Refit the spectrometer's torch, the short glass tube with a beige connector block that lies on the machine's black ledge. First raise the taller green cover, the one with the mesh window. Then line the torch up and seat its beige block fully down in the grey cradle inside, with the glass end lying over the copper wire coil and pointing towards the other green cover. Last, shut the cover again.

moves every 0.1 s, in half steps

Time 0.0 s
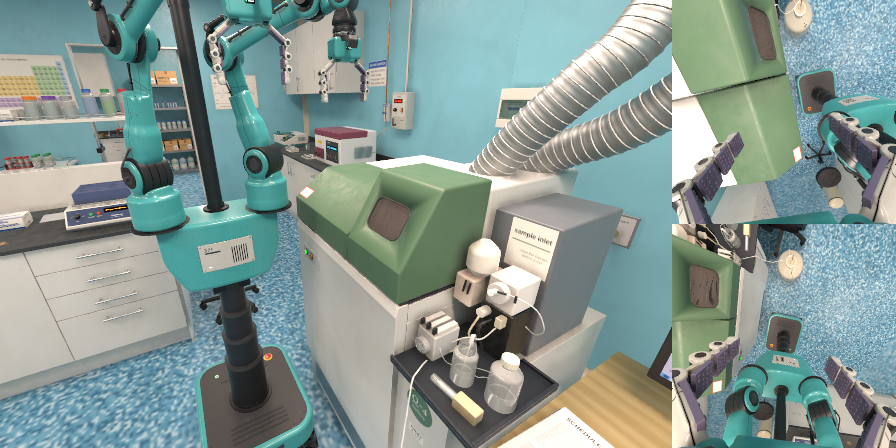C523 R460499419500600500411500455116e373470468 L508510490500600500411500455116e412472527

R496498501500500500460 L496496501500500500460
R493510496500498500460 L497510490499494496460
R489530489501494498460 L501530475497486488460
R483558478501490498460 L504558453492474479460
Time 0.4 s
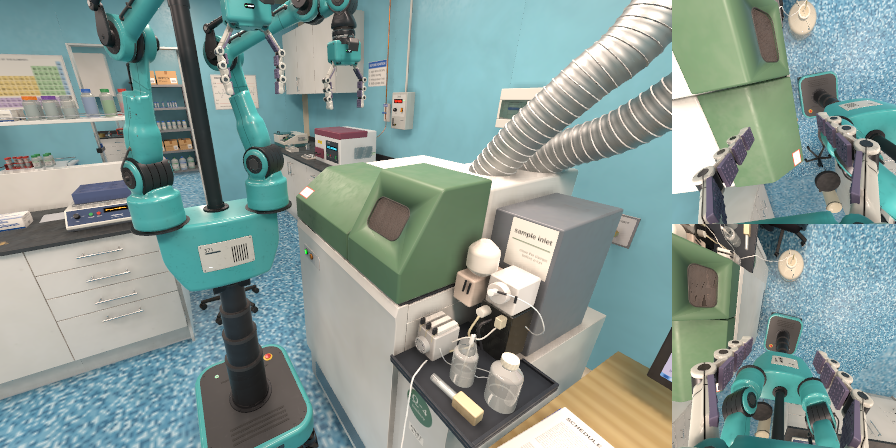C523 R460502418500600500412500453079e372470468 L509513487503600499413503451082e411473528

R476580467503486497462 L505578436490464470460
R473596462503484497500 L508592425488456466460
R472602460503484495500 L509600421487454462460
R474604459503484495500 L511604418485452463462
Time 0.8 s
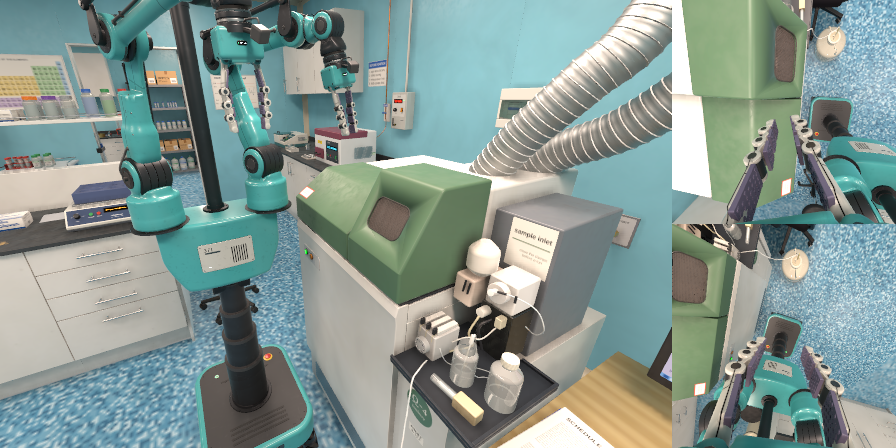C523 R456519412502600502416503445054e368469470 L510529475523597498429515431015e408475536

R474604459503482495500 L512604418485454463500
R474604459503482497500 L510602416485454463500
R474604457503482497500 L510602416485454463500
R474604457503482497500 L510602416485452463500
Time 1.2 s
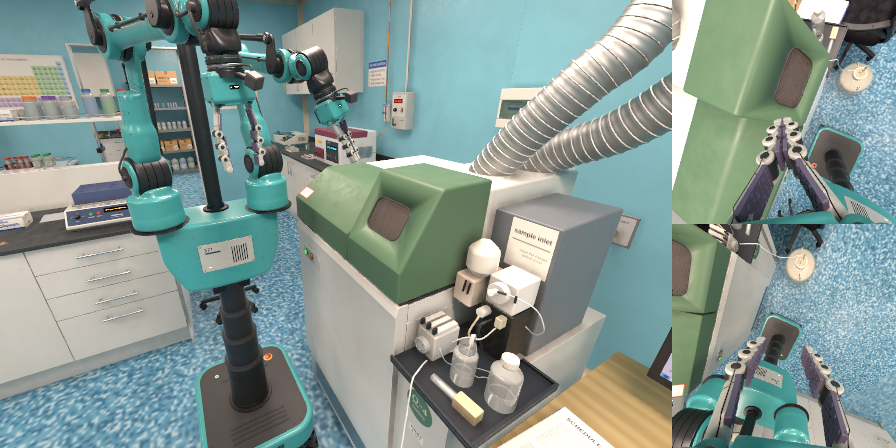C523 R452537405504600505423507437054e366469470 L513547461544590500455522414000e414475542

R474606457503482495500 L511602418485452463500
R474606459503484495500 L511600418485452463500
R474604457503484497500 L509600419485454463500
R474604459503484497500 L509600419485454463500
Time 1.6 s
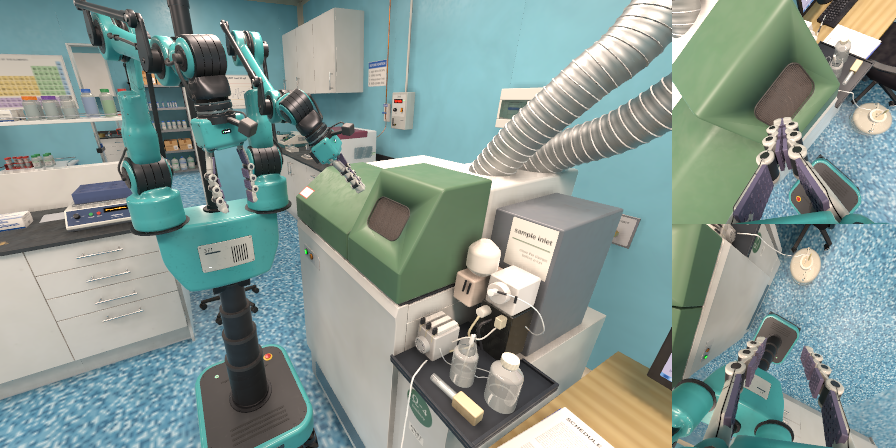C523 R448555397506600508429510430054e369470466 L515564447562578508485522404000e431469528

R476604459503482497500 L509602419485454463500
R474604457503482497500 L509602421486452464500
R474604457503482497500 L509602421486452464500
R474604459503482495500 L507602421486452464500
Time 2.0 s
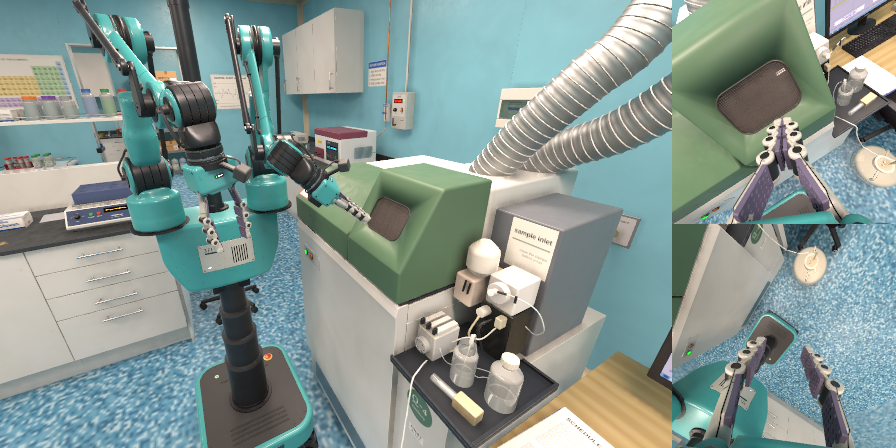C523 R444573390507599511437513423054e374472459 L518582434574564522516514402000e445472494

R475604461503482495500 L507604421486452464500
R476596465501484498500 L507596428487456468500
R479582469501486498500 L506584438490462472500
R484556480 L503558458493474481500
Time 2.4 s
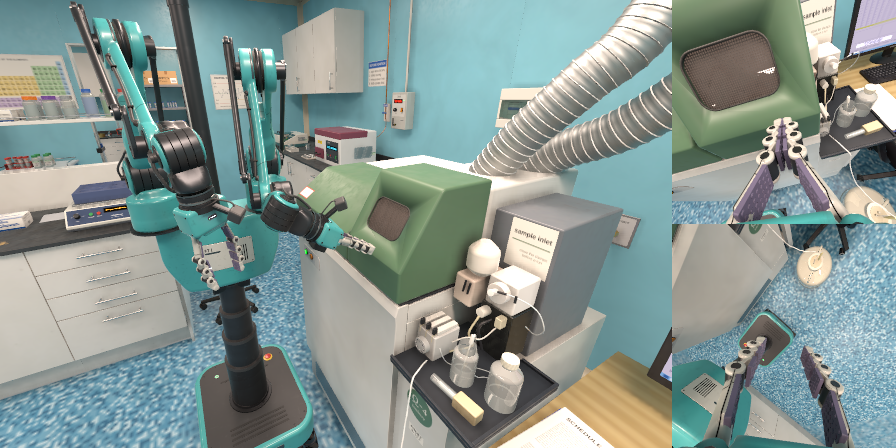C523 R441589384509599513445516418054e379476449 L519597421578552536541503409000e452489462

R491530490 L500532479
R496508499500498500500 L499510496497494497500
hold
hold
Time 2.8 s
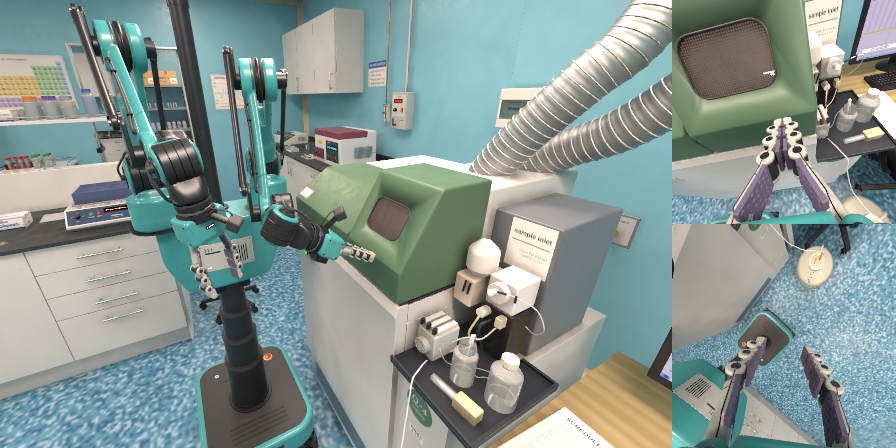C523 R440592383509599513446516417054e380477446 L519600420577550539545500411000e453495456

hold
hold
R499498502
R499496502 L498494501
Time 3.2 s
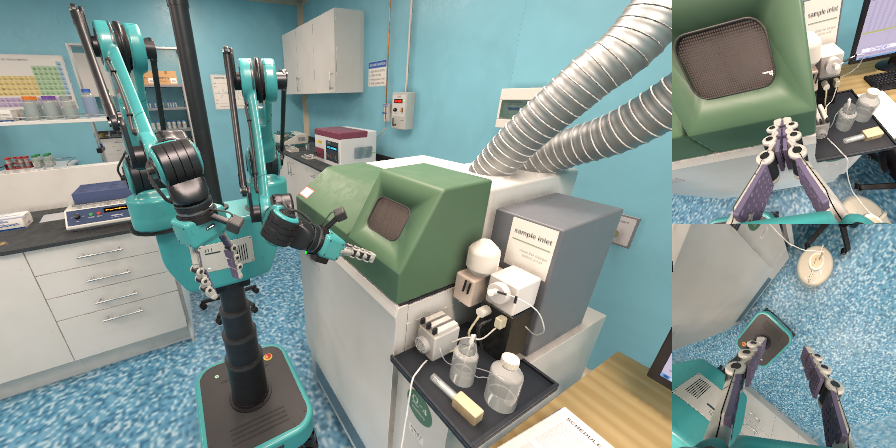C523 R440592383509599513446516417054e380477446 L519600420577550539545500411000e453495456

R497494503
R499494502 L499494502
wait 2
R499498502
R499504502e503510495 L499504502e501512496
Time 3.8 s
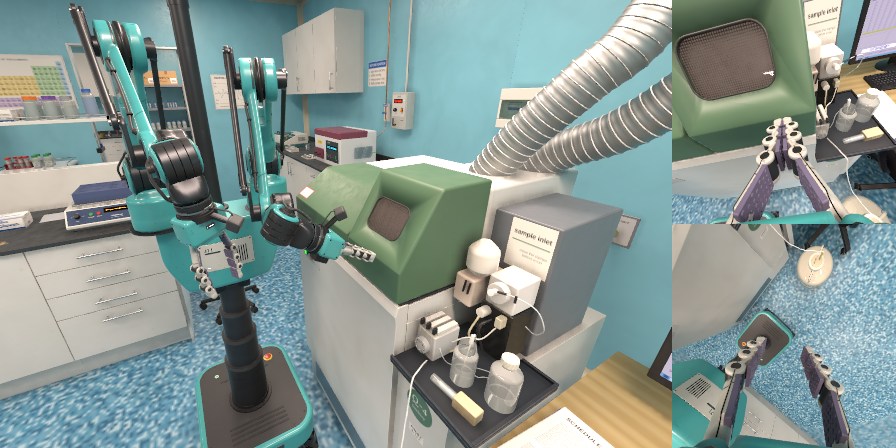C523 R440592383509599513446516417054e380477446 L519600420577550539545500411000e453495457

R499518502e503524495 L499518502e501526496
R499534502e503540495 L498534501e501542496
R499550502e505552495 L498548501e502556493
R498562501e506560492 L498562501e504566491
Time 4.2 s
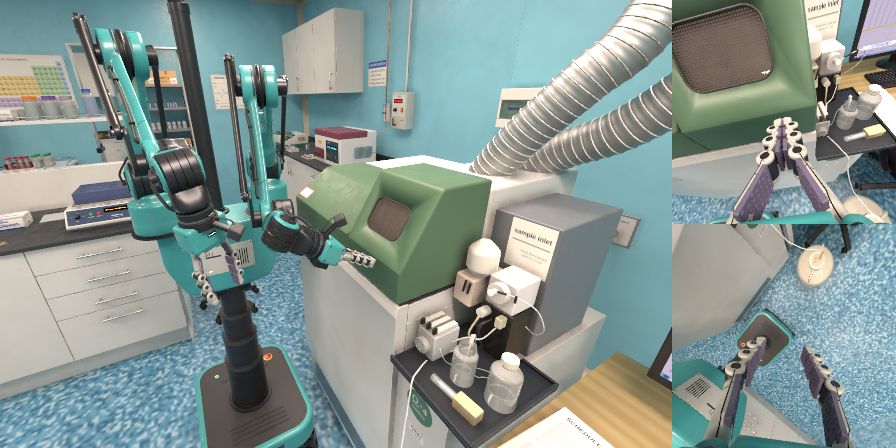C523 R440597383509599513446516417054e380482446 L519605420577550539545500411000e453500456

R498562501e506562490 L499564502e503568489
R499560502e506562492 L499562502e504566491
R499556502e503560495 L499556502e503562495
R499552502e503558495 L499552502e501560498
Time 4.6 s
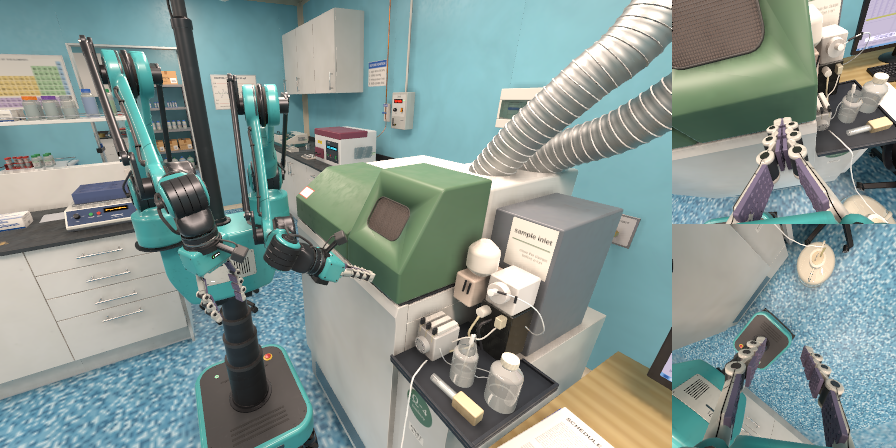C523 R440608383509599513446516417054e381492446 L519616420577550539545500411000e453511456

R499552502e503558495 L499552502e501560498
R499554502e503558495 L501552502e501560498
R499554502e503558495 L501552502e501560496
R501552502e503558495 L499552502e501558498
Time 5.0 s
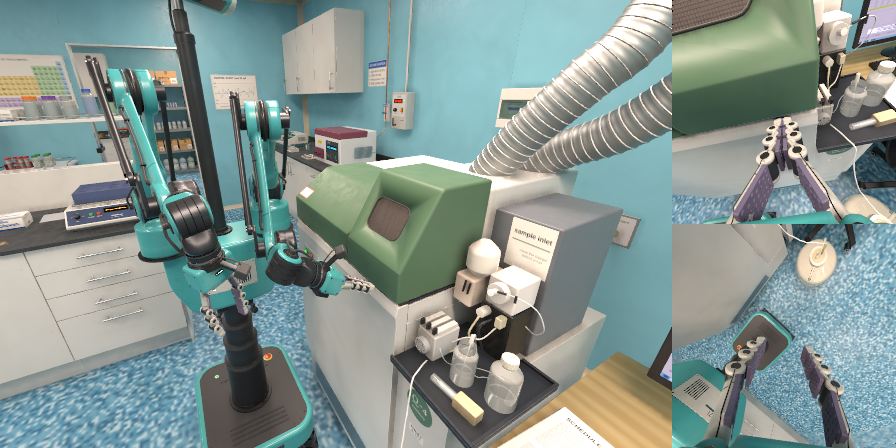C523 R440617383509599513446516417054e381502446 L519625420577550539545500411000e453520456

R501548502e503556497 L498550501e501558498
R499544502e501554498 L498544501e500554500
R499534502e499550502 L498534501e499546504
R498520501 L499520502
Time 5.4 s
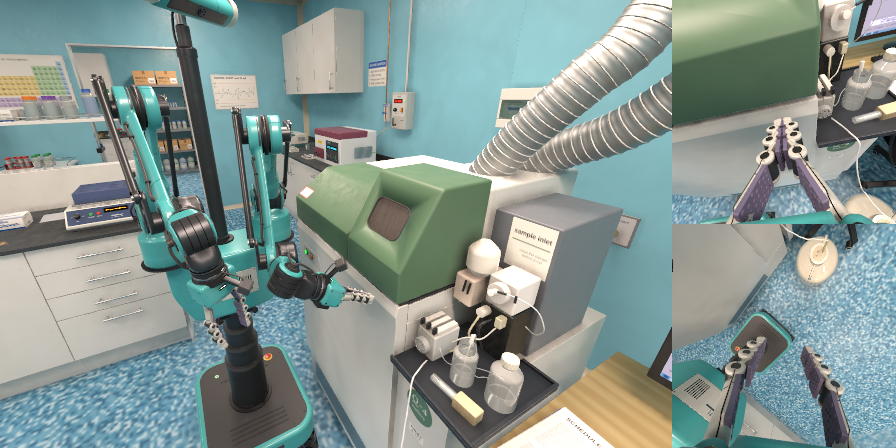C523 R440625383509599513446516417054e381510446 L519633420577550539545500411000e453528456

hold
hold
R499500502
hold
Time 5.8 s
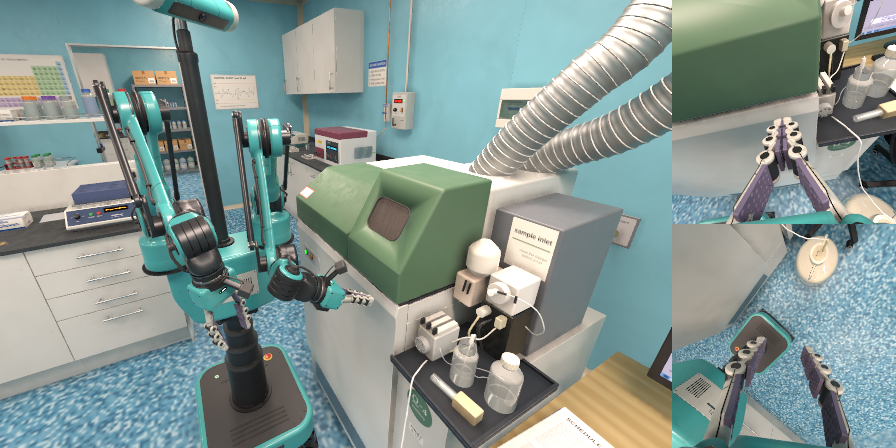C523 R440626383509599513446516417054e380512446 L519635420577550539545500411000e453530457

hold
hold
L517500510
L534502518
L544502523
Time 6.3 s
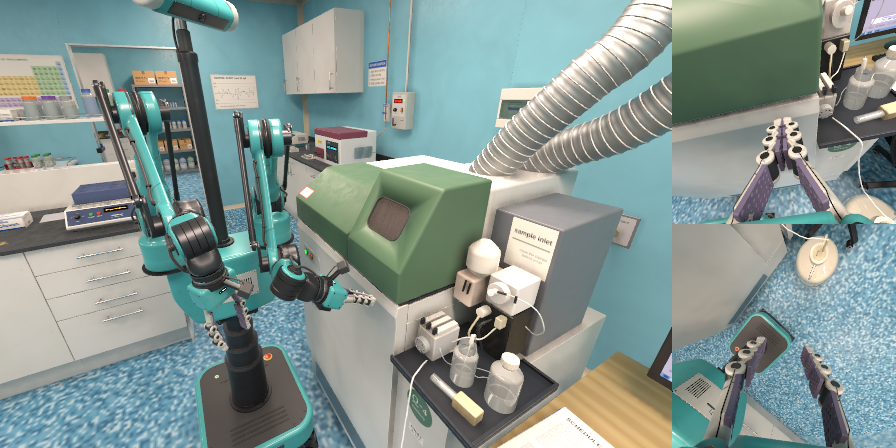C523 R440626383509599513446516417054e380512446 L522635421577550539545500411000e454530457

L544502523
L534500518
L523496514
L515488510
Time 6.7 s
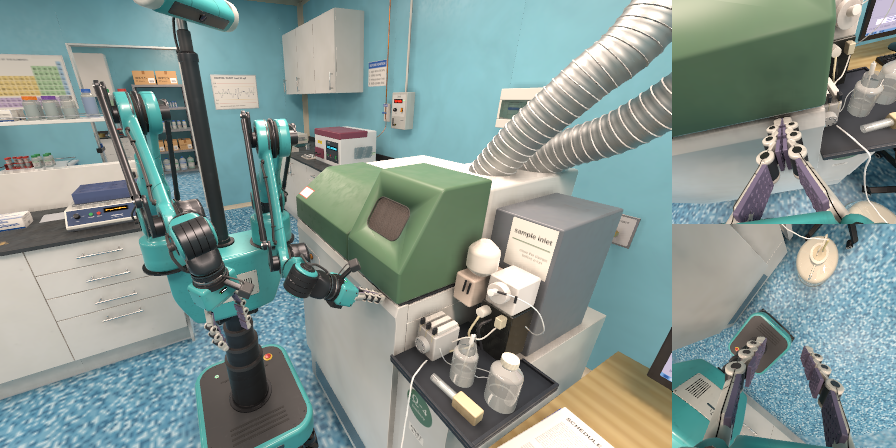C523 R440627383509599513446516417054e380512446 L528636424577550539545500411000e457530458

L511480509
L505474505
L499462502
L486448495501500498500
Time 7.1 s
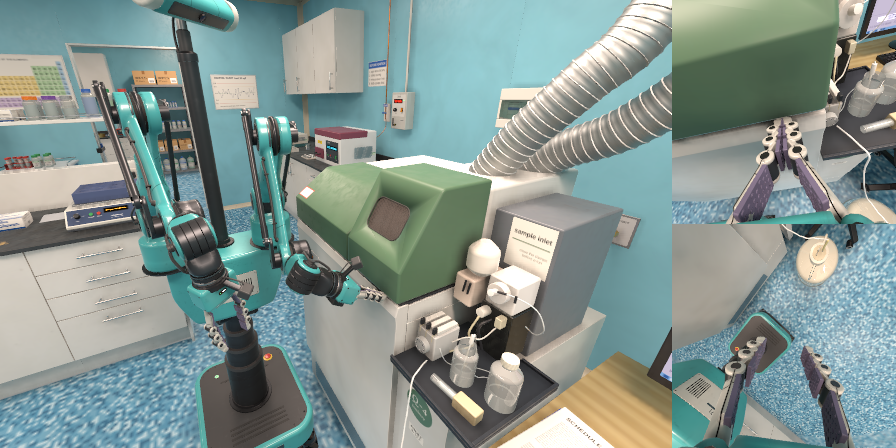C523 R440627382509599514446516417054e380512446 L528635424576552538545500411000e457528460

L475432490501500498500
L462414483501500498500
R499496504 L455398479499500498500
L450380477499500498500
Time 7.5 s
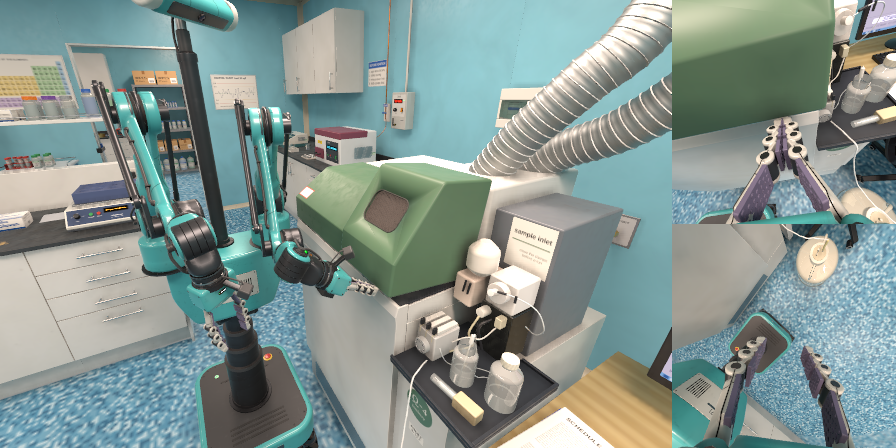C523 R440627383509599514446516417054e380512447 L521625420574555538545500411000e452522466

L448370477500502500500
L452362478500502500500
L457360481499502498500
L462358483499500498500
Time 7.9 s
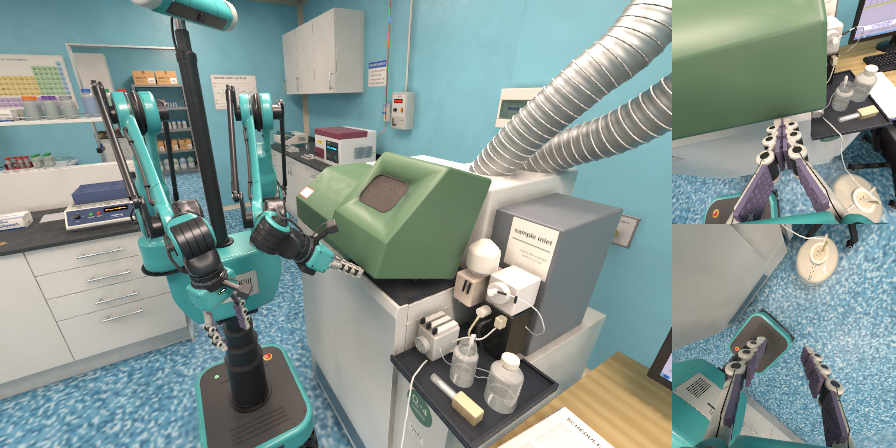C523 R440627383509599514446516417054e380512446 L510606415572559537545501411000e445514477

L467356486500500500500
L475354490498500501500
L479354493498502501500
L486354495498502501500
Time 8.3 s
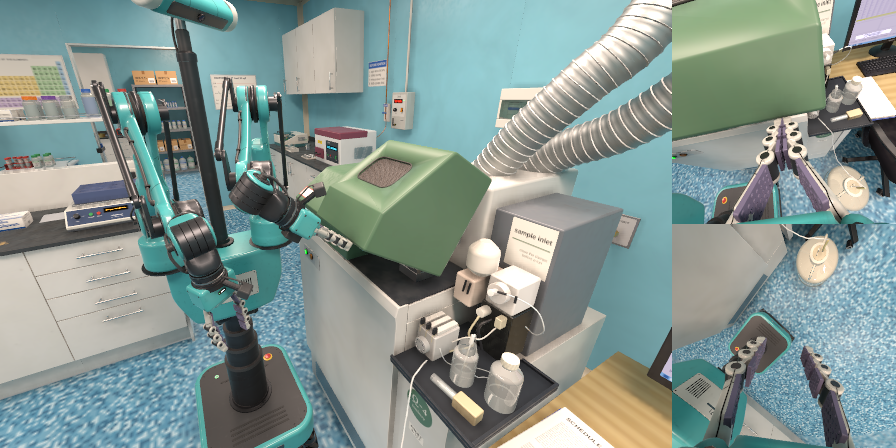C523 R440627383509599514446516417054e380512446 L503584411570562536546500411000e442509487

L491354498498500501500
L499352502499500502500
L505354505499500502500
R503496503 L513354509
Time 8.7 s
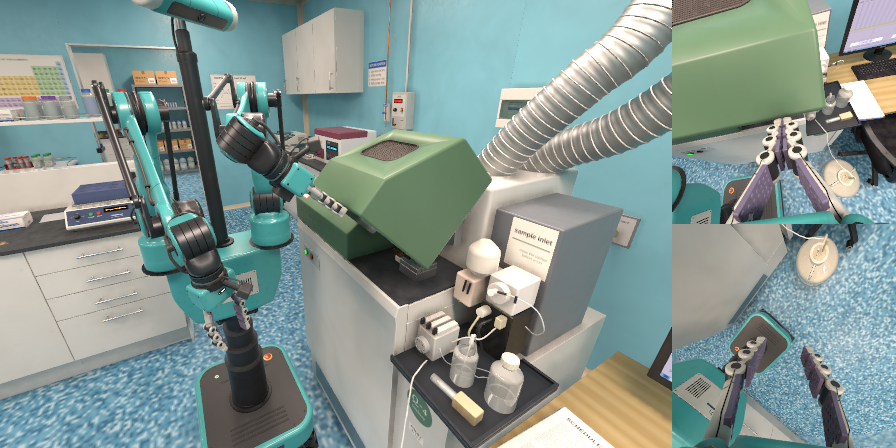C523 R440627383509599513446516417054e380512446 L501562410567566534546501411000e441507493

L520356513498502501500
L528356517498502501500
L534358520498500501500
L542360524498500501500
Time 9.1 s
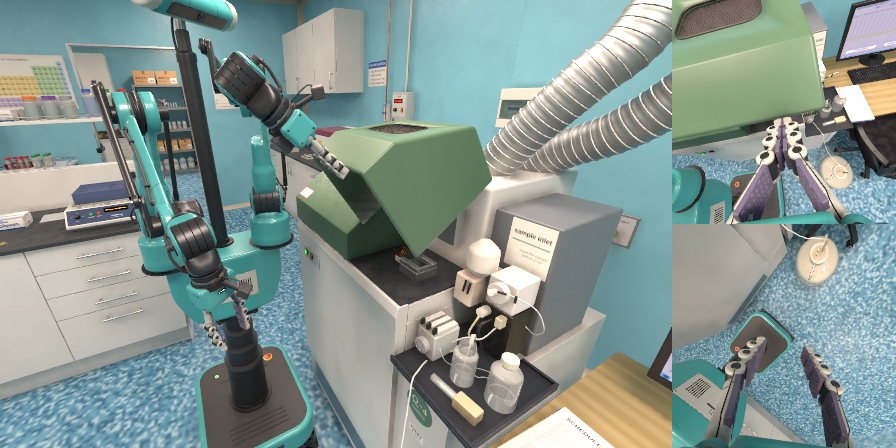C523 R440626383509599513446516417054e380512446 L502539411564569533545500411000e441506495

L547364526498500501500
L547382526498502501500
L544404525
L535438521501500498500
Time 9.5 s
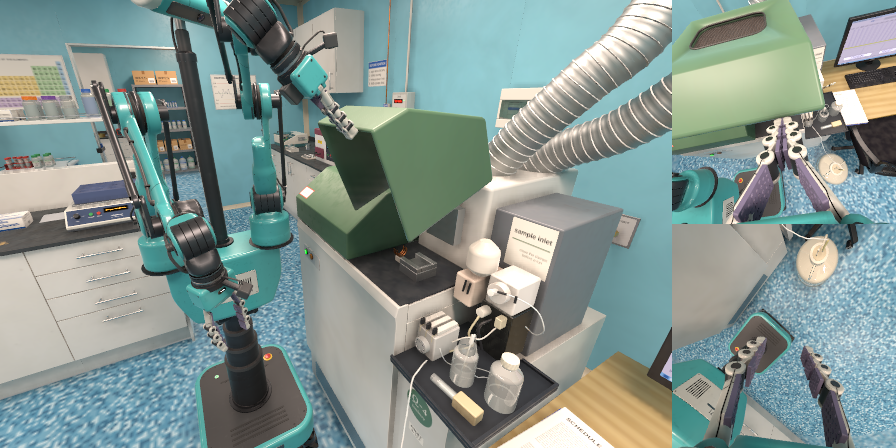C523 R440626383509599513446516417054e380512446 L507520413562572531545500411000e443508490

hold
hold
hold
hold
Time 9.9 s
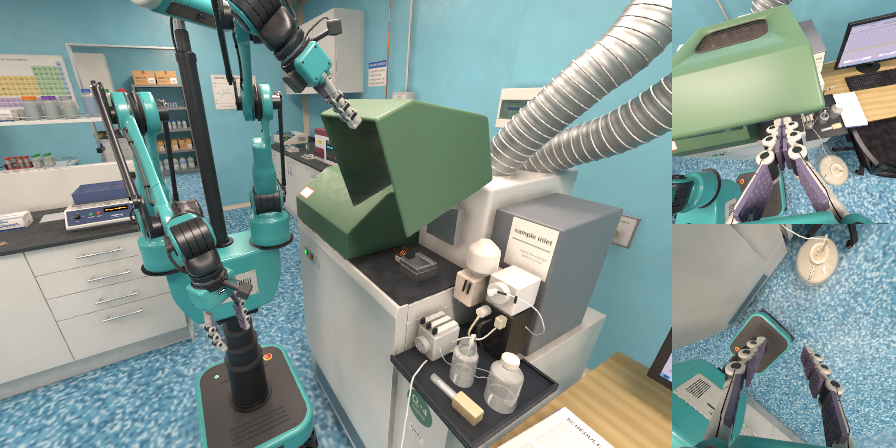C523 R440627382509599513446516417054e380512446 L509516414562572532545501411000e444508489

L501502489502508499540
L488516464505516503540
L478542436510526506540
R498498501 L472566414511534509532
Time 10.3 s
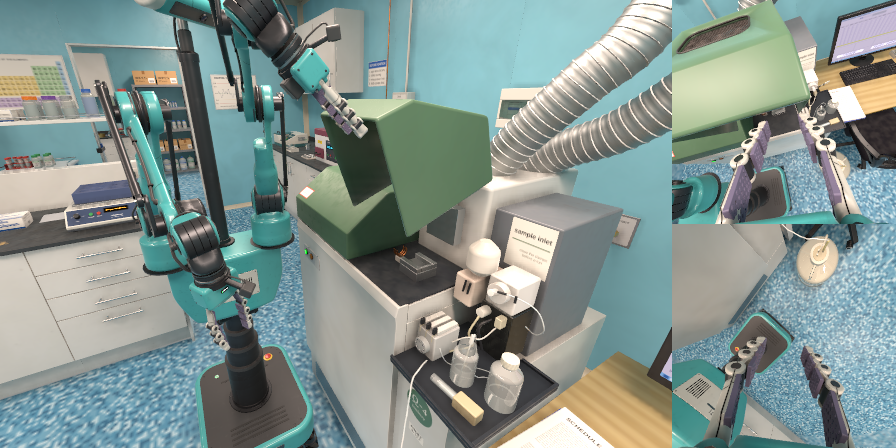C523 R441626383508599513446516417054e381512446 L508521408563572529537504407046e444509487

L488588412513538511500
L510602423512538513500
R499496502 L527612432512536513500
L537616438510536514500
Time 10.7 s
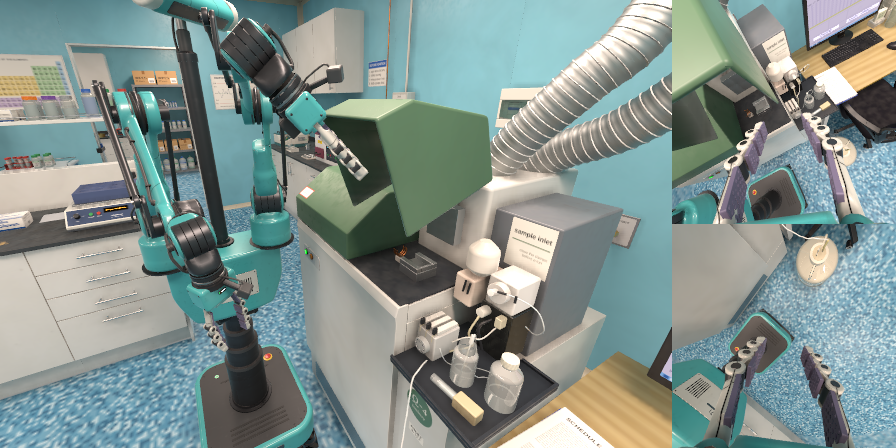C523 R440626383509599513446516417054e380512446 L509538394564574521516514402054e444511483

L539616437510536514500
L537616438510536514500
L536614436510536514500
L537614438512536513500
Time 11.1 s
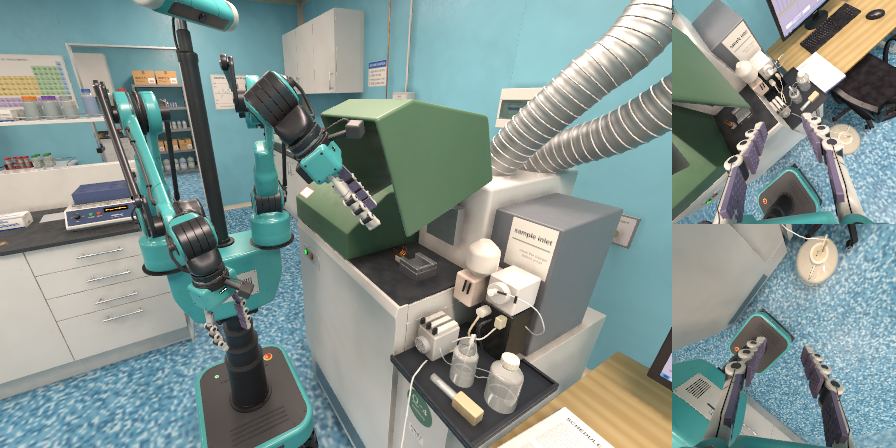C523 R440626383509599513446516417054e380512446 L516558383561578513494521402054e447513479

R499498502 L539616439511536511500
L540616441510536512500
L543618445510536514500
L546616450510536514500
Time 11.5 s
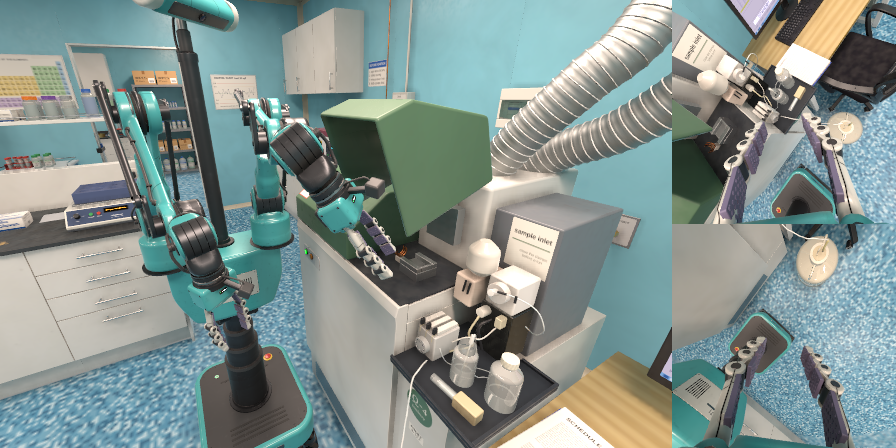C523 R440627383509599513446516417054e380512446 L523578373558582506473526407054e451518472

L552618456512536513500
L554618462512536513500
L560616469512536513500
L561616475510536514500
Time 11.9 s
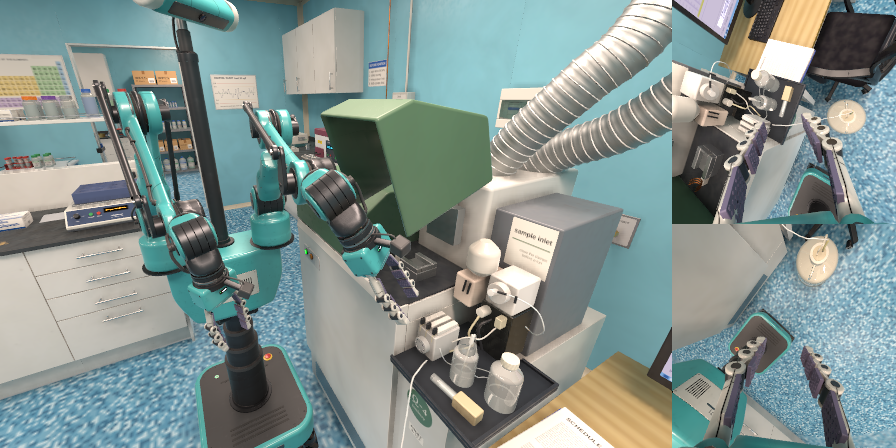C523 R440627383509599513446516417054e380512446 L532599366552585501452530417054e458525464

L567616481510536514500
L571616487510536512500
L573614492510536512500
L574612496511536511500
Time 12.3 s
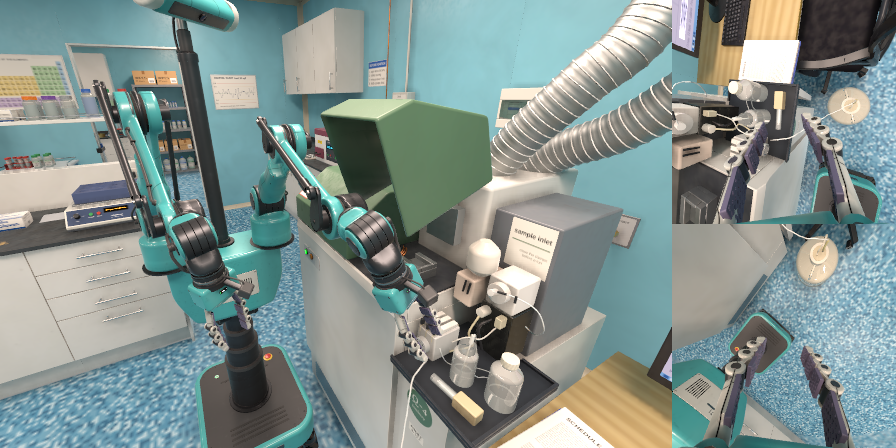C523 R440627383509599513446516417054e380512446 L544619364545589497434531431054e466534458

L574610498511534511500
L575610500510532512500
L574604504507526510500
L572598511506520507500
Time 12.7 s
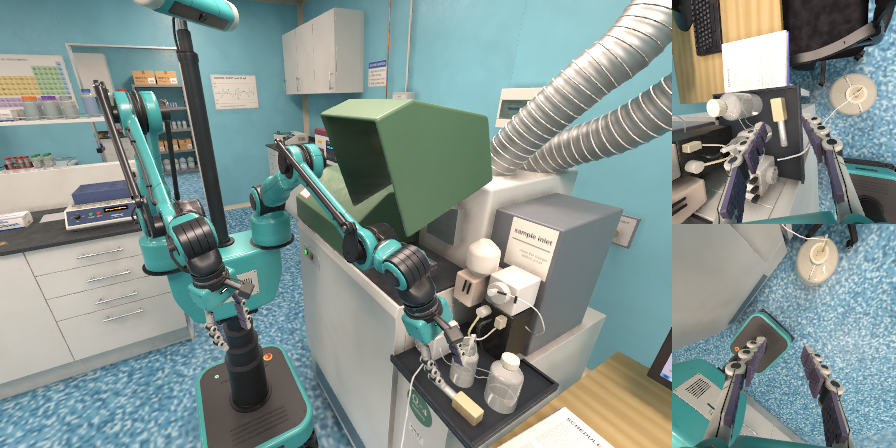C523 R440627383509599513446516417054e380512446 L557638363539592495421530446054e476546453

L569590518504514505500
L564584522503510503500
L558570523
L545554519500502500500
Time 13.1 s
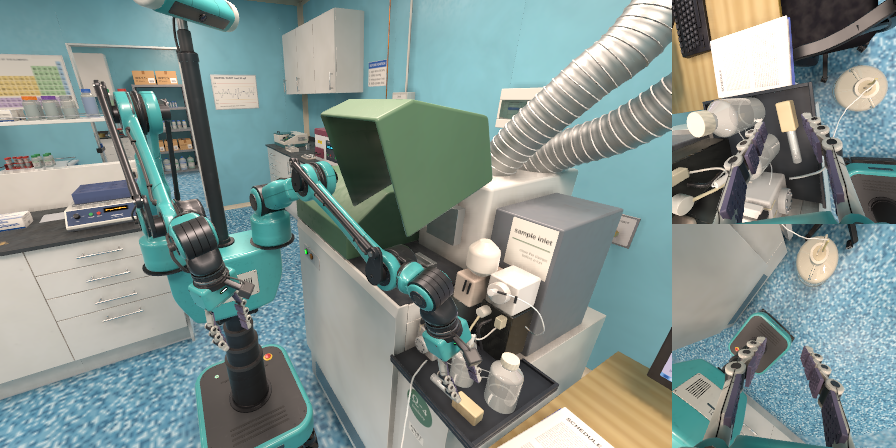C523 R440627383509599513446516417054e380512446 L568652367536593494418529451054e484558452

L528530513
L512512507
R496496501
hold
hold
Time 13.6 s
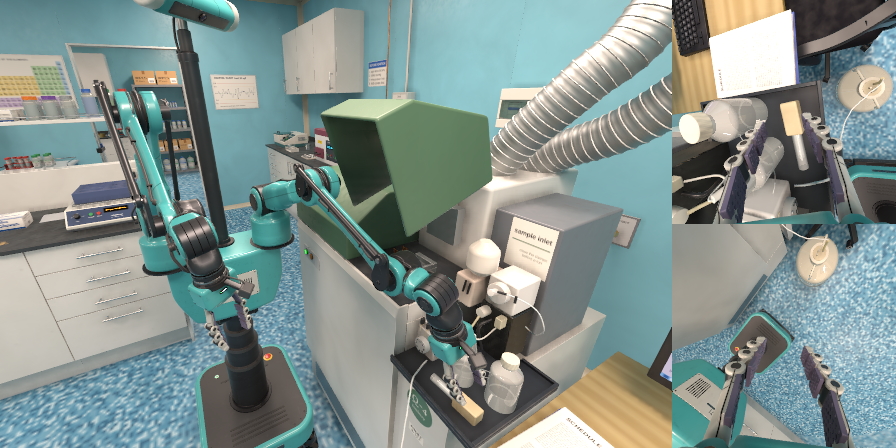C523 R440626383509599513446516417054e380512447 L571655368537593494418529451054e487561452

hold
hold
L495494504
hold
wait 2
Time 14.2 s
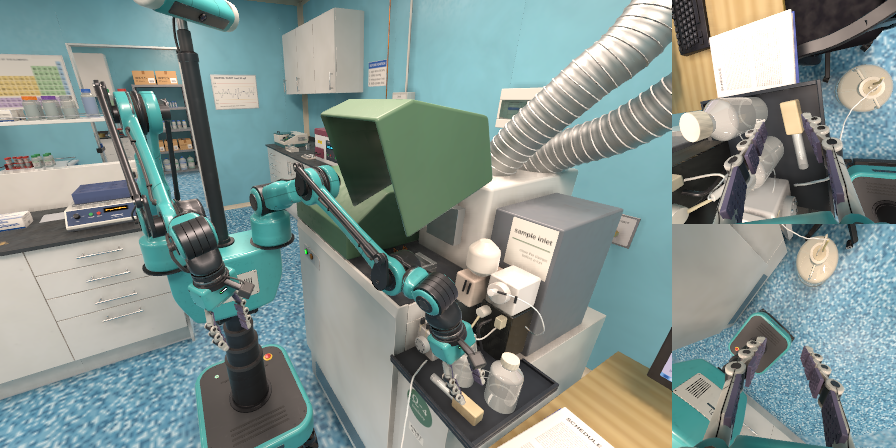C523 R440626383509599513446516417054e380512446 L571655368537593494418529451054e486561452

hold
L498512501
L500528500
L501546502
L502552501
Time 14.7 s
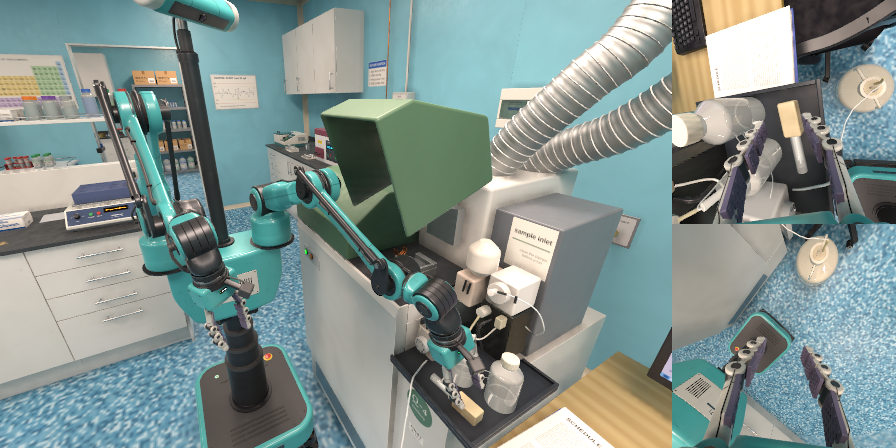C523 R440626383509599513446516417054e380512446 L571659368537593494418529451054e487563451

L501548502500498500500
L499534502
L498518501
L496506501
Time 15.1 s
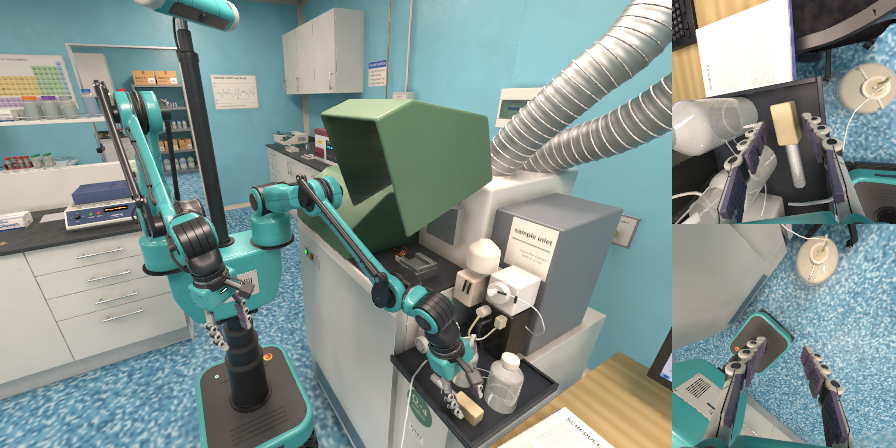C523 R440626383509599513446516417054e380512446 L571666368537593494419529450054e488568450

hold
hold
hold
L498496501500500500460
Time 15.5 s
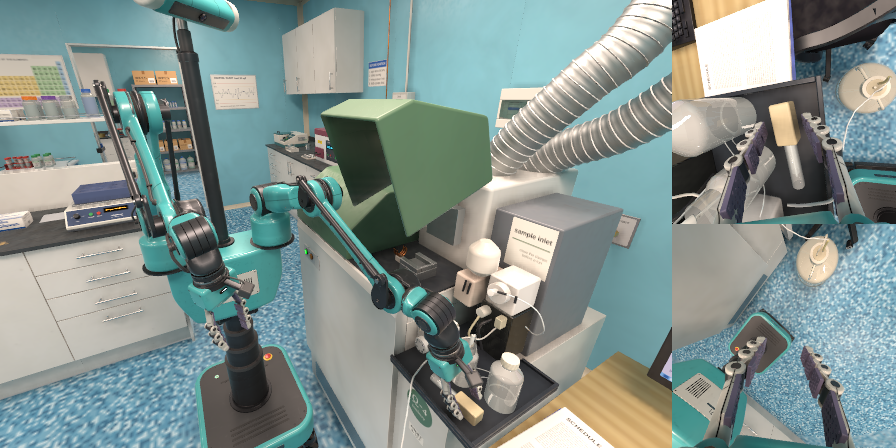C523 R440626383509599513446516417054e380512446 L571667368537593494419529450054e488568450

L498496501500500500460
L499496502500500500460
L499496502500500500462
hold
hold
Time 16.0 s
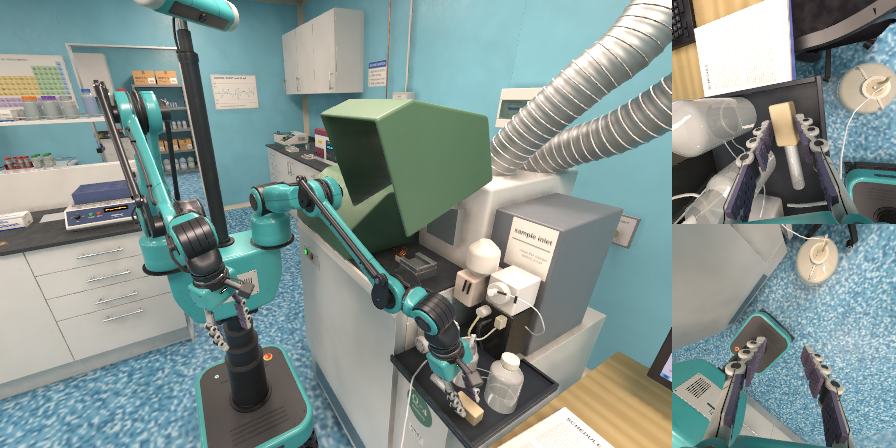C523 R440626383509599513446516417054e380512446 L571667368537593494419529450034e488569450

L498494501
L498482501
L496464501
L487444497
L474430495
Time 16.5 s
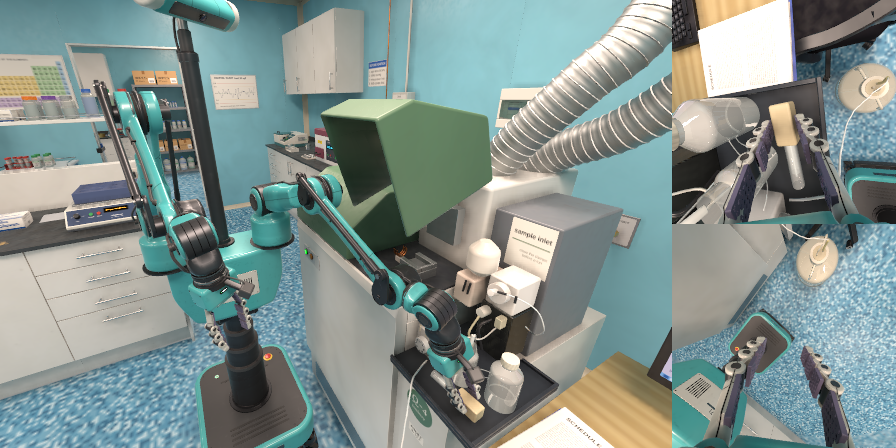C523 R440627383508599513446516417054e380512446 L571663368536593494418529450034e487566450

L458426489
L448432485
L458452489
L474472495
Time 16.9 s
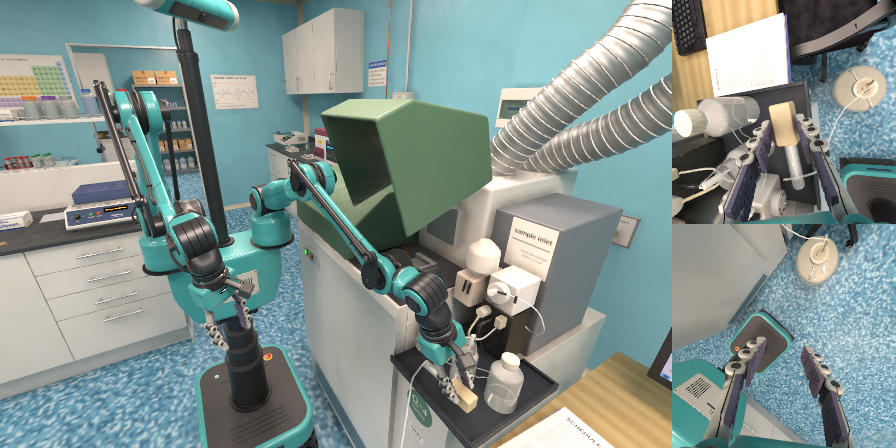C523 R440626383509599513446516417054e380512446 L564652366537593494419529450034e483557451

hold
hold
L498496501
hold
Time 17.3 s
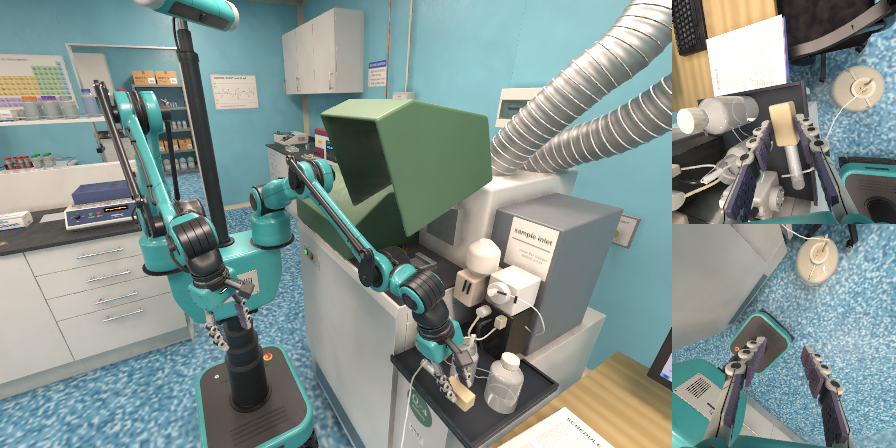C523 R440627383509599513446516417054e380512446 L563651365537593494419529450034e482556451

L485490506499498498500
L463478516499494498500
L435464528500490500500
L408450542500484500500
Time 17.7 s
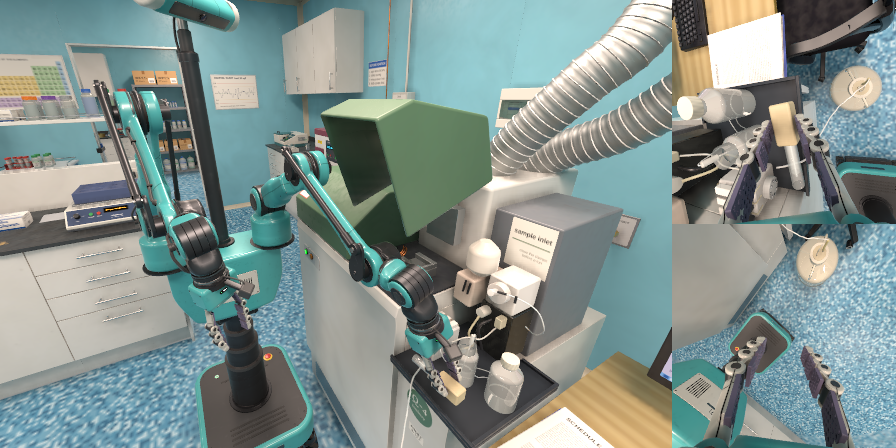C523 R440627383508599513446516417054e380512446 L557648368537593495421529447034e480551452

L392442553502482499500
L385438559502480499500
L388438566502478501500
L395438577501478502500
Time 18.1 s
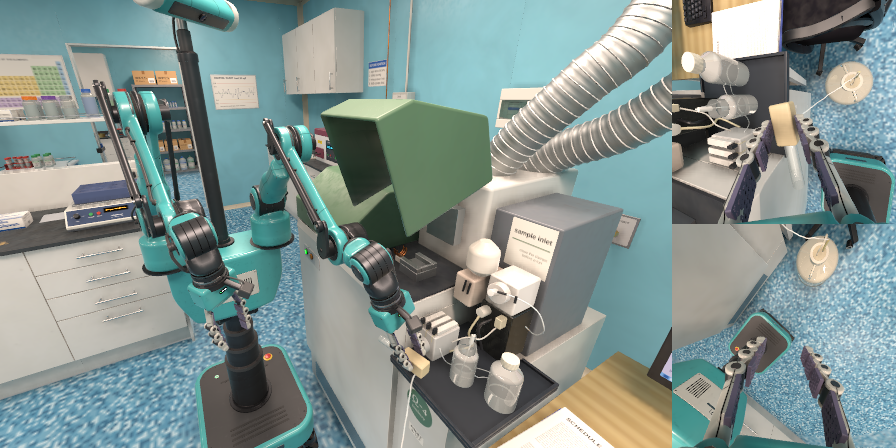C523 R440627383509599513446516417054e380512446 L538638378538592500427530438034e470535459

L404440589501478502500
L414440601501478502500
L425442610502478501500
L435446618502478501500
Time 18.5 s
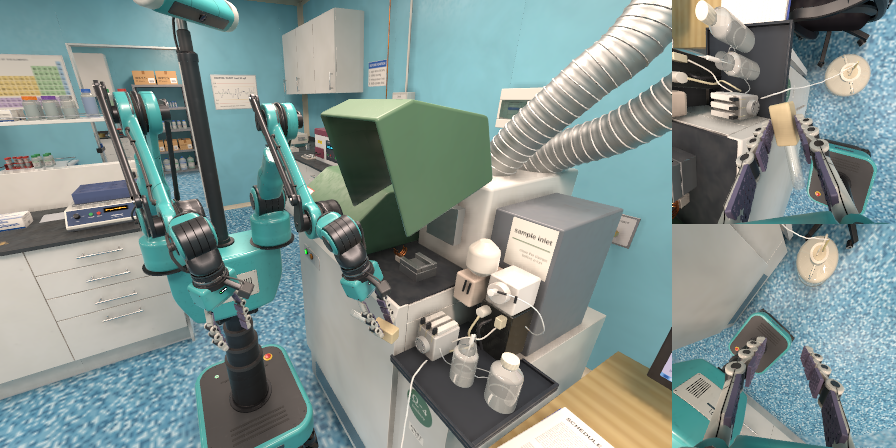C523 R440626383509599513446516417054e380512446 L524629394537593504435529430034e460521471

L443448624502478499500
L450450628502478499500
L467454627500480500500
L489460624501482502500
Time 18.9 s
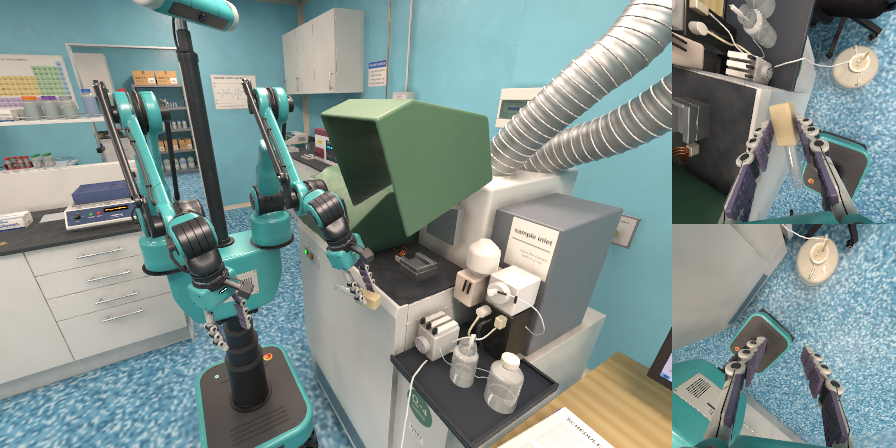C523 R440626383509599513446516417054e380512446 L517621415537593508444529423034e453511486

L517470616
L543480602502492501500
L562488591
L572492580
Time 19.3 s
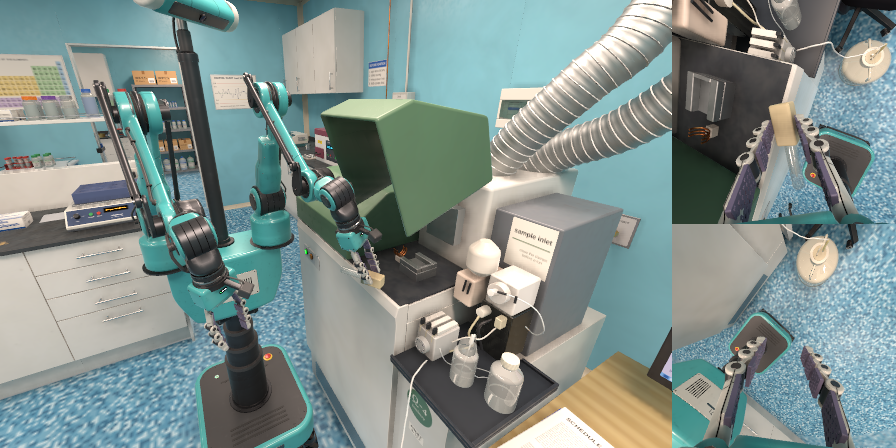C523 R440626383509599513446516417054e380512446 L524619431535593510447529420034e450507497

L571494570501498498500
L562494560
L545502544
L524514527
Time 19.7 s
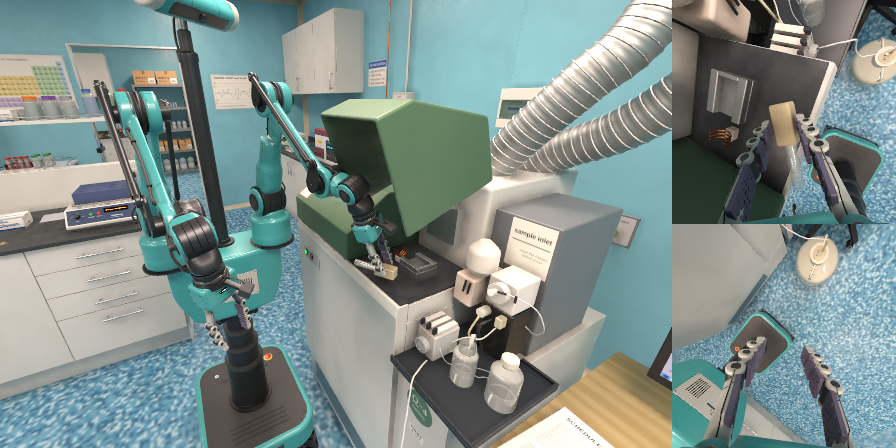C523 R440626383509599513446516417054e380512446 L534619441536593511448529420034e452507500

L510526512
L499530504
L498524501
L498516501
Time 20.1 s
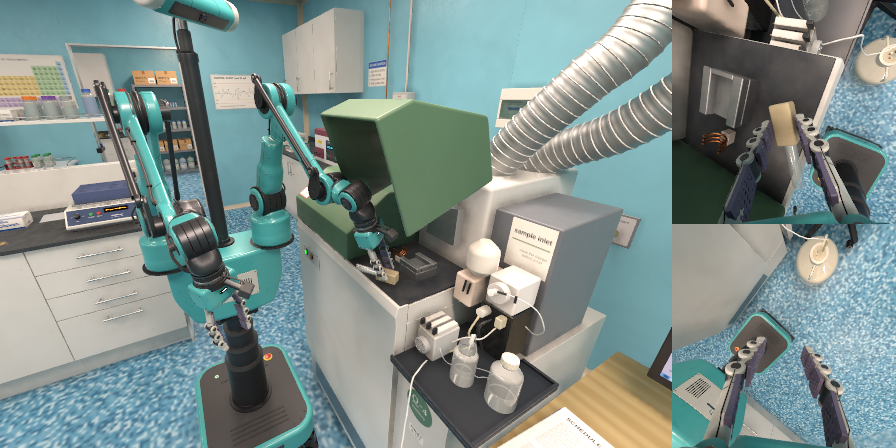C523 R440627383509599513446516417054e380512446 L535624441536593511448530420034e455508497

L496508501
hold
hold
L498498501
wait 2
L498498501500500500520
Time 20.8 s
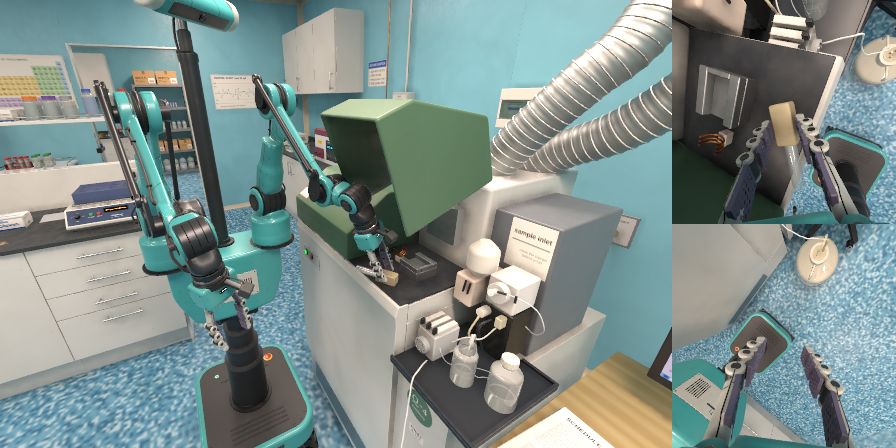C523 R440626383509599513446516417054e380512446 L535625441536593511448530420034e456508496

hold
hold
hold
hold
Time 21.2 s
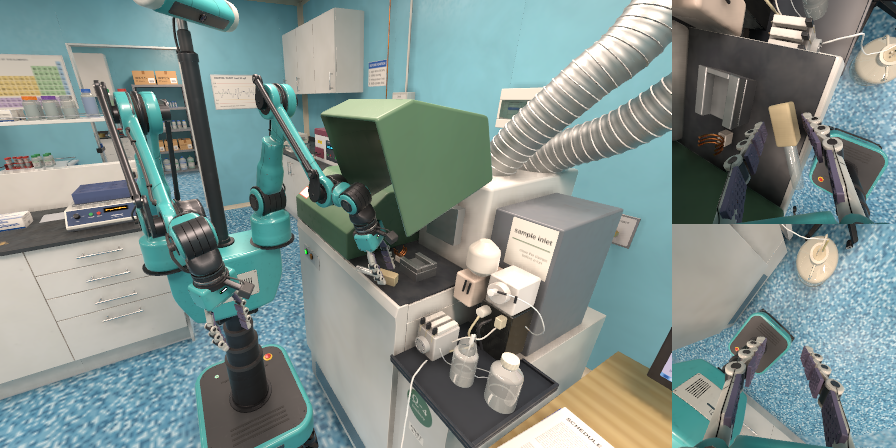C523 R440626383509599513446516417054e380512446 L535625441536593511448530420054e456508496

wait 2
L499494502
L498486501
L494472500
L480460495
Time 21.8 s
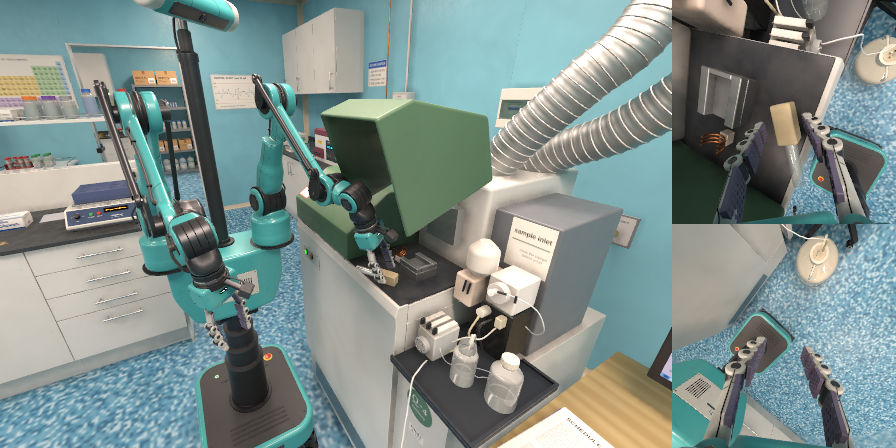C523 R440627383509599513446516417054e380512446 L535624441536593511448530420054e455508497

L457450487
R509494510 L431450476
R531490523 L406460466
R561486539 L387468467
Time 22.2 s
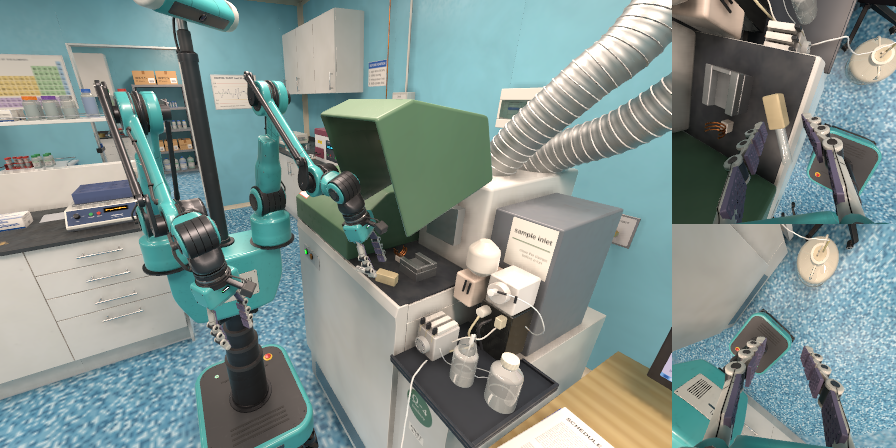C523 R442626384509599513446516417054e381512447 L525616437536593511448530420054e448506502

R588480555 L378472472499500502500
R605476566 L377468490497500505500
R613474572500502500500 L380464515496500509500
R614474576 L385458542495500512500
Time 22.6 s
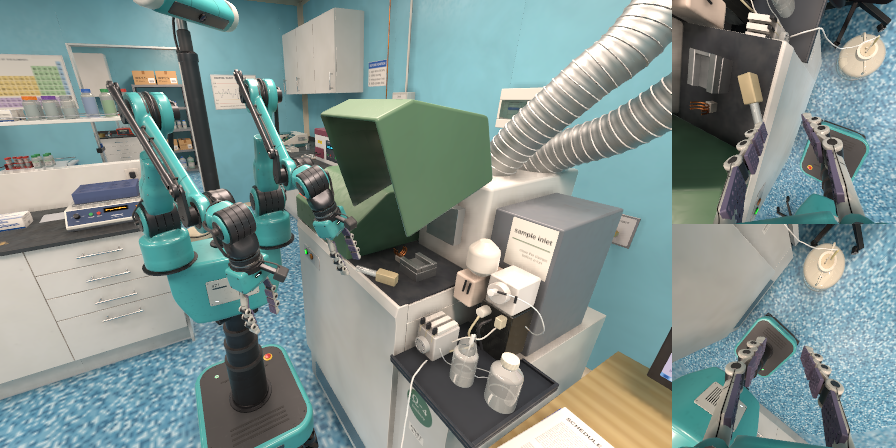C523 R458623394508599513446515417054e386513450 L506611435535593510447528420054e441504510

R614474576499502498500 L395454564495498514500
R614474576 L403452579496498516500
R614474576 L410452587497498518500
R616476574 L415450590495498518500
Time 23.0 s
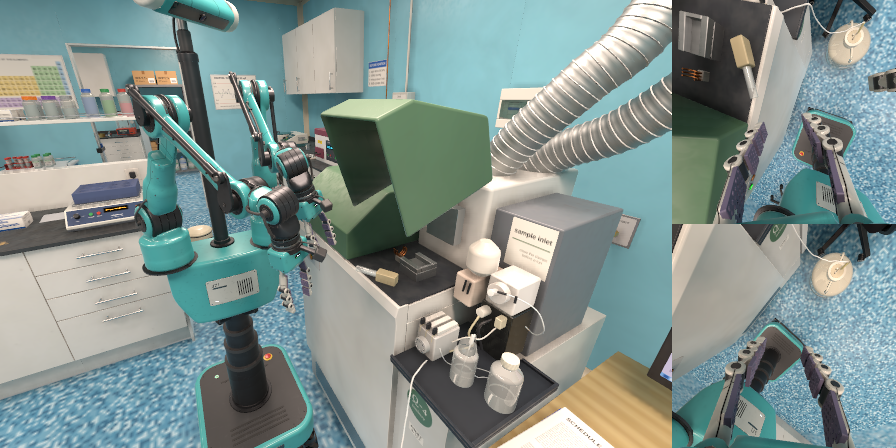C523 R477619406508599513445515418054e393515453 L489604446527596508446522419054e431504530

R613476572 L418448593495498518500
R613478570 L428446599495498518500
R611480571 L440442604495498518500
R610482569499502498500 L457438607495498518500
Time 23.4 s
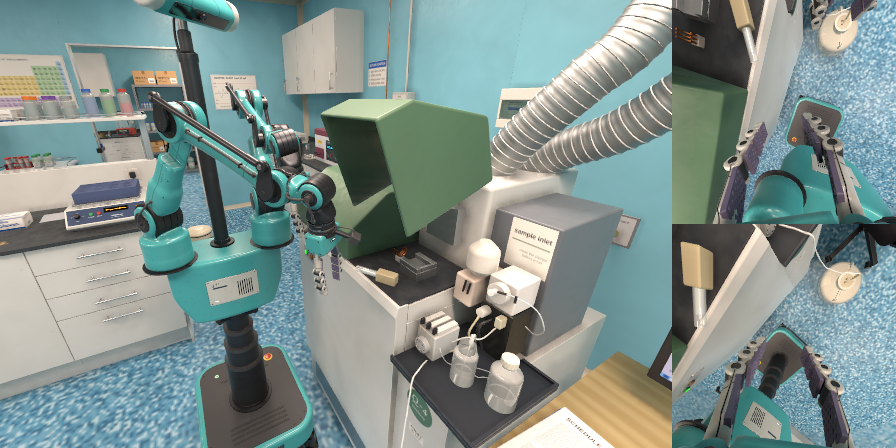C523 R497616418508599513445515418054e402519455 L477595462518598505445514418054e419512552

R608482568 L475434611495498520500
R605484566 L495432609495498520500
R605486564 L513430608497498518500
R604488562501500498500 L527436598496498516500
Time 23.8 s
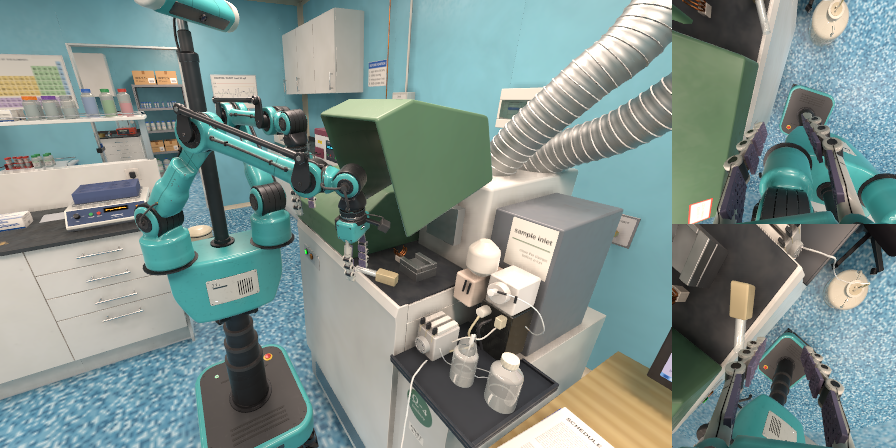C523 R515614429508599512444514418054e413526457 L476584480507600501445505417054e400522558

R602488561 L531444583497498513500
R595490557 L527458561
R582490550
R558492538 L507486517501500502500
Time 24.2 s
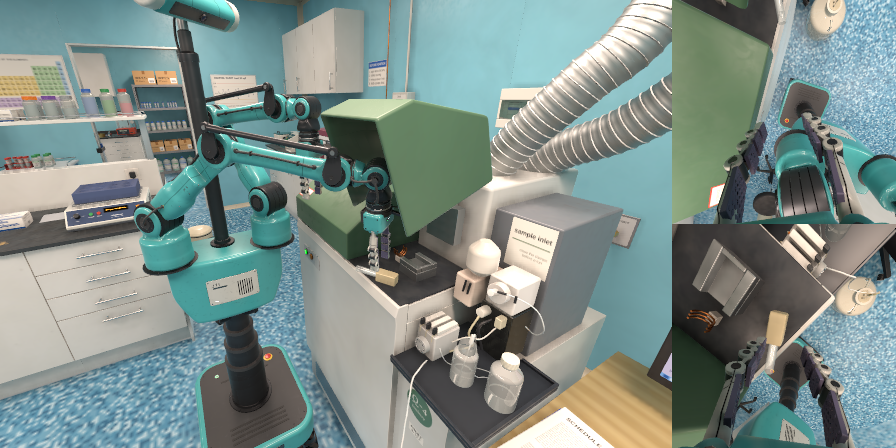C523 R532612438508599513444515418054e424537459 L481577490500600499445500416054e389523547

R531494521
R511496509 L497496503
R501496502
hold
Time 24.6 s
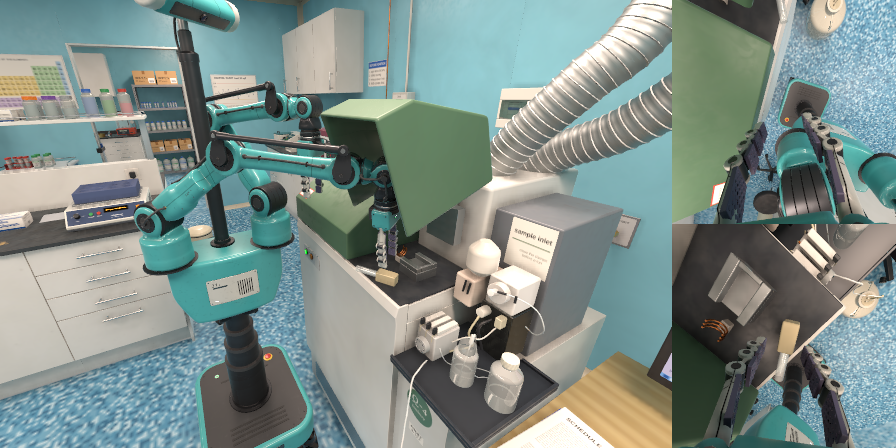C523 R536612441508599513444515418054e427541459 L481577491500600500445500416054e389522546

hold
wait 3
R494496502
L496498501
hold
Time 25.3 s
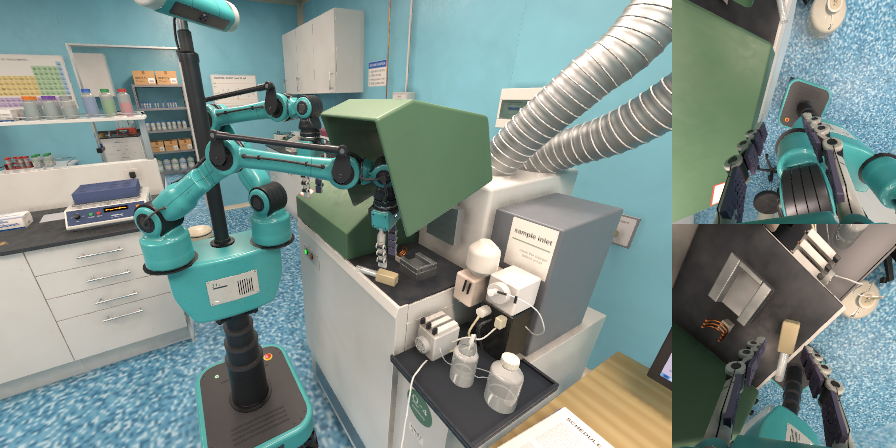C523 R536612441509599513444516418054e427540459 L481577491500600500445500416054e389522546

R496496501
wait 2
R498512501
R498528501
R498546501500498500500
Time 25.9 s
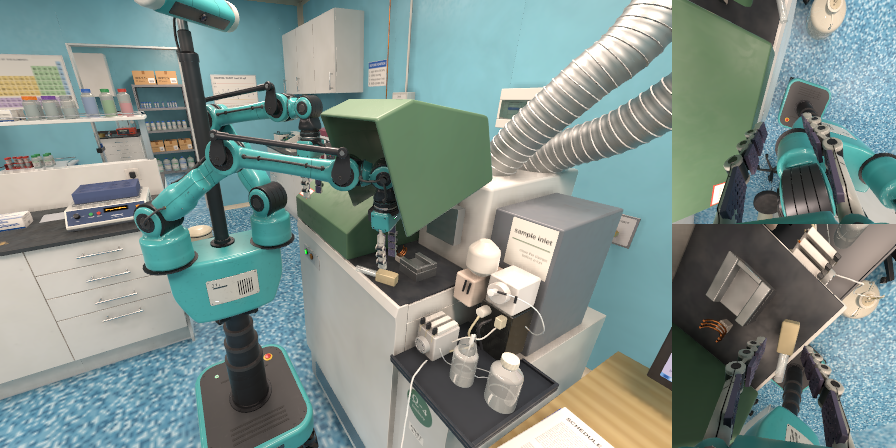C523 R536614441509599513444516418054e427541459 L481577491500600500445500416054e389522546

R498552501
R496548501
R496536501
R497520503
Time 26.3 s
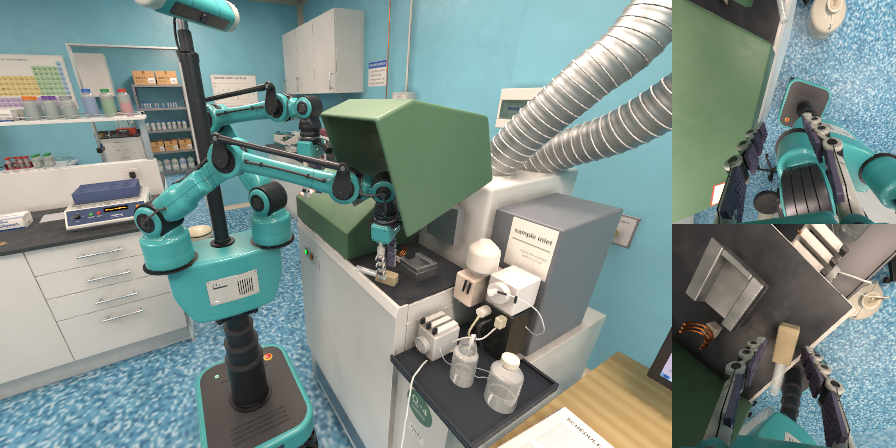C523 R536623441509599513445516418054e428542459 L481577491500600500445500416054e389522546

hold
hold
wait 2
R498496501500500500460
R498496501500500500460
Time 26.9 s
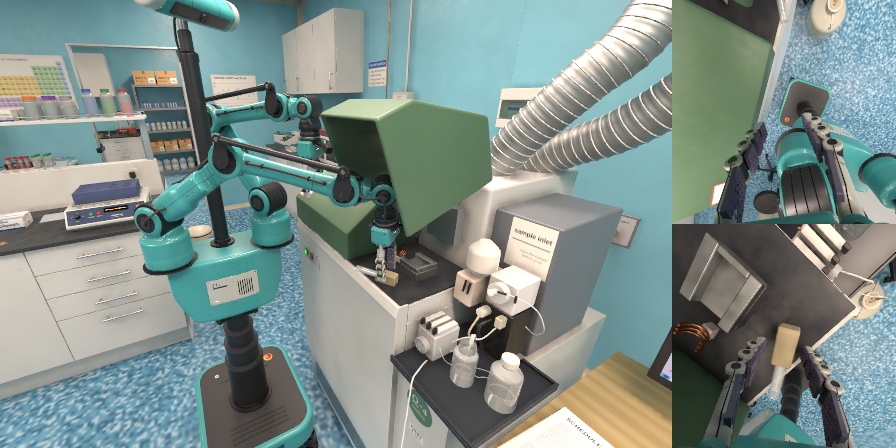C523 R536624441509599513445515418054e428543459 L481577491500600500445500416054e389522546

R496496501500500500460
hold
R496496501500500500460
hold
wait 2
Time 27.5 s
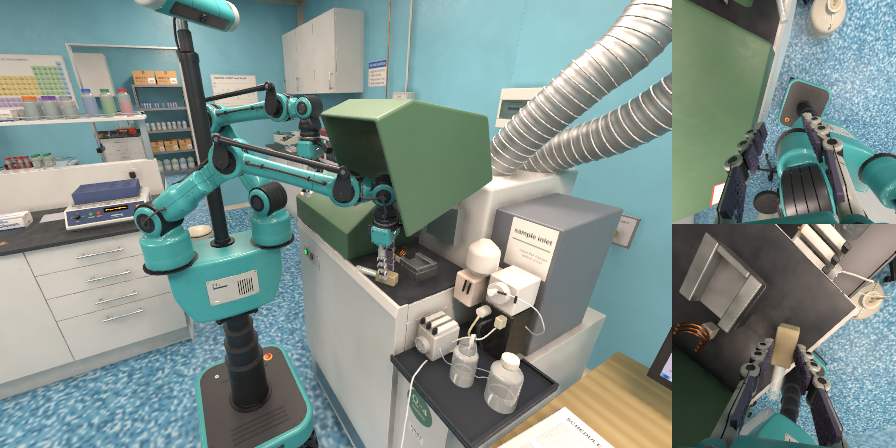C523 R536624441508599513445515418032e428543459 L481577491500600500445500416054e389522546

R498486501
R498468501
R499446502499502498500
R503428503501508498500
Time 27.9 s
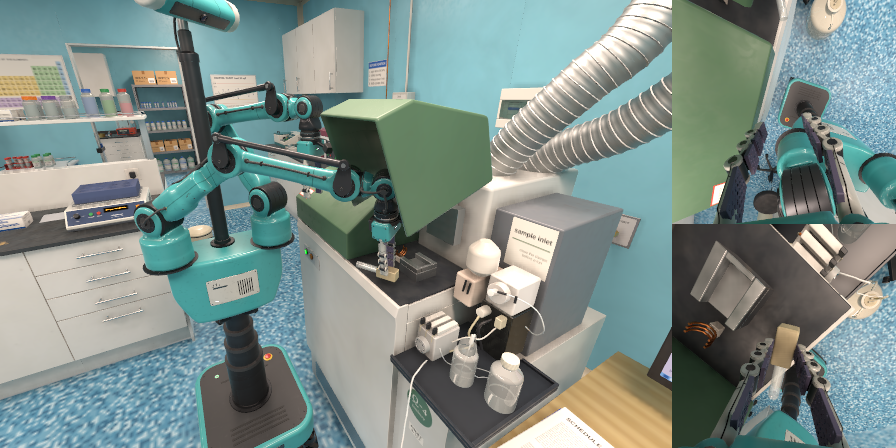C523 R536619441509599513445515418032e428542459 L481577491500600500445500416054e389522546

R513428509505516495500
R523442514506526492500
R532462518509534489500
R537476521509540487500
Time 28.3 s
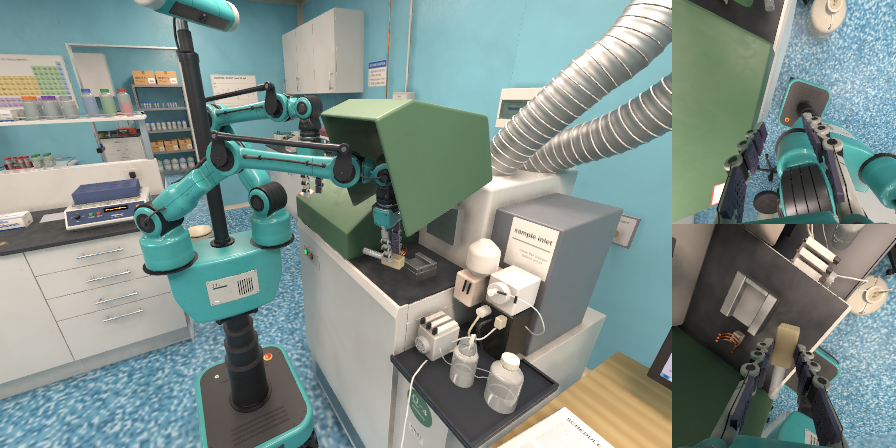C523 R541610443515598515434521428032e427541460 L481577491500600500445500416054e389522546

R543482521511542487500
R551486527511542487500
R560490531509538487500
R568496535508532490500
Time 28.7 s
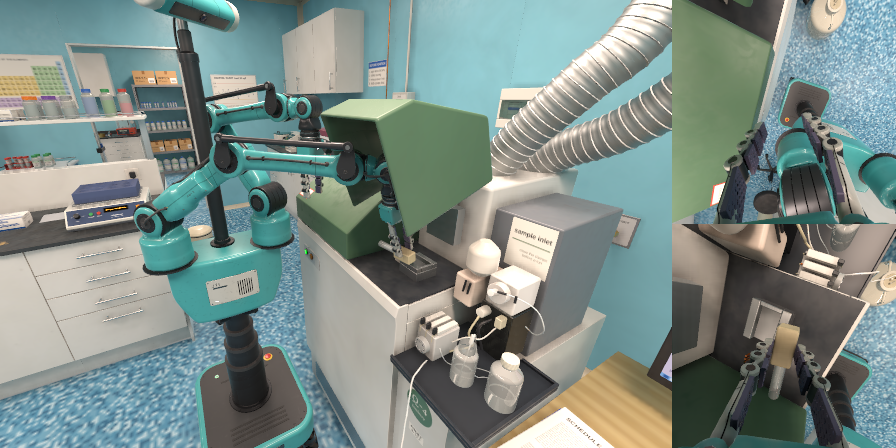C523 R550609448525596515421529447032e429543461 L481577491500600500445500416054e389522546

R568500535506526492500
R559502532506520492500
R541500522505514495500
R522498513
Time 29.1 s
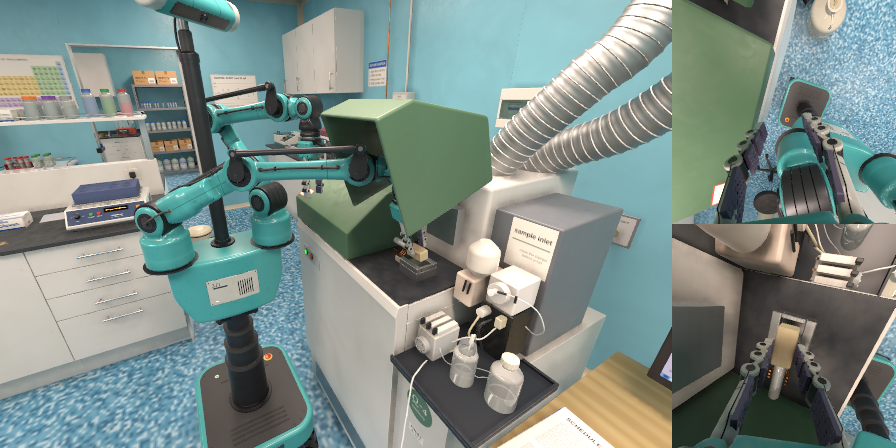C523 R560610452529594515416533457032e435553462 L481577491500600500445500416054e389522546

R506496507501504498500
hold
hold
hold
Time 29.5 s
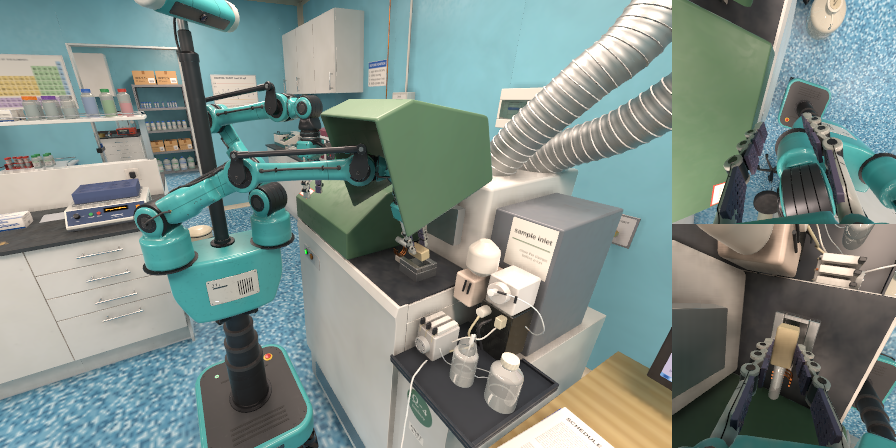C523 R560610453530594515416534458032e436554463 L481577491500600500445500416054e389523546

R497504503
R497512503
R495520505
R495522504
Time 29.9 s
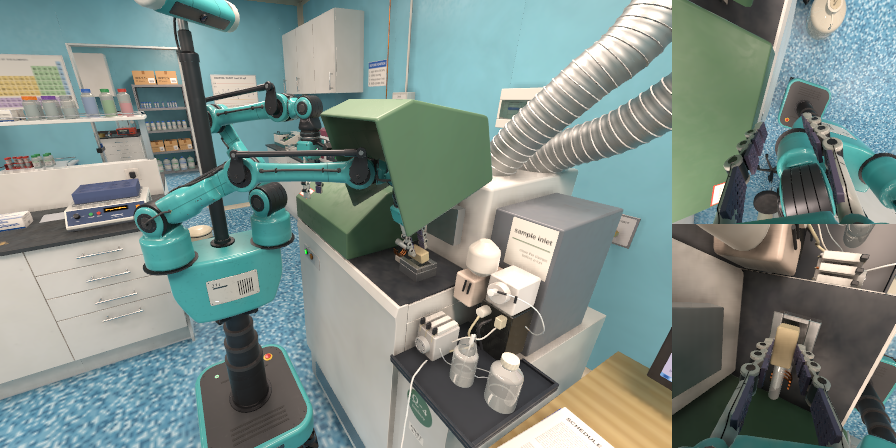C523 R560612453530594515416534458032e435553463 L481577491500600500445500416054e389522546

R497522503
R496520501
R498514501
R496508501
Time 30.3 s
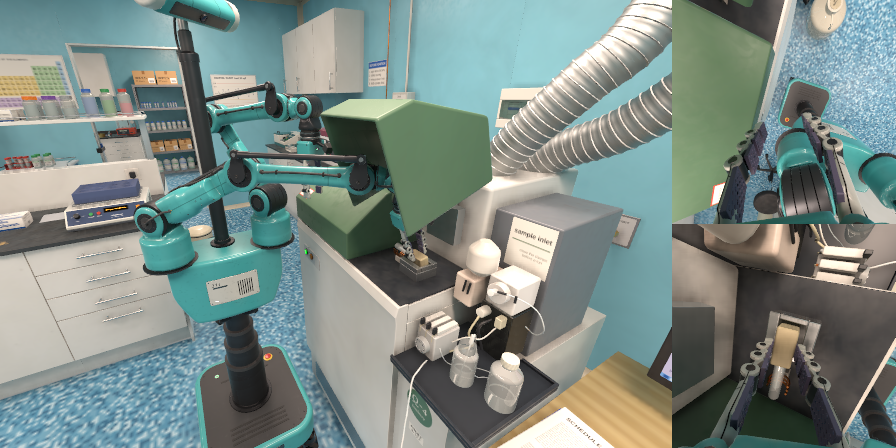C523 R560616453530594515416534458032e435553463 L481577491500600500445500416054e389522546

R496502501
hold
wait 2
R498500501498500501514
hold
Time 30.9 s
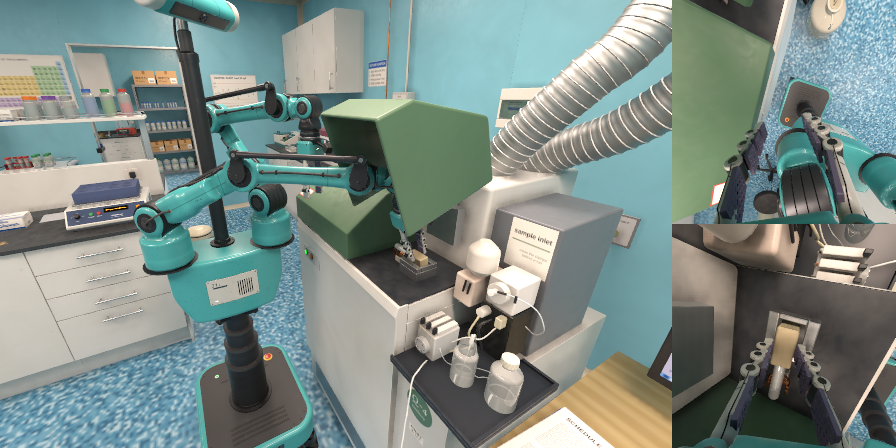C523 R560616453530594515416534458032e435553463 L481577491500600500445500416054e389522546

hold
R498500501
hold
hold
hold
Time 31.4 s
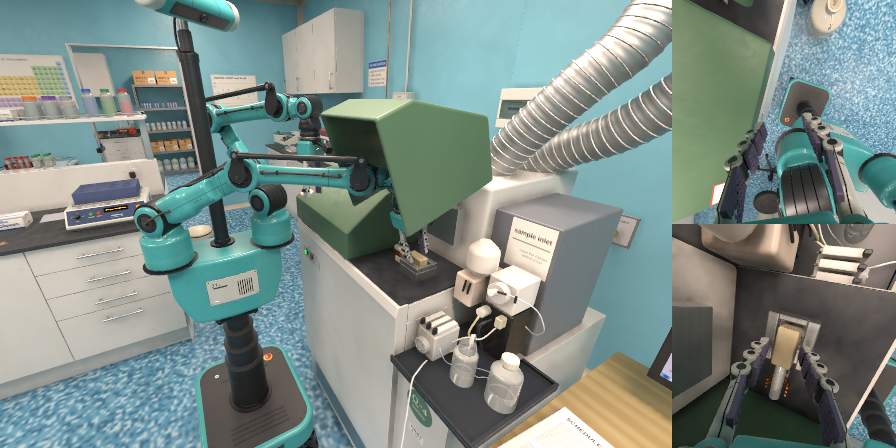C523 R560617453530594515416533458045e436554463 L481577491500600500445500416054e389522546

R496494501
R496484501
R496470499
R481462493
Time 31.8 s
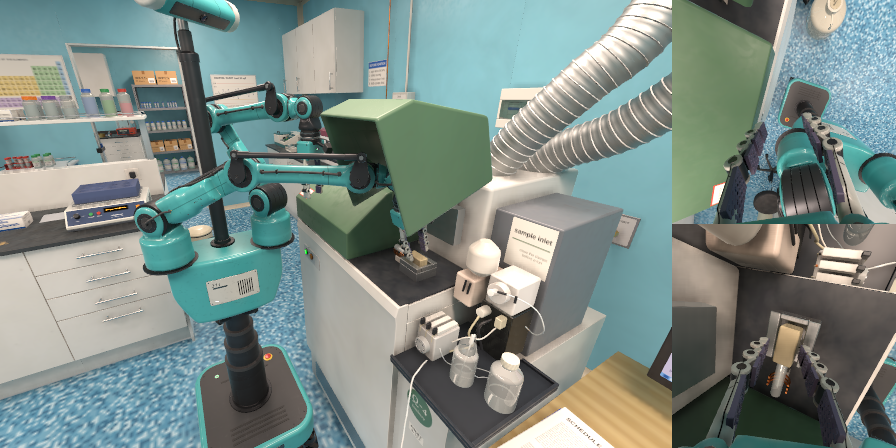C523 R560614453530594515416533458046e435553463 L481577491500600500445500416054e389522546

R455460479
R426468464
R400480453
R383494445
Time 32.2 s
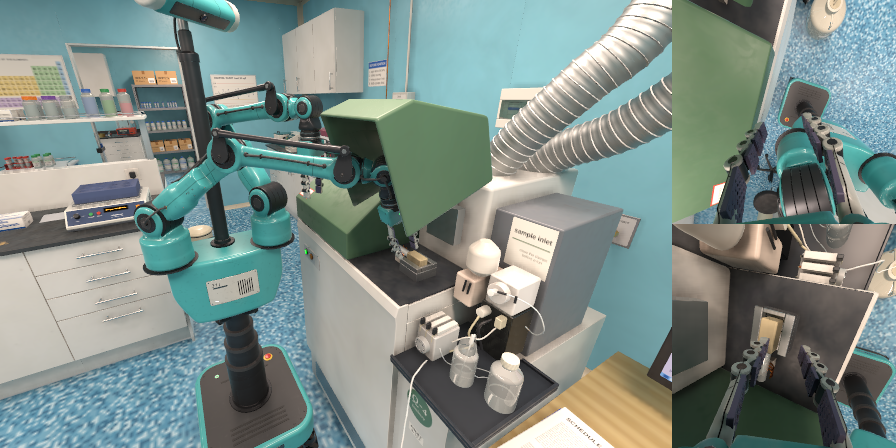C523 R548610447531594515416534458046e427540462 L481577491500600500445500416054e389522546

R375506439
R373512438
R372514436
R372510436500498500500
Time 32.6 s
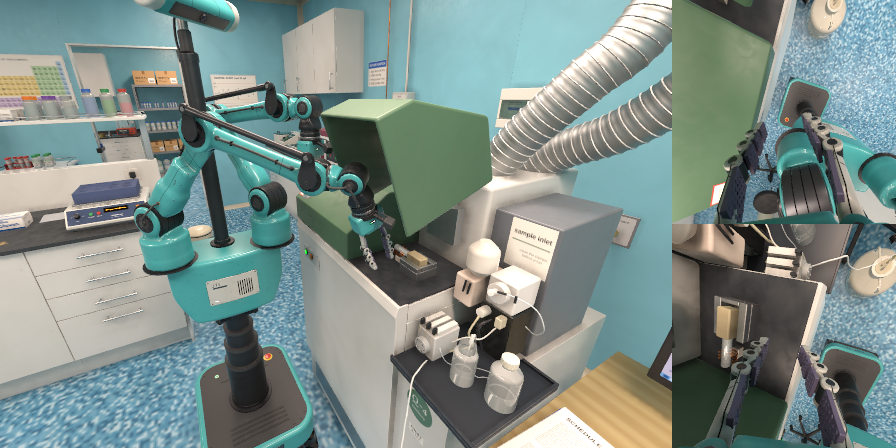C523 R528612437531594515416535458046e412525460 L481577491500600500445500416054e389522546

R372502434498496499500
R380482436494490493500
R393452436490482486500
R414426443486474479500
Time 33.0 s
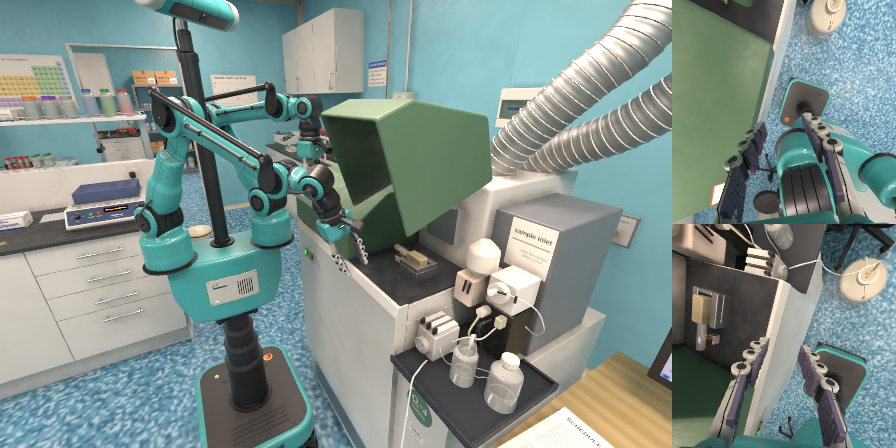C523 R509609426536592514421538451046e398516459 L481577491500600500445500416054e389522545

R436406449482468474500
R453396459480468472500
R465390464479466470500
R473388470479466470500
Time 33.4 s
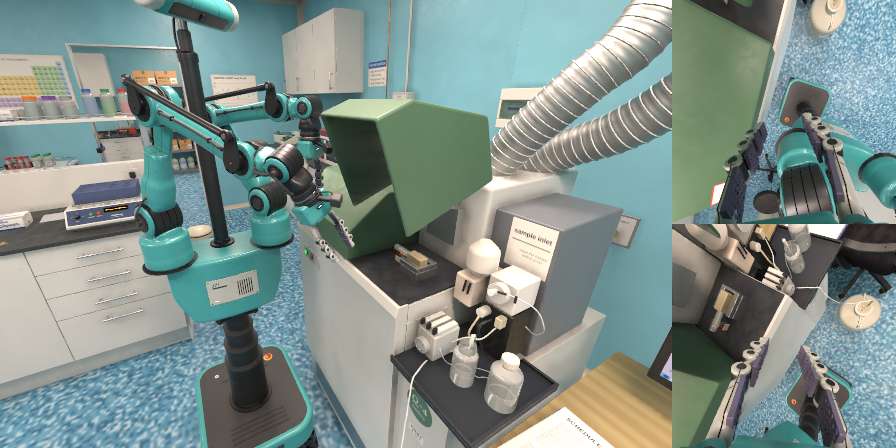C523 R501592419548587512439543433046e384509462 L481577491500600500445500416054e389522545

R479386475479466469500
R484386480479466469500
R487384485479466469500
R493382490479466469500
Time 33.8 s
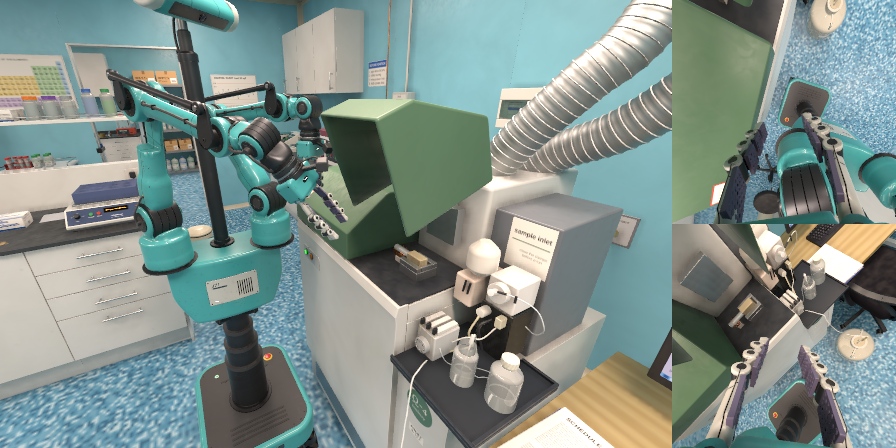C523 R499573415560579513461542418046e374506466 L481577491500600500445500416054e389522545

R498380494481468468500
R502378499481466468500
R504378501481466468500
R505378505481466468500
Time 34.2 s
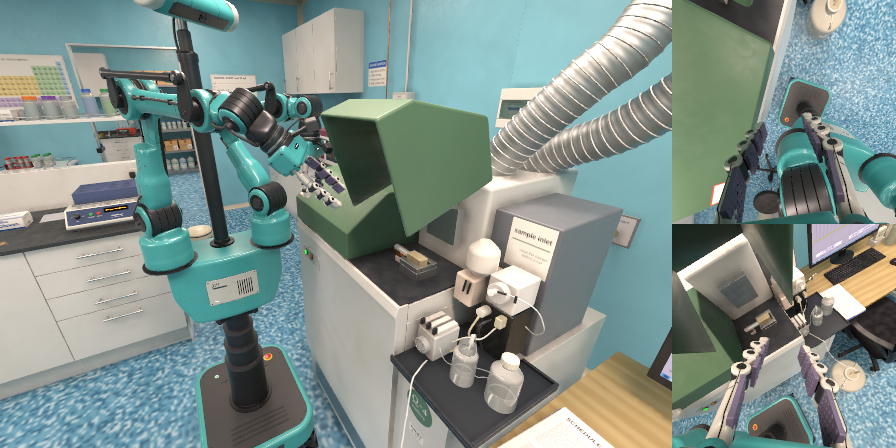C523 R499554414570570517485537408046e369505468 L481577491500600500445500416054e389522545

R505378505481466468500
R506376507480466466500
R506376507480466466500
R506376507480466466500
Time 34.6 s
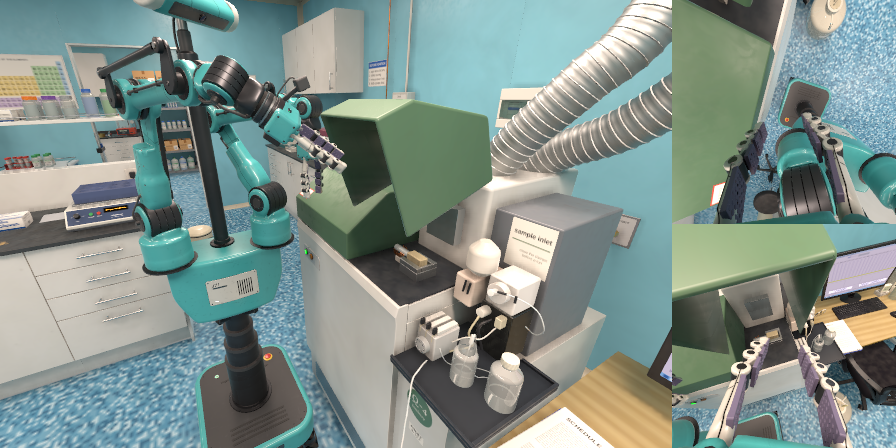C523 R500534415577559524509527404046e368504468 L481577491500600500445500416054e389522545

R506376507481466468500
R508378506481466468500
R508378508481466468500
R523386514481468468500
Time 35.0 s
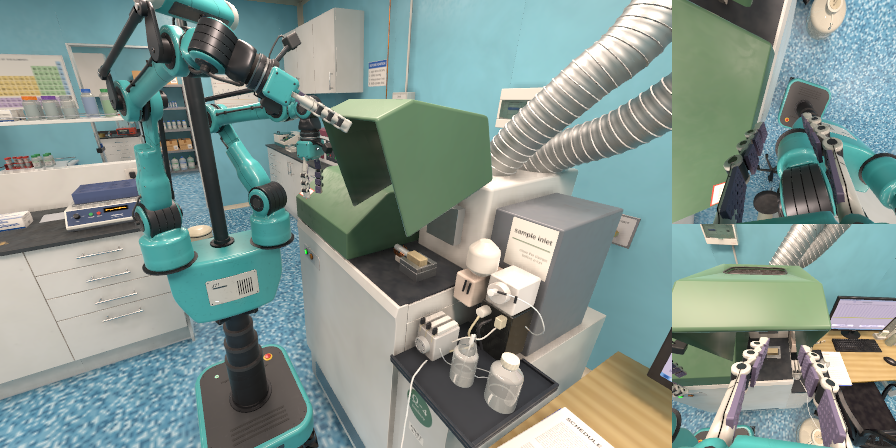C523 R502515416581549533531512406046e371505465 L481577491500600500445500416054e389522545

R545400527483468469500
R562428537487474477500
R569462539491484484500
R557486532
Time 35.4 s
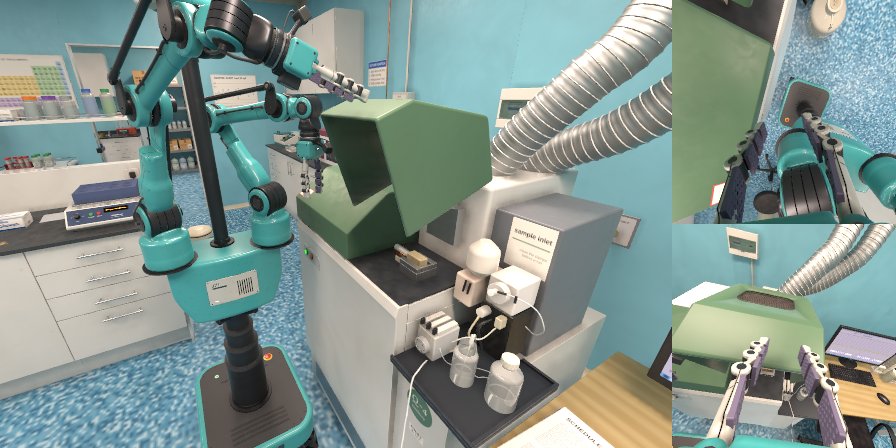C523 R511504421581542540544501410046e380508458 L481577491500600500445500416054e389522546

R533496522
hold
hold
hold
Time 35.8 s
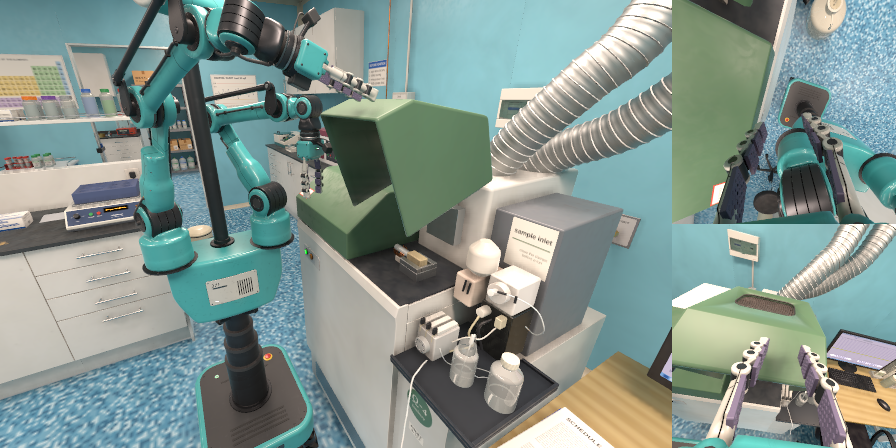C523 R514504422582541541545500411046e382509458 L481577491500600500445500416054e389522545

hold
R494522502
R489548499
R477574492
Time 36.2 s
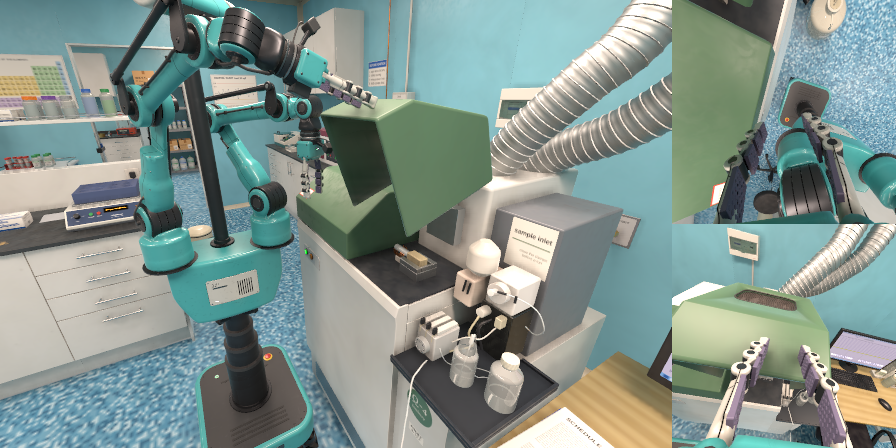C523 R514509422582540541545500410046e381508459 L481577491500600500445500416054e389522545

R465590487499500502500
R462606482
R462616483497500505500
R467624484
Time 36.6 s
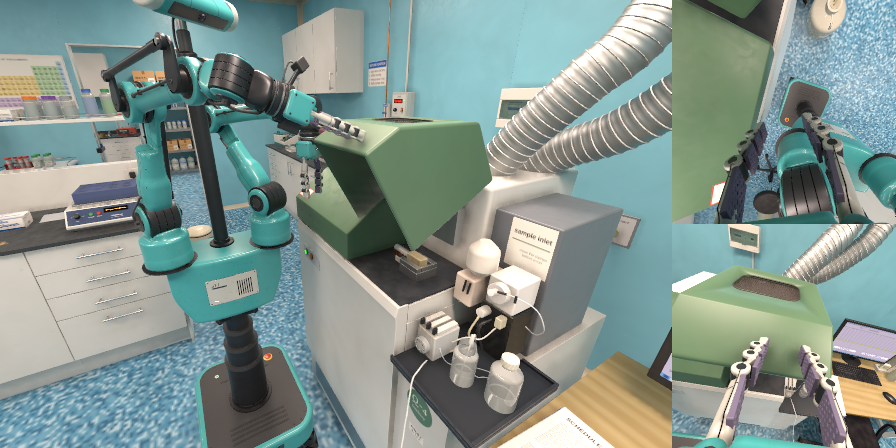C523 R507526419582541541545500410046e375506462 L481577491500600500445500416054e389522545

R470628490497500505500
R477630492497500505500
R482630495
R489630497497500505500
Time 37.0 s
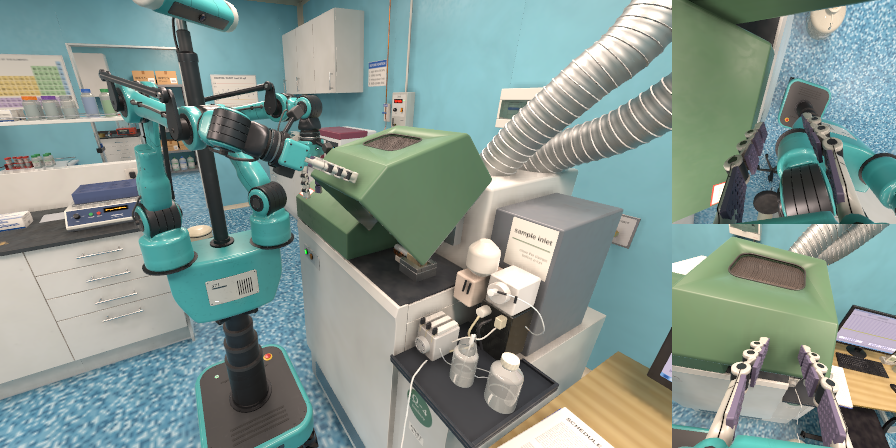C523 R504548417581542541545500411046e373506463 L481577491500600500445500416054e389522545

R496630501497500505500
R503630503497500505500
R508628506497500505500
R515628510497500505500
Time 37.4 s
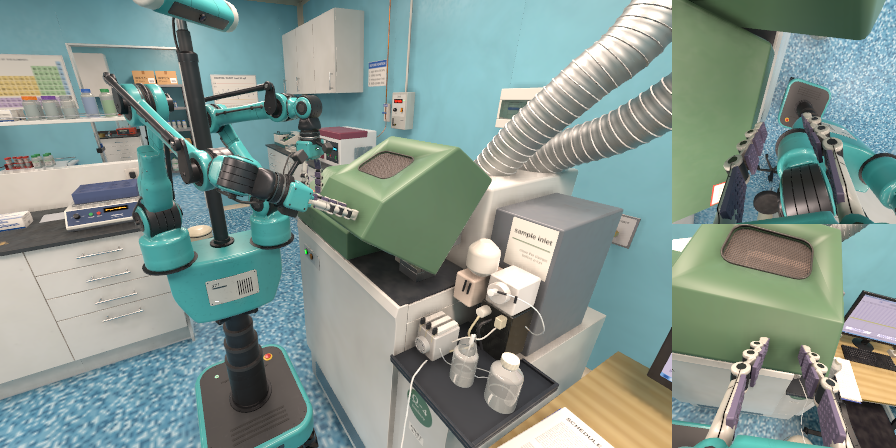C523 R505570418580544540545500411046e378508459 L481577491500600500445500416054e389522545

R520626513497500505500
R525624516497500505500
R528620517497500505500
R534618520497500505500
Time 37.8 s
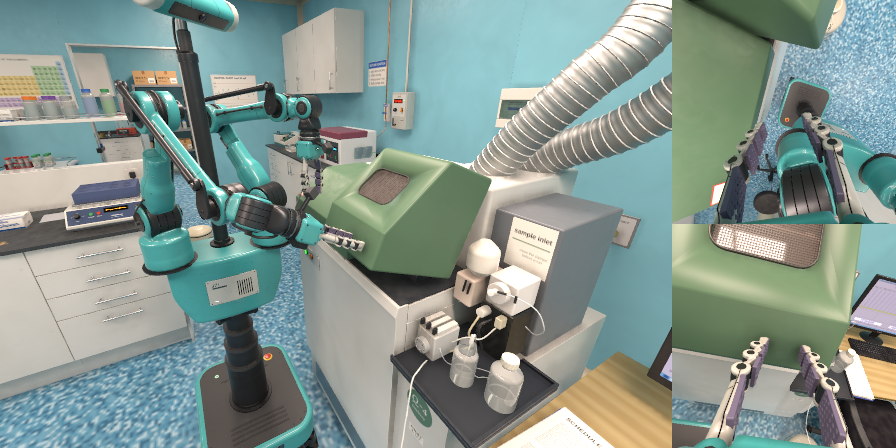C523 R509591420579546540545500411046e387512453 L481577491500600500445500416054e389522546

R539616522497500505500
R544614525497500505500
R549610528497500505500
R549598528
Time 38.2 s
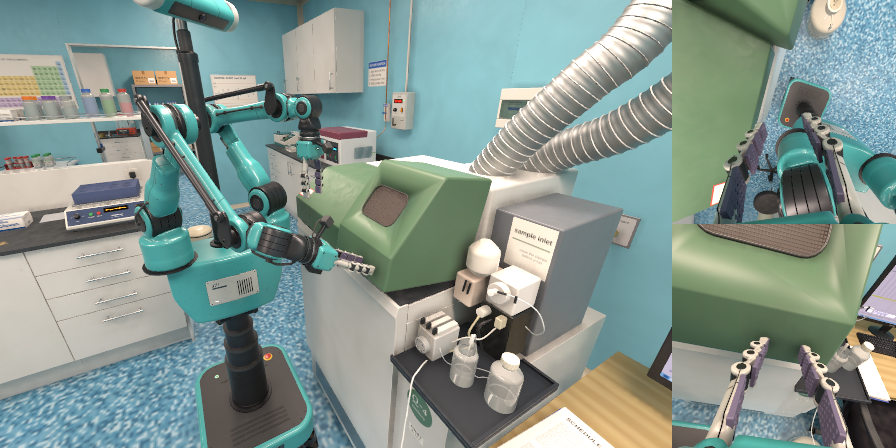C523 R517611424578548540545501411046e399520447 L481577491500600500445500416054e389522546

R547584528497500503500
R539564522497500503500
R533546520
R523532514
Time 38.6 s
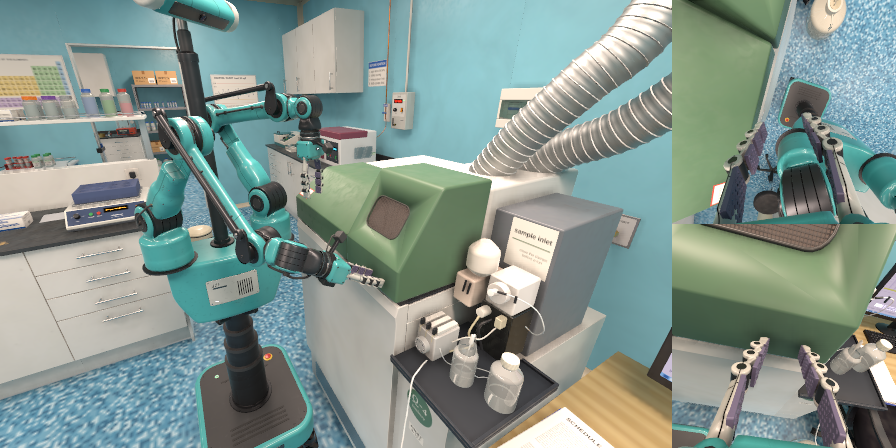C523 R524622427578549539545500411046e408527445 L481577491500600500445500416054e389522545

R518522512
hold
R510506508
hold
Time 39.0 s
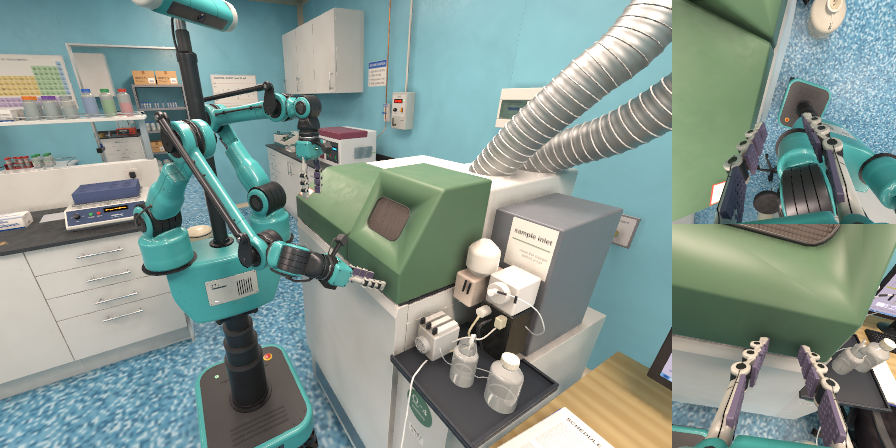C523 R524624427578549539545500411046e410529444 L480577491500600500445500416054e389522545

hold
R496498501499500502540 L502498501500500500540
R484494494499500502540 L502498501500500500540
R465482485498500501540 L501498502500500500540
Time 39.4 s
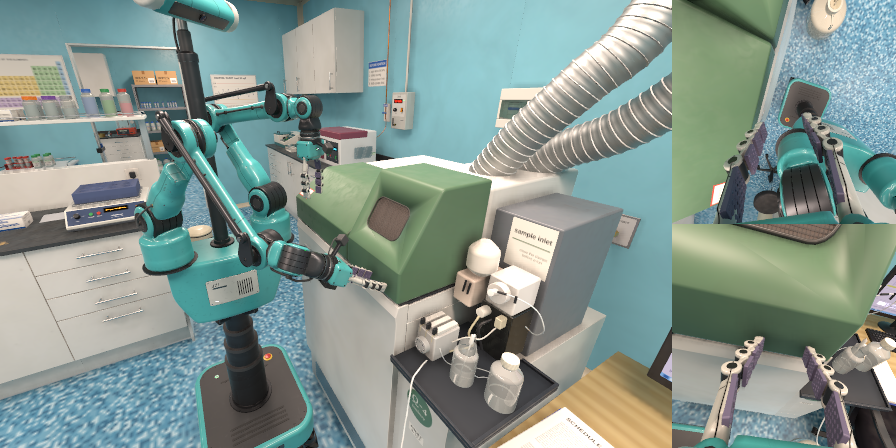C523 R524624427577550539545500411071e409529444 L481577491500600500445500416059e389522546

R446464476500500500540 L497498503500500500540
R436448472500500500533 L492496502500500500540
R438438471 L494496502500500500526
R450440477
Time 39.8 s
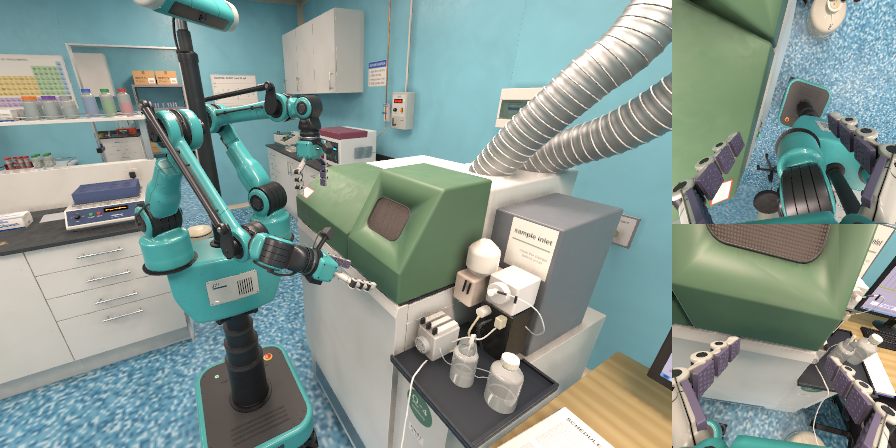C523 R514616422577550539545500411115e402523445 L481577491500600500445500416116e389522545

R460448482
R474464489
hold
L496498501
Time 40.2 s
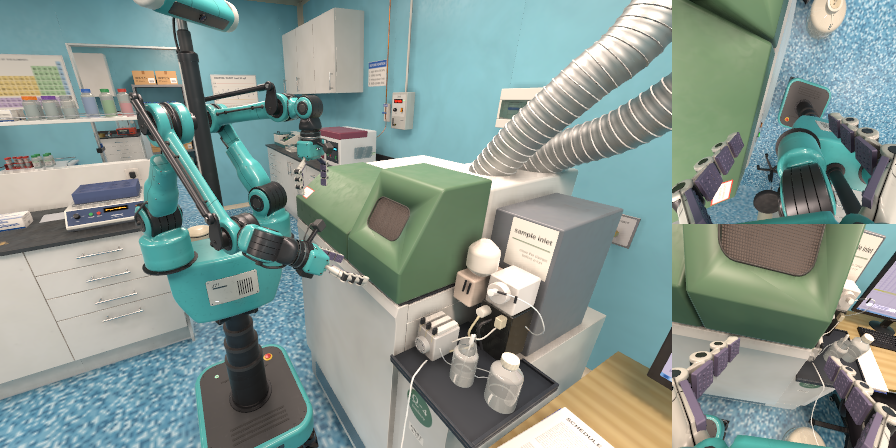C523 R510611420577550539545500411115e397519446 L481577491500600500445500416116e389522545

hold
hold
hold
hold
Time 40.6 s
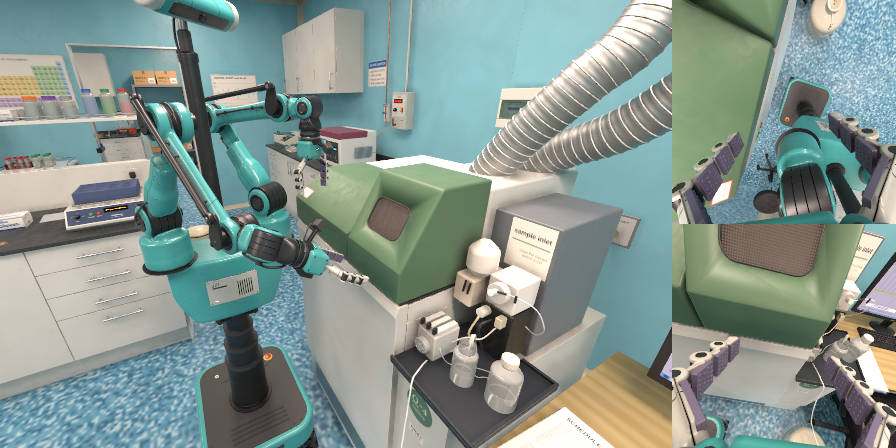C523 R510611420577550539545500411115e396519446 L481577491500600500445500416116e389522545

hold
hold
hold
hold
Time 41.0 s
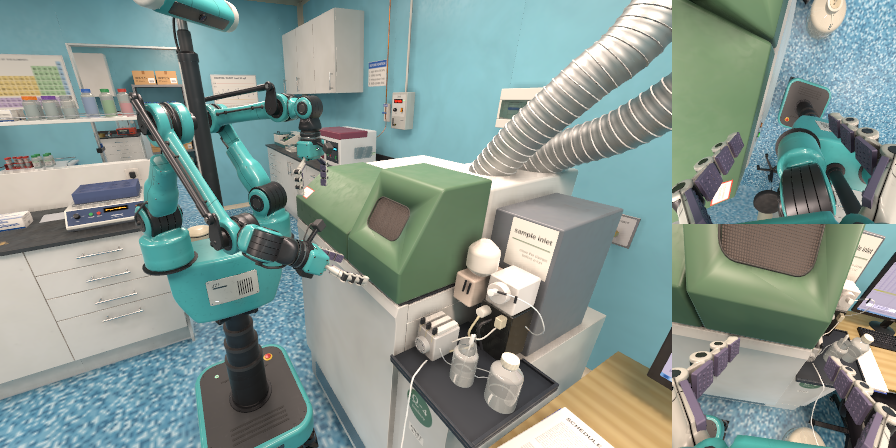C523 R510611420577550539545500411115e396519446 L481577491500600500445500416116e389522545

done
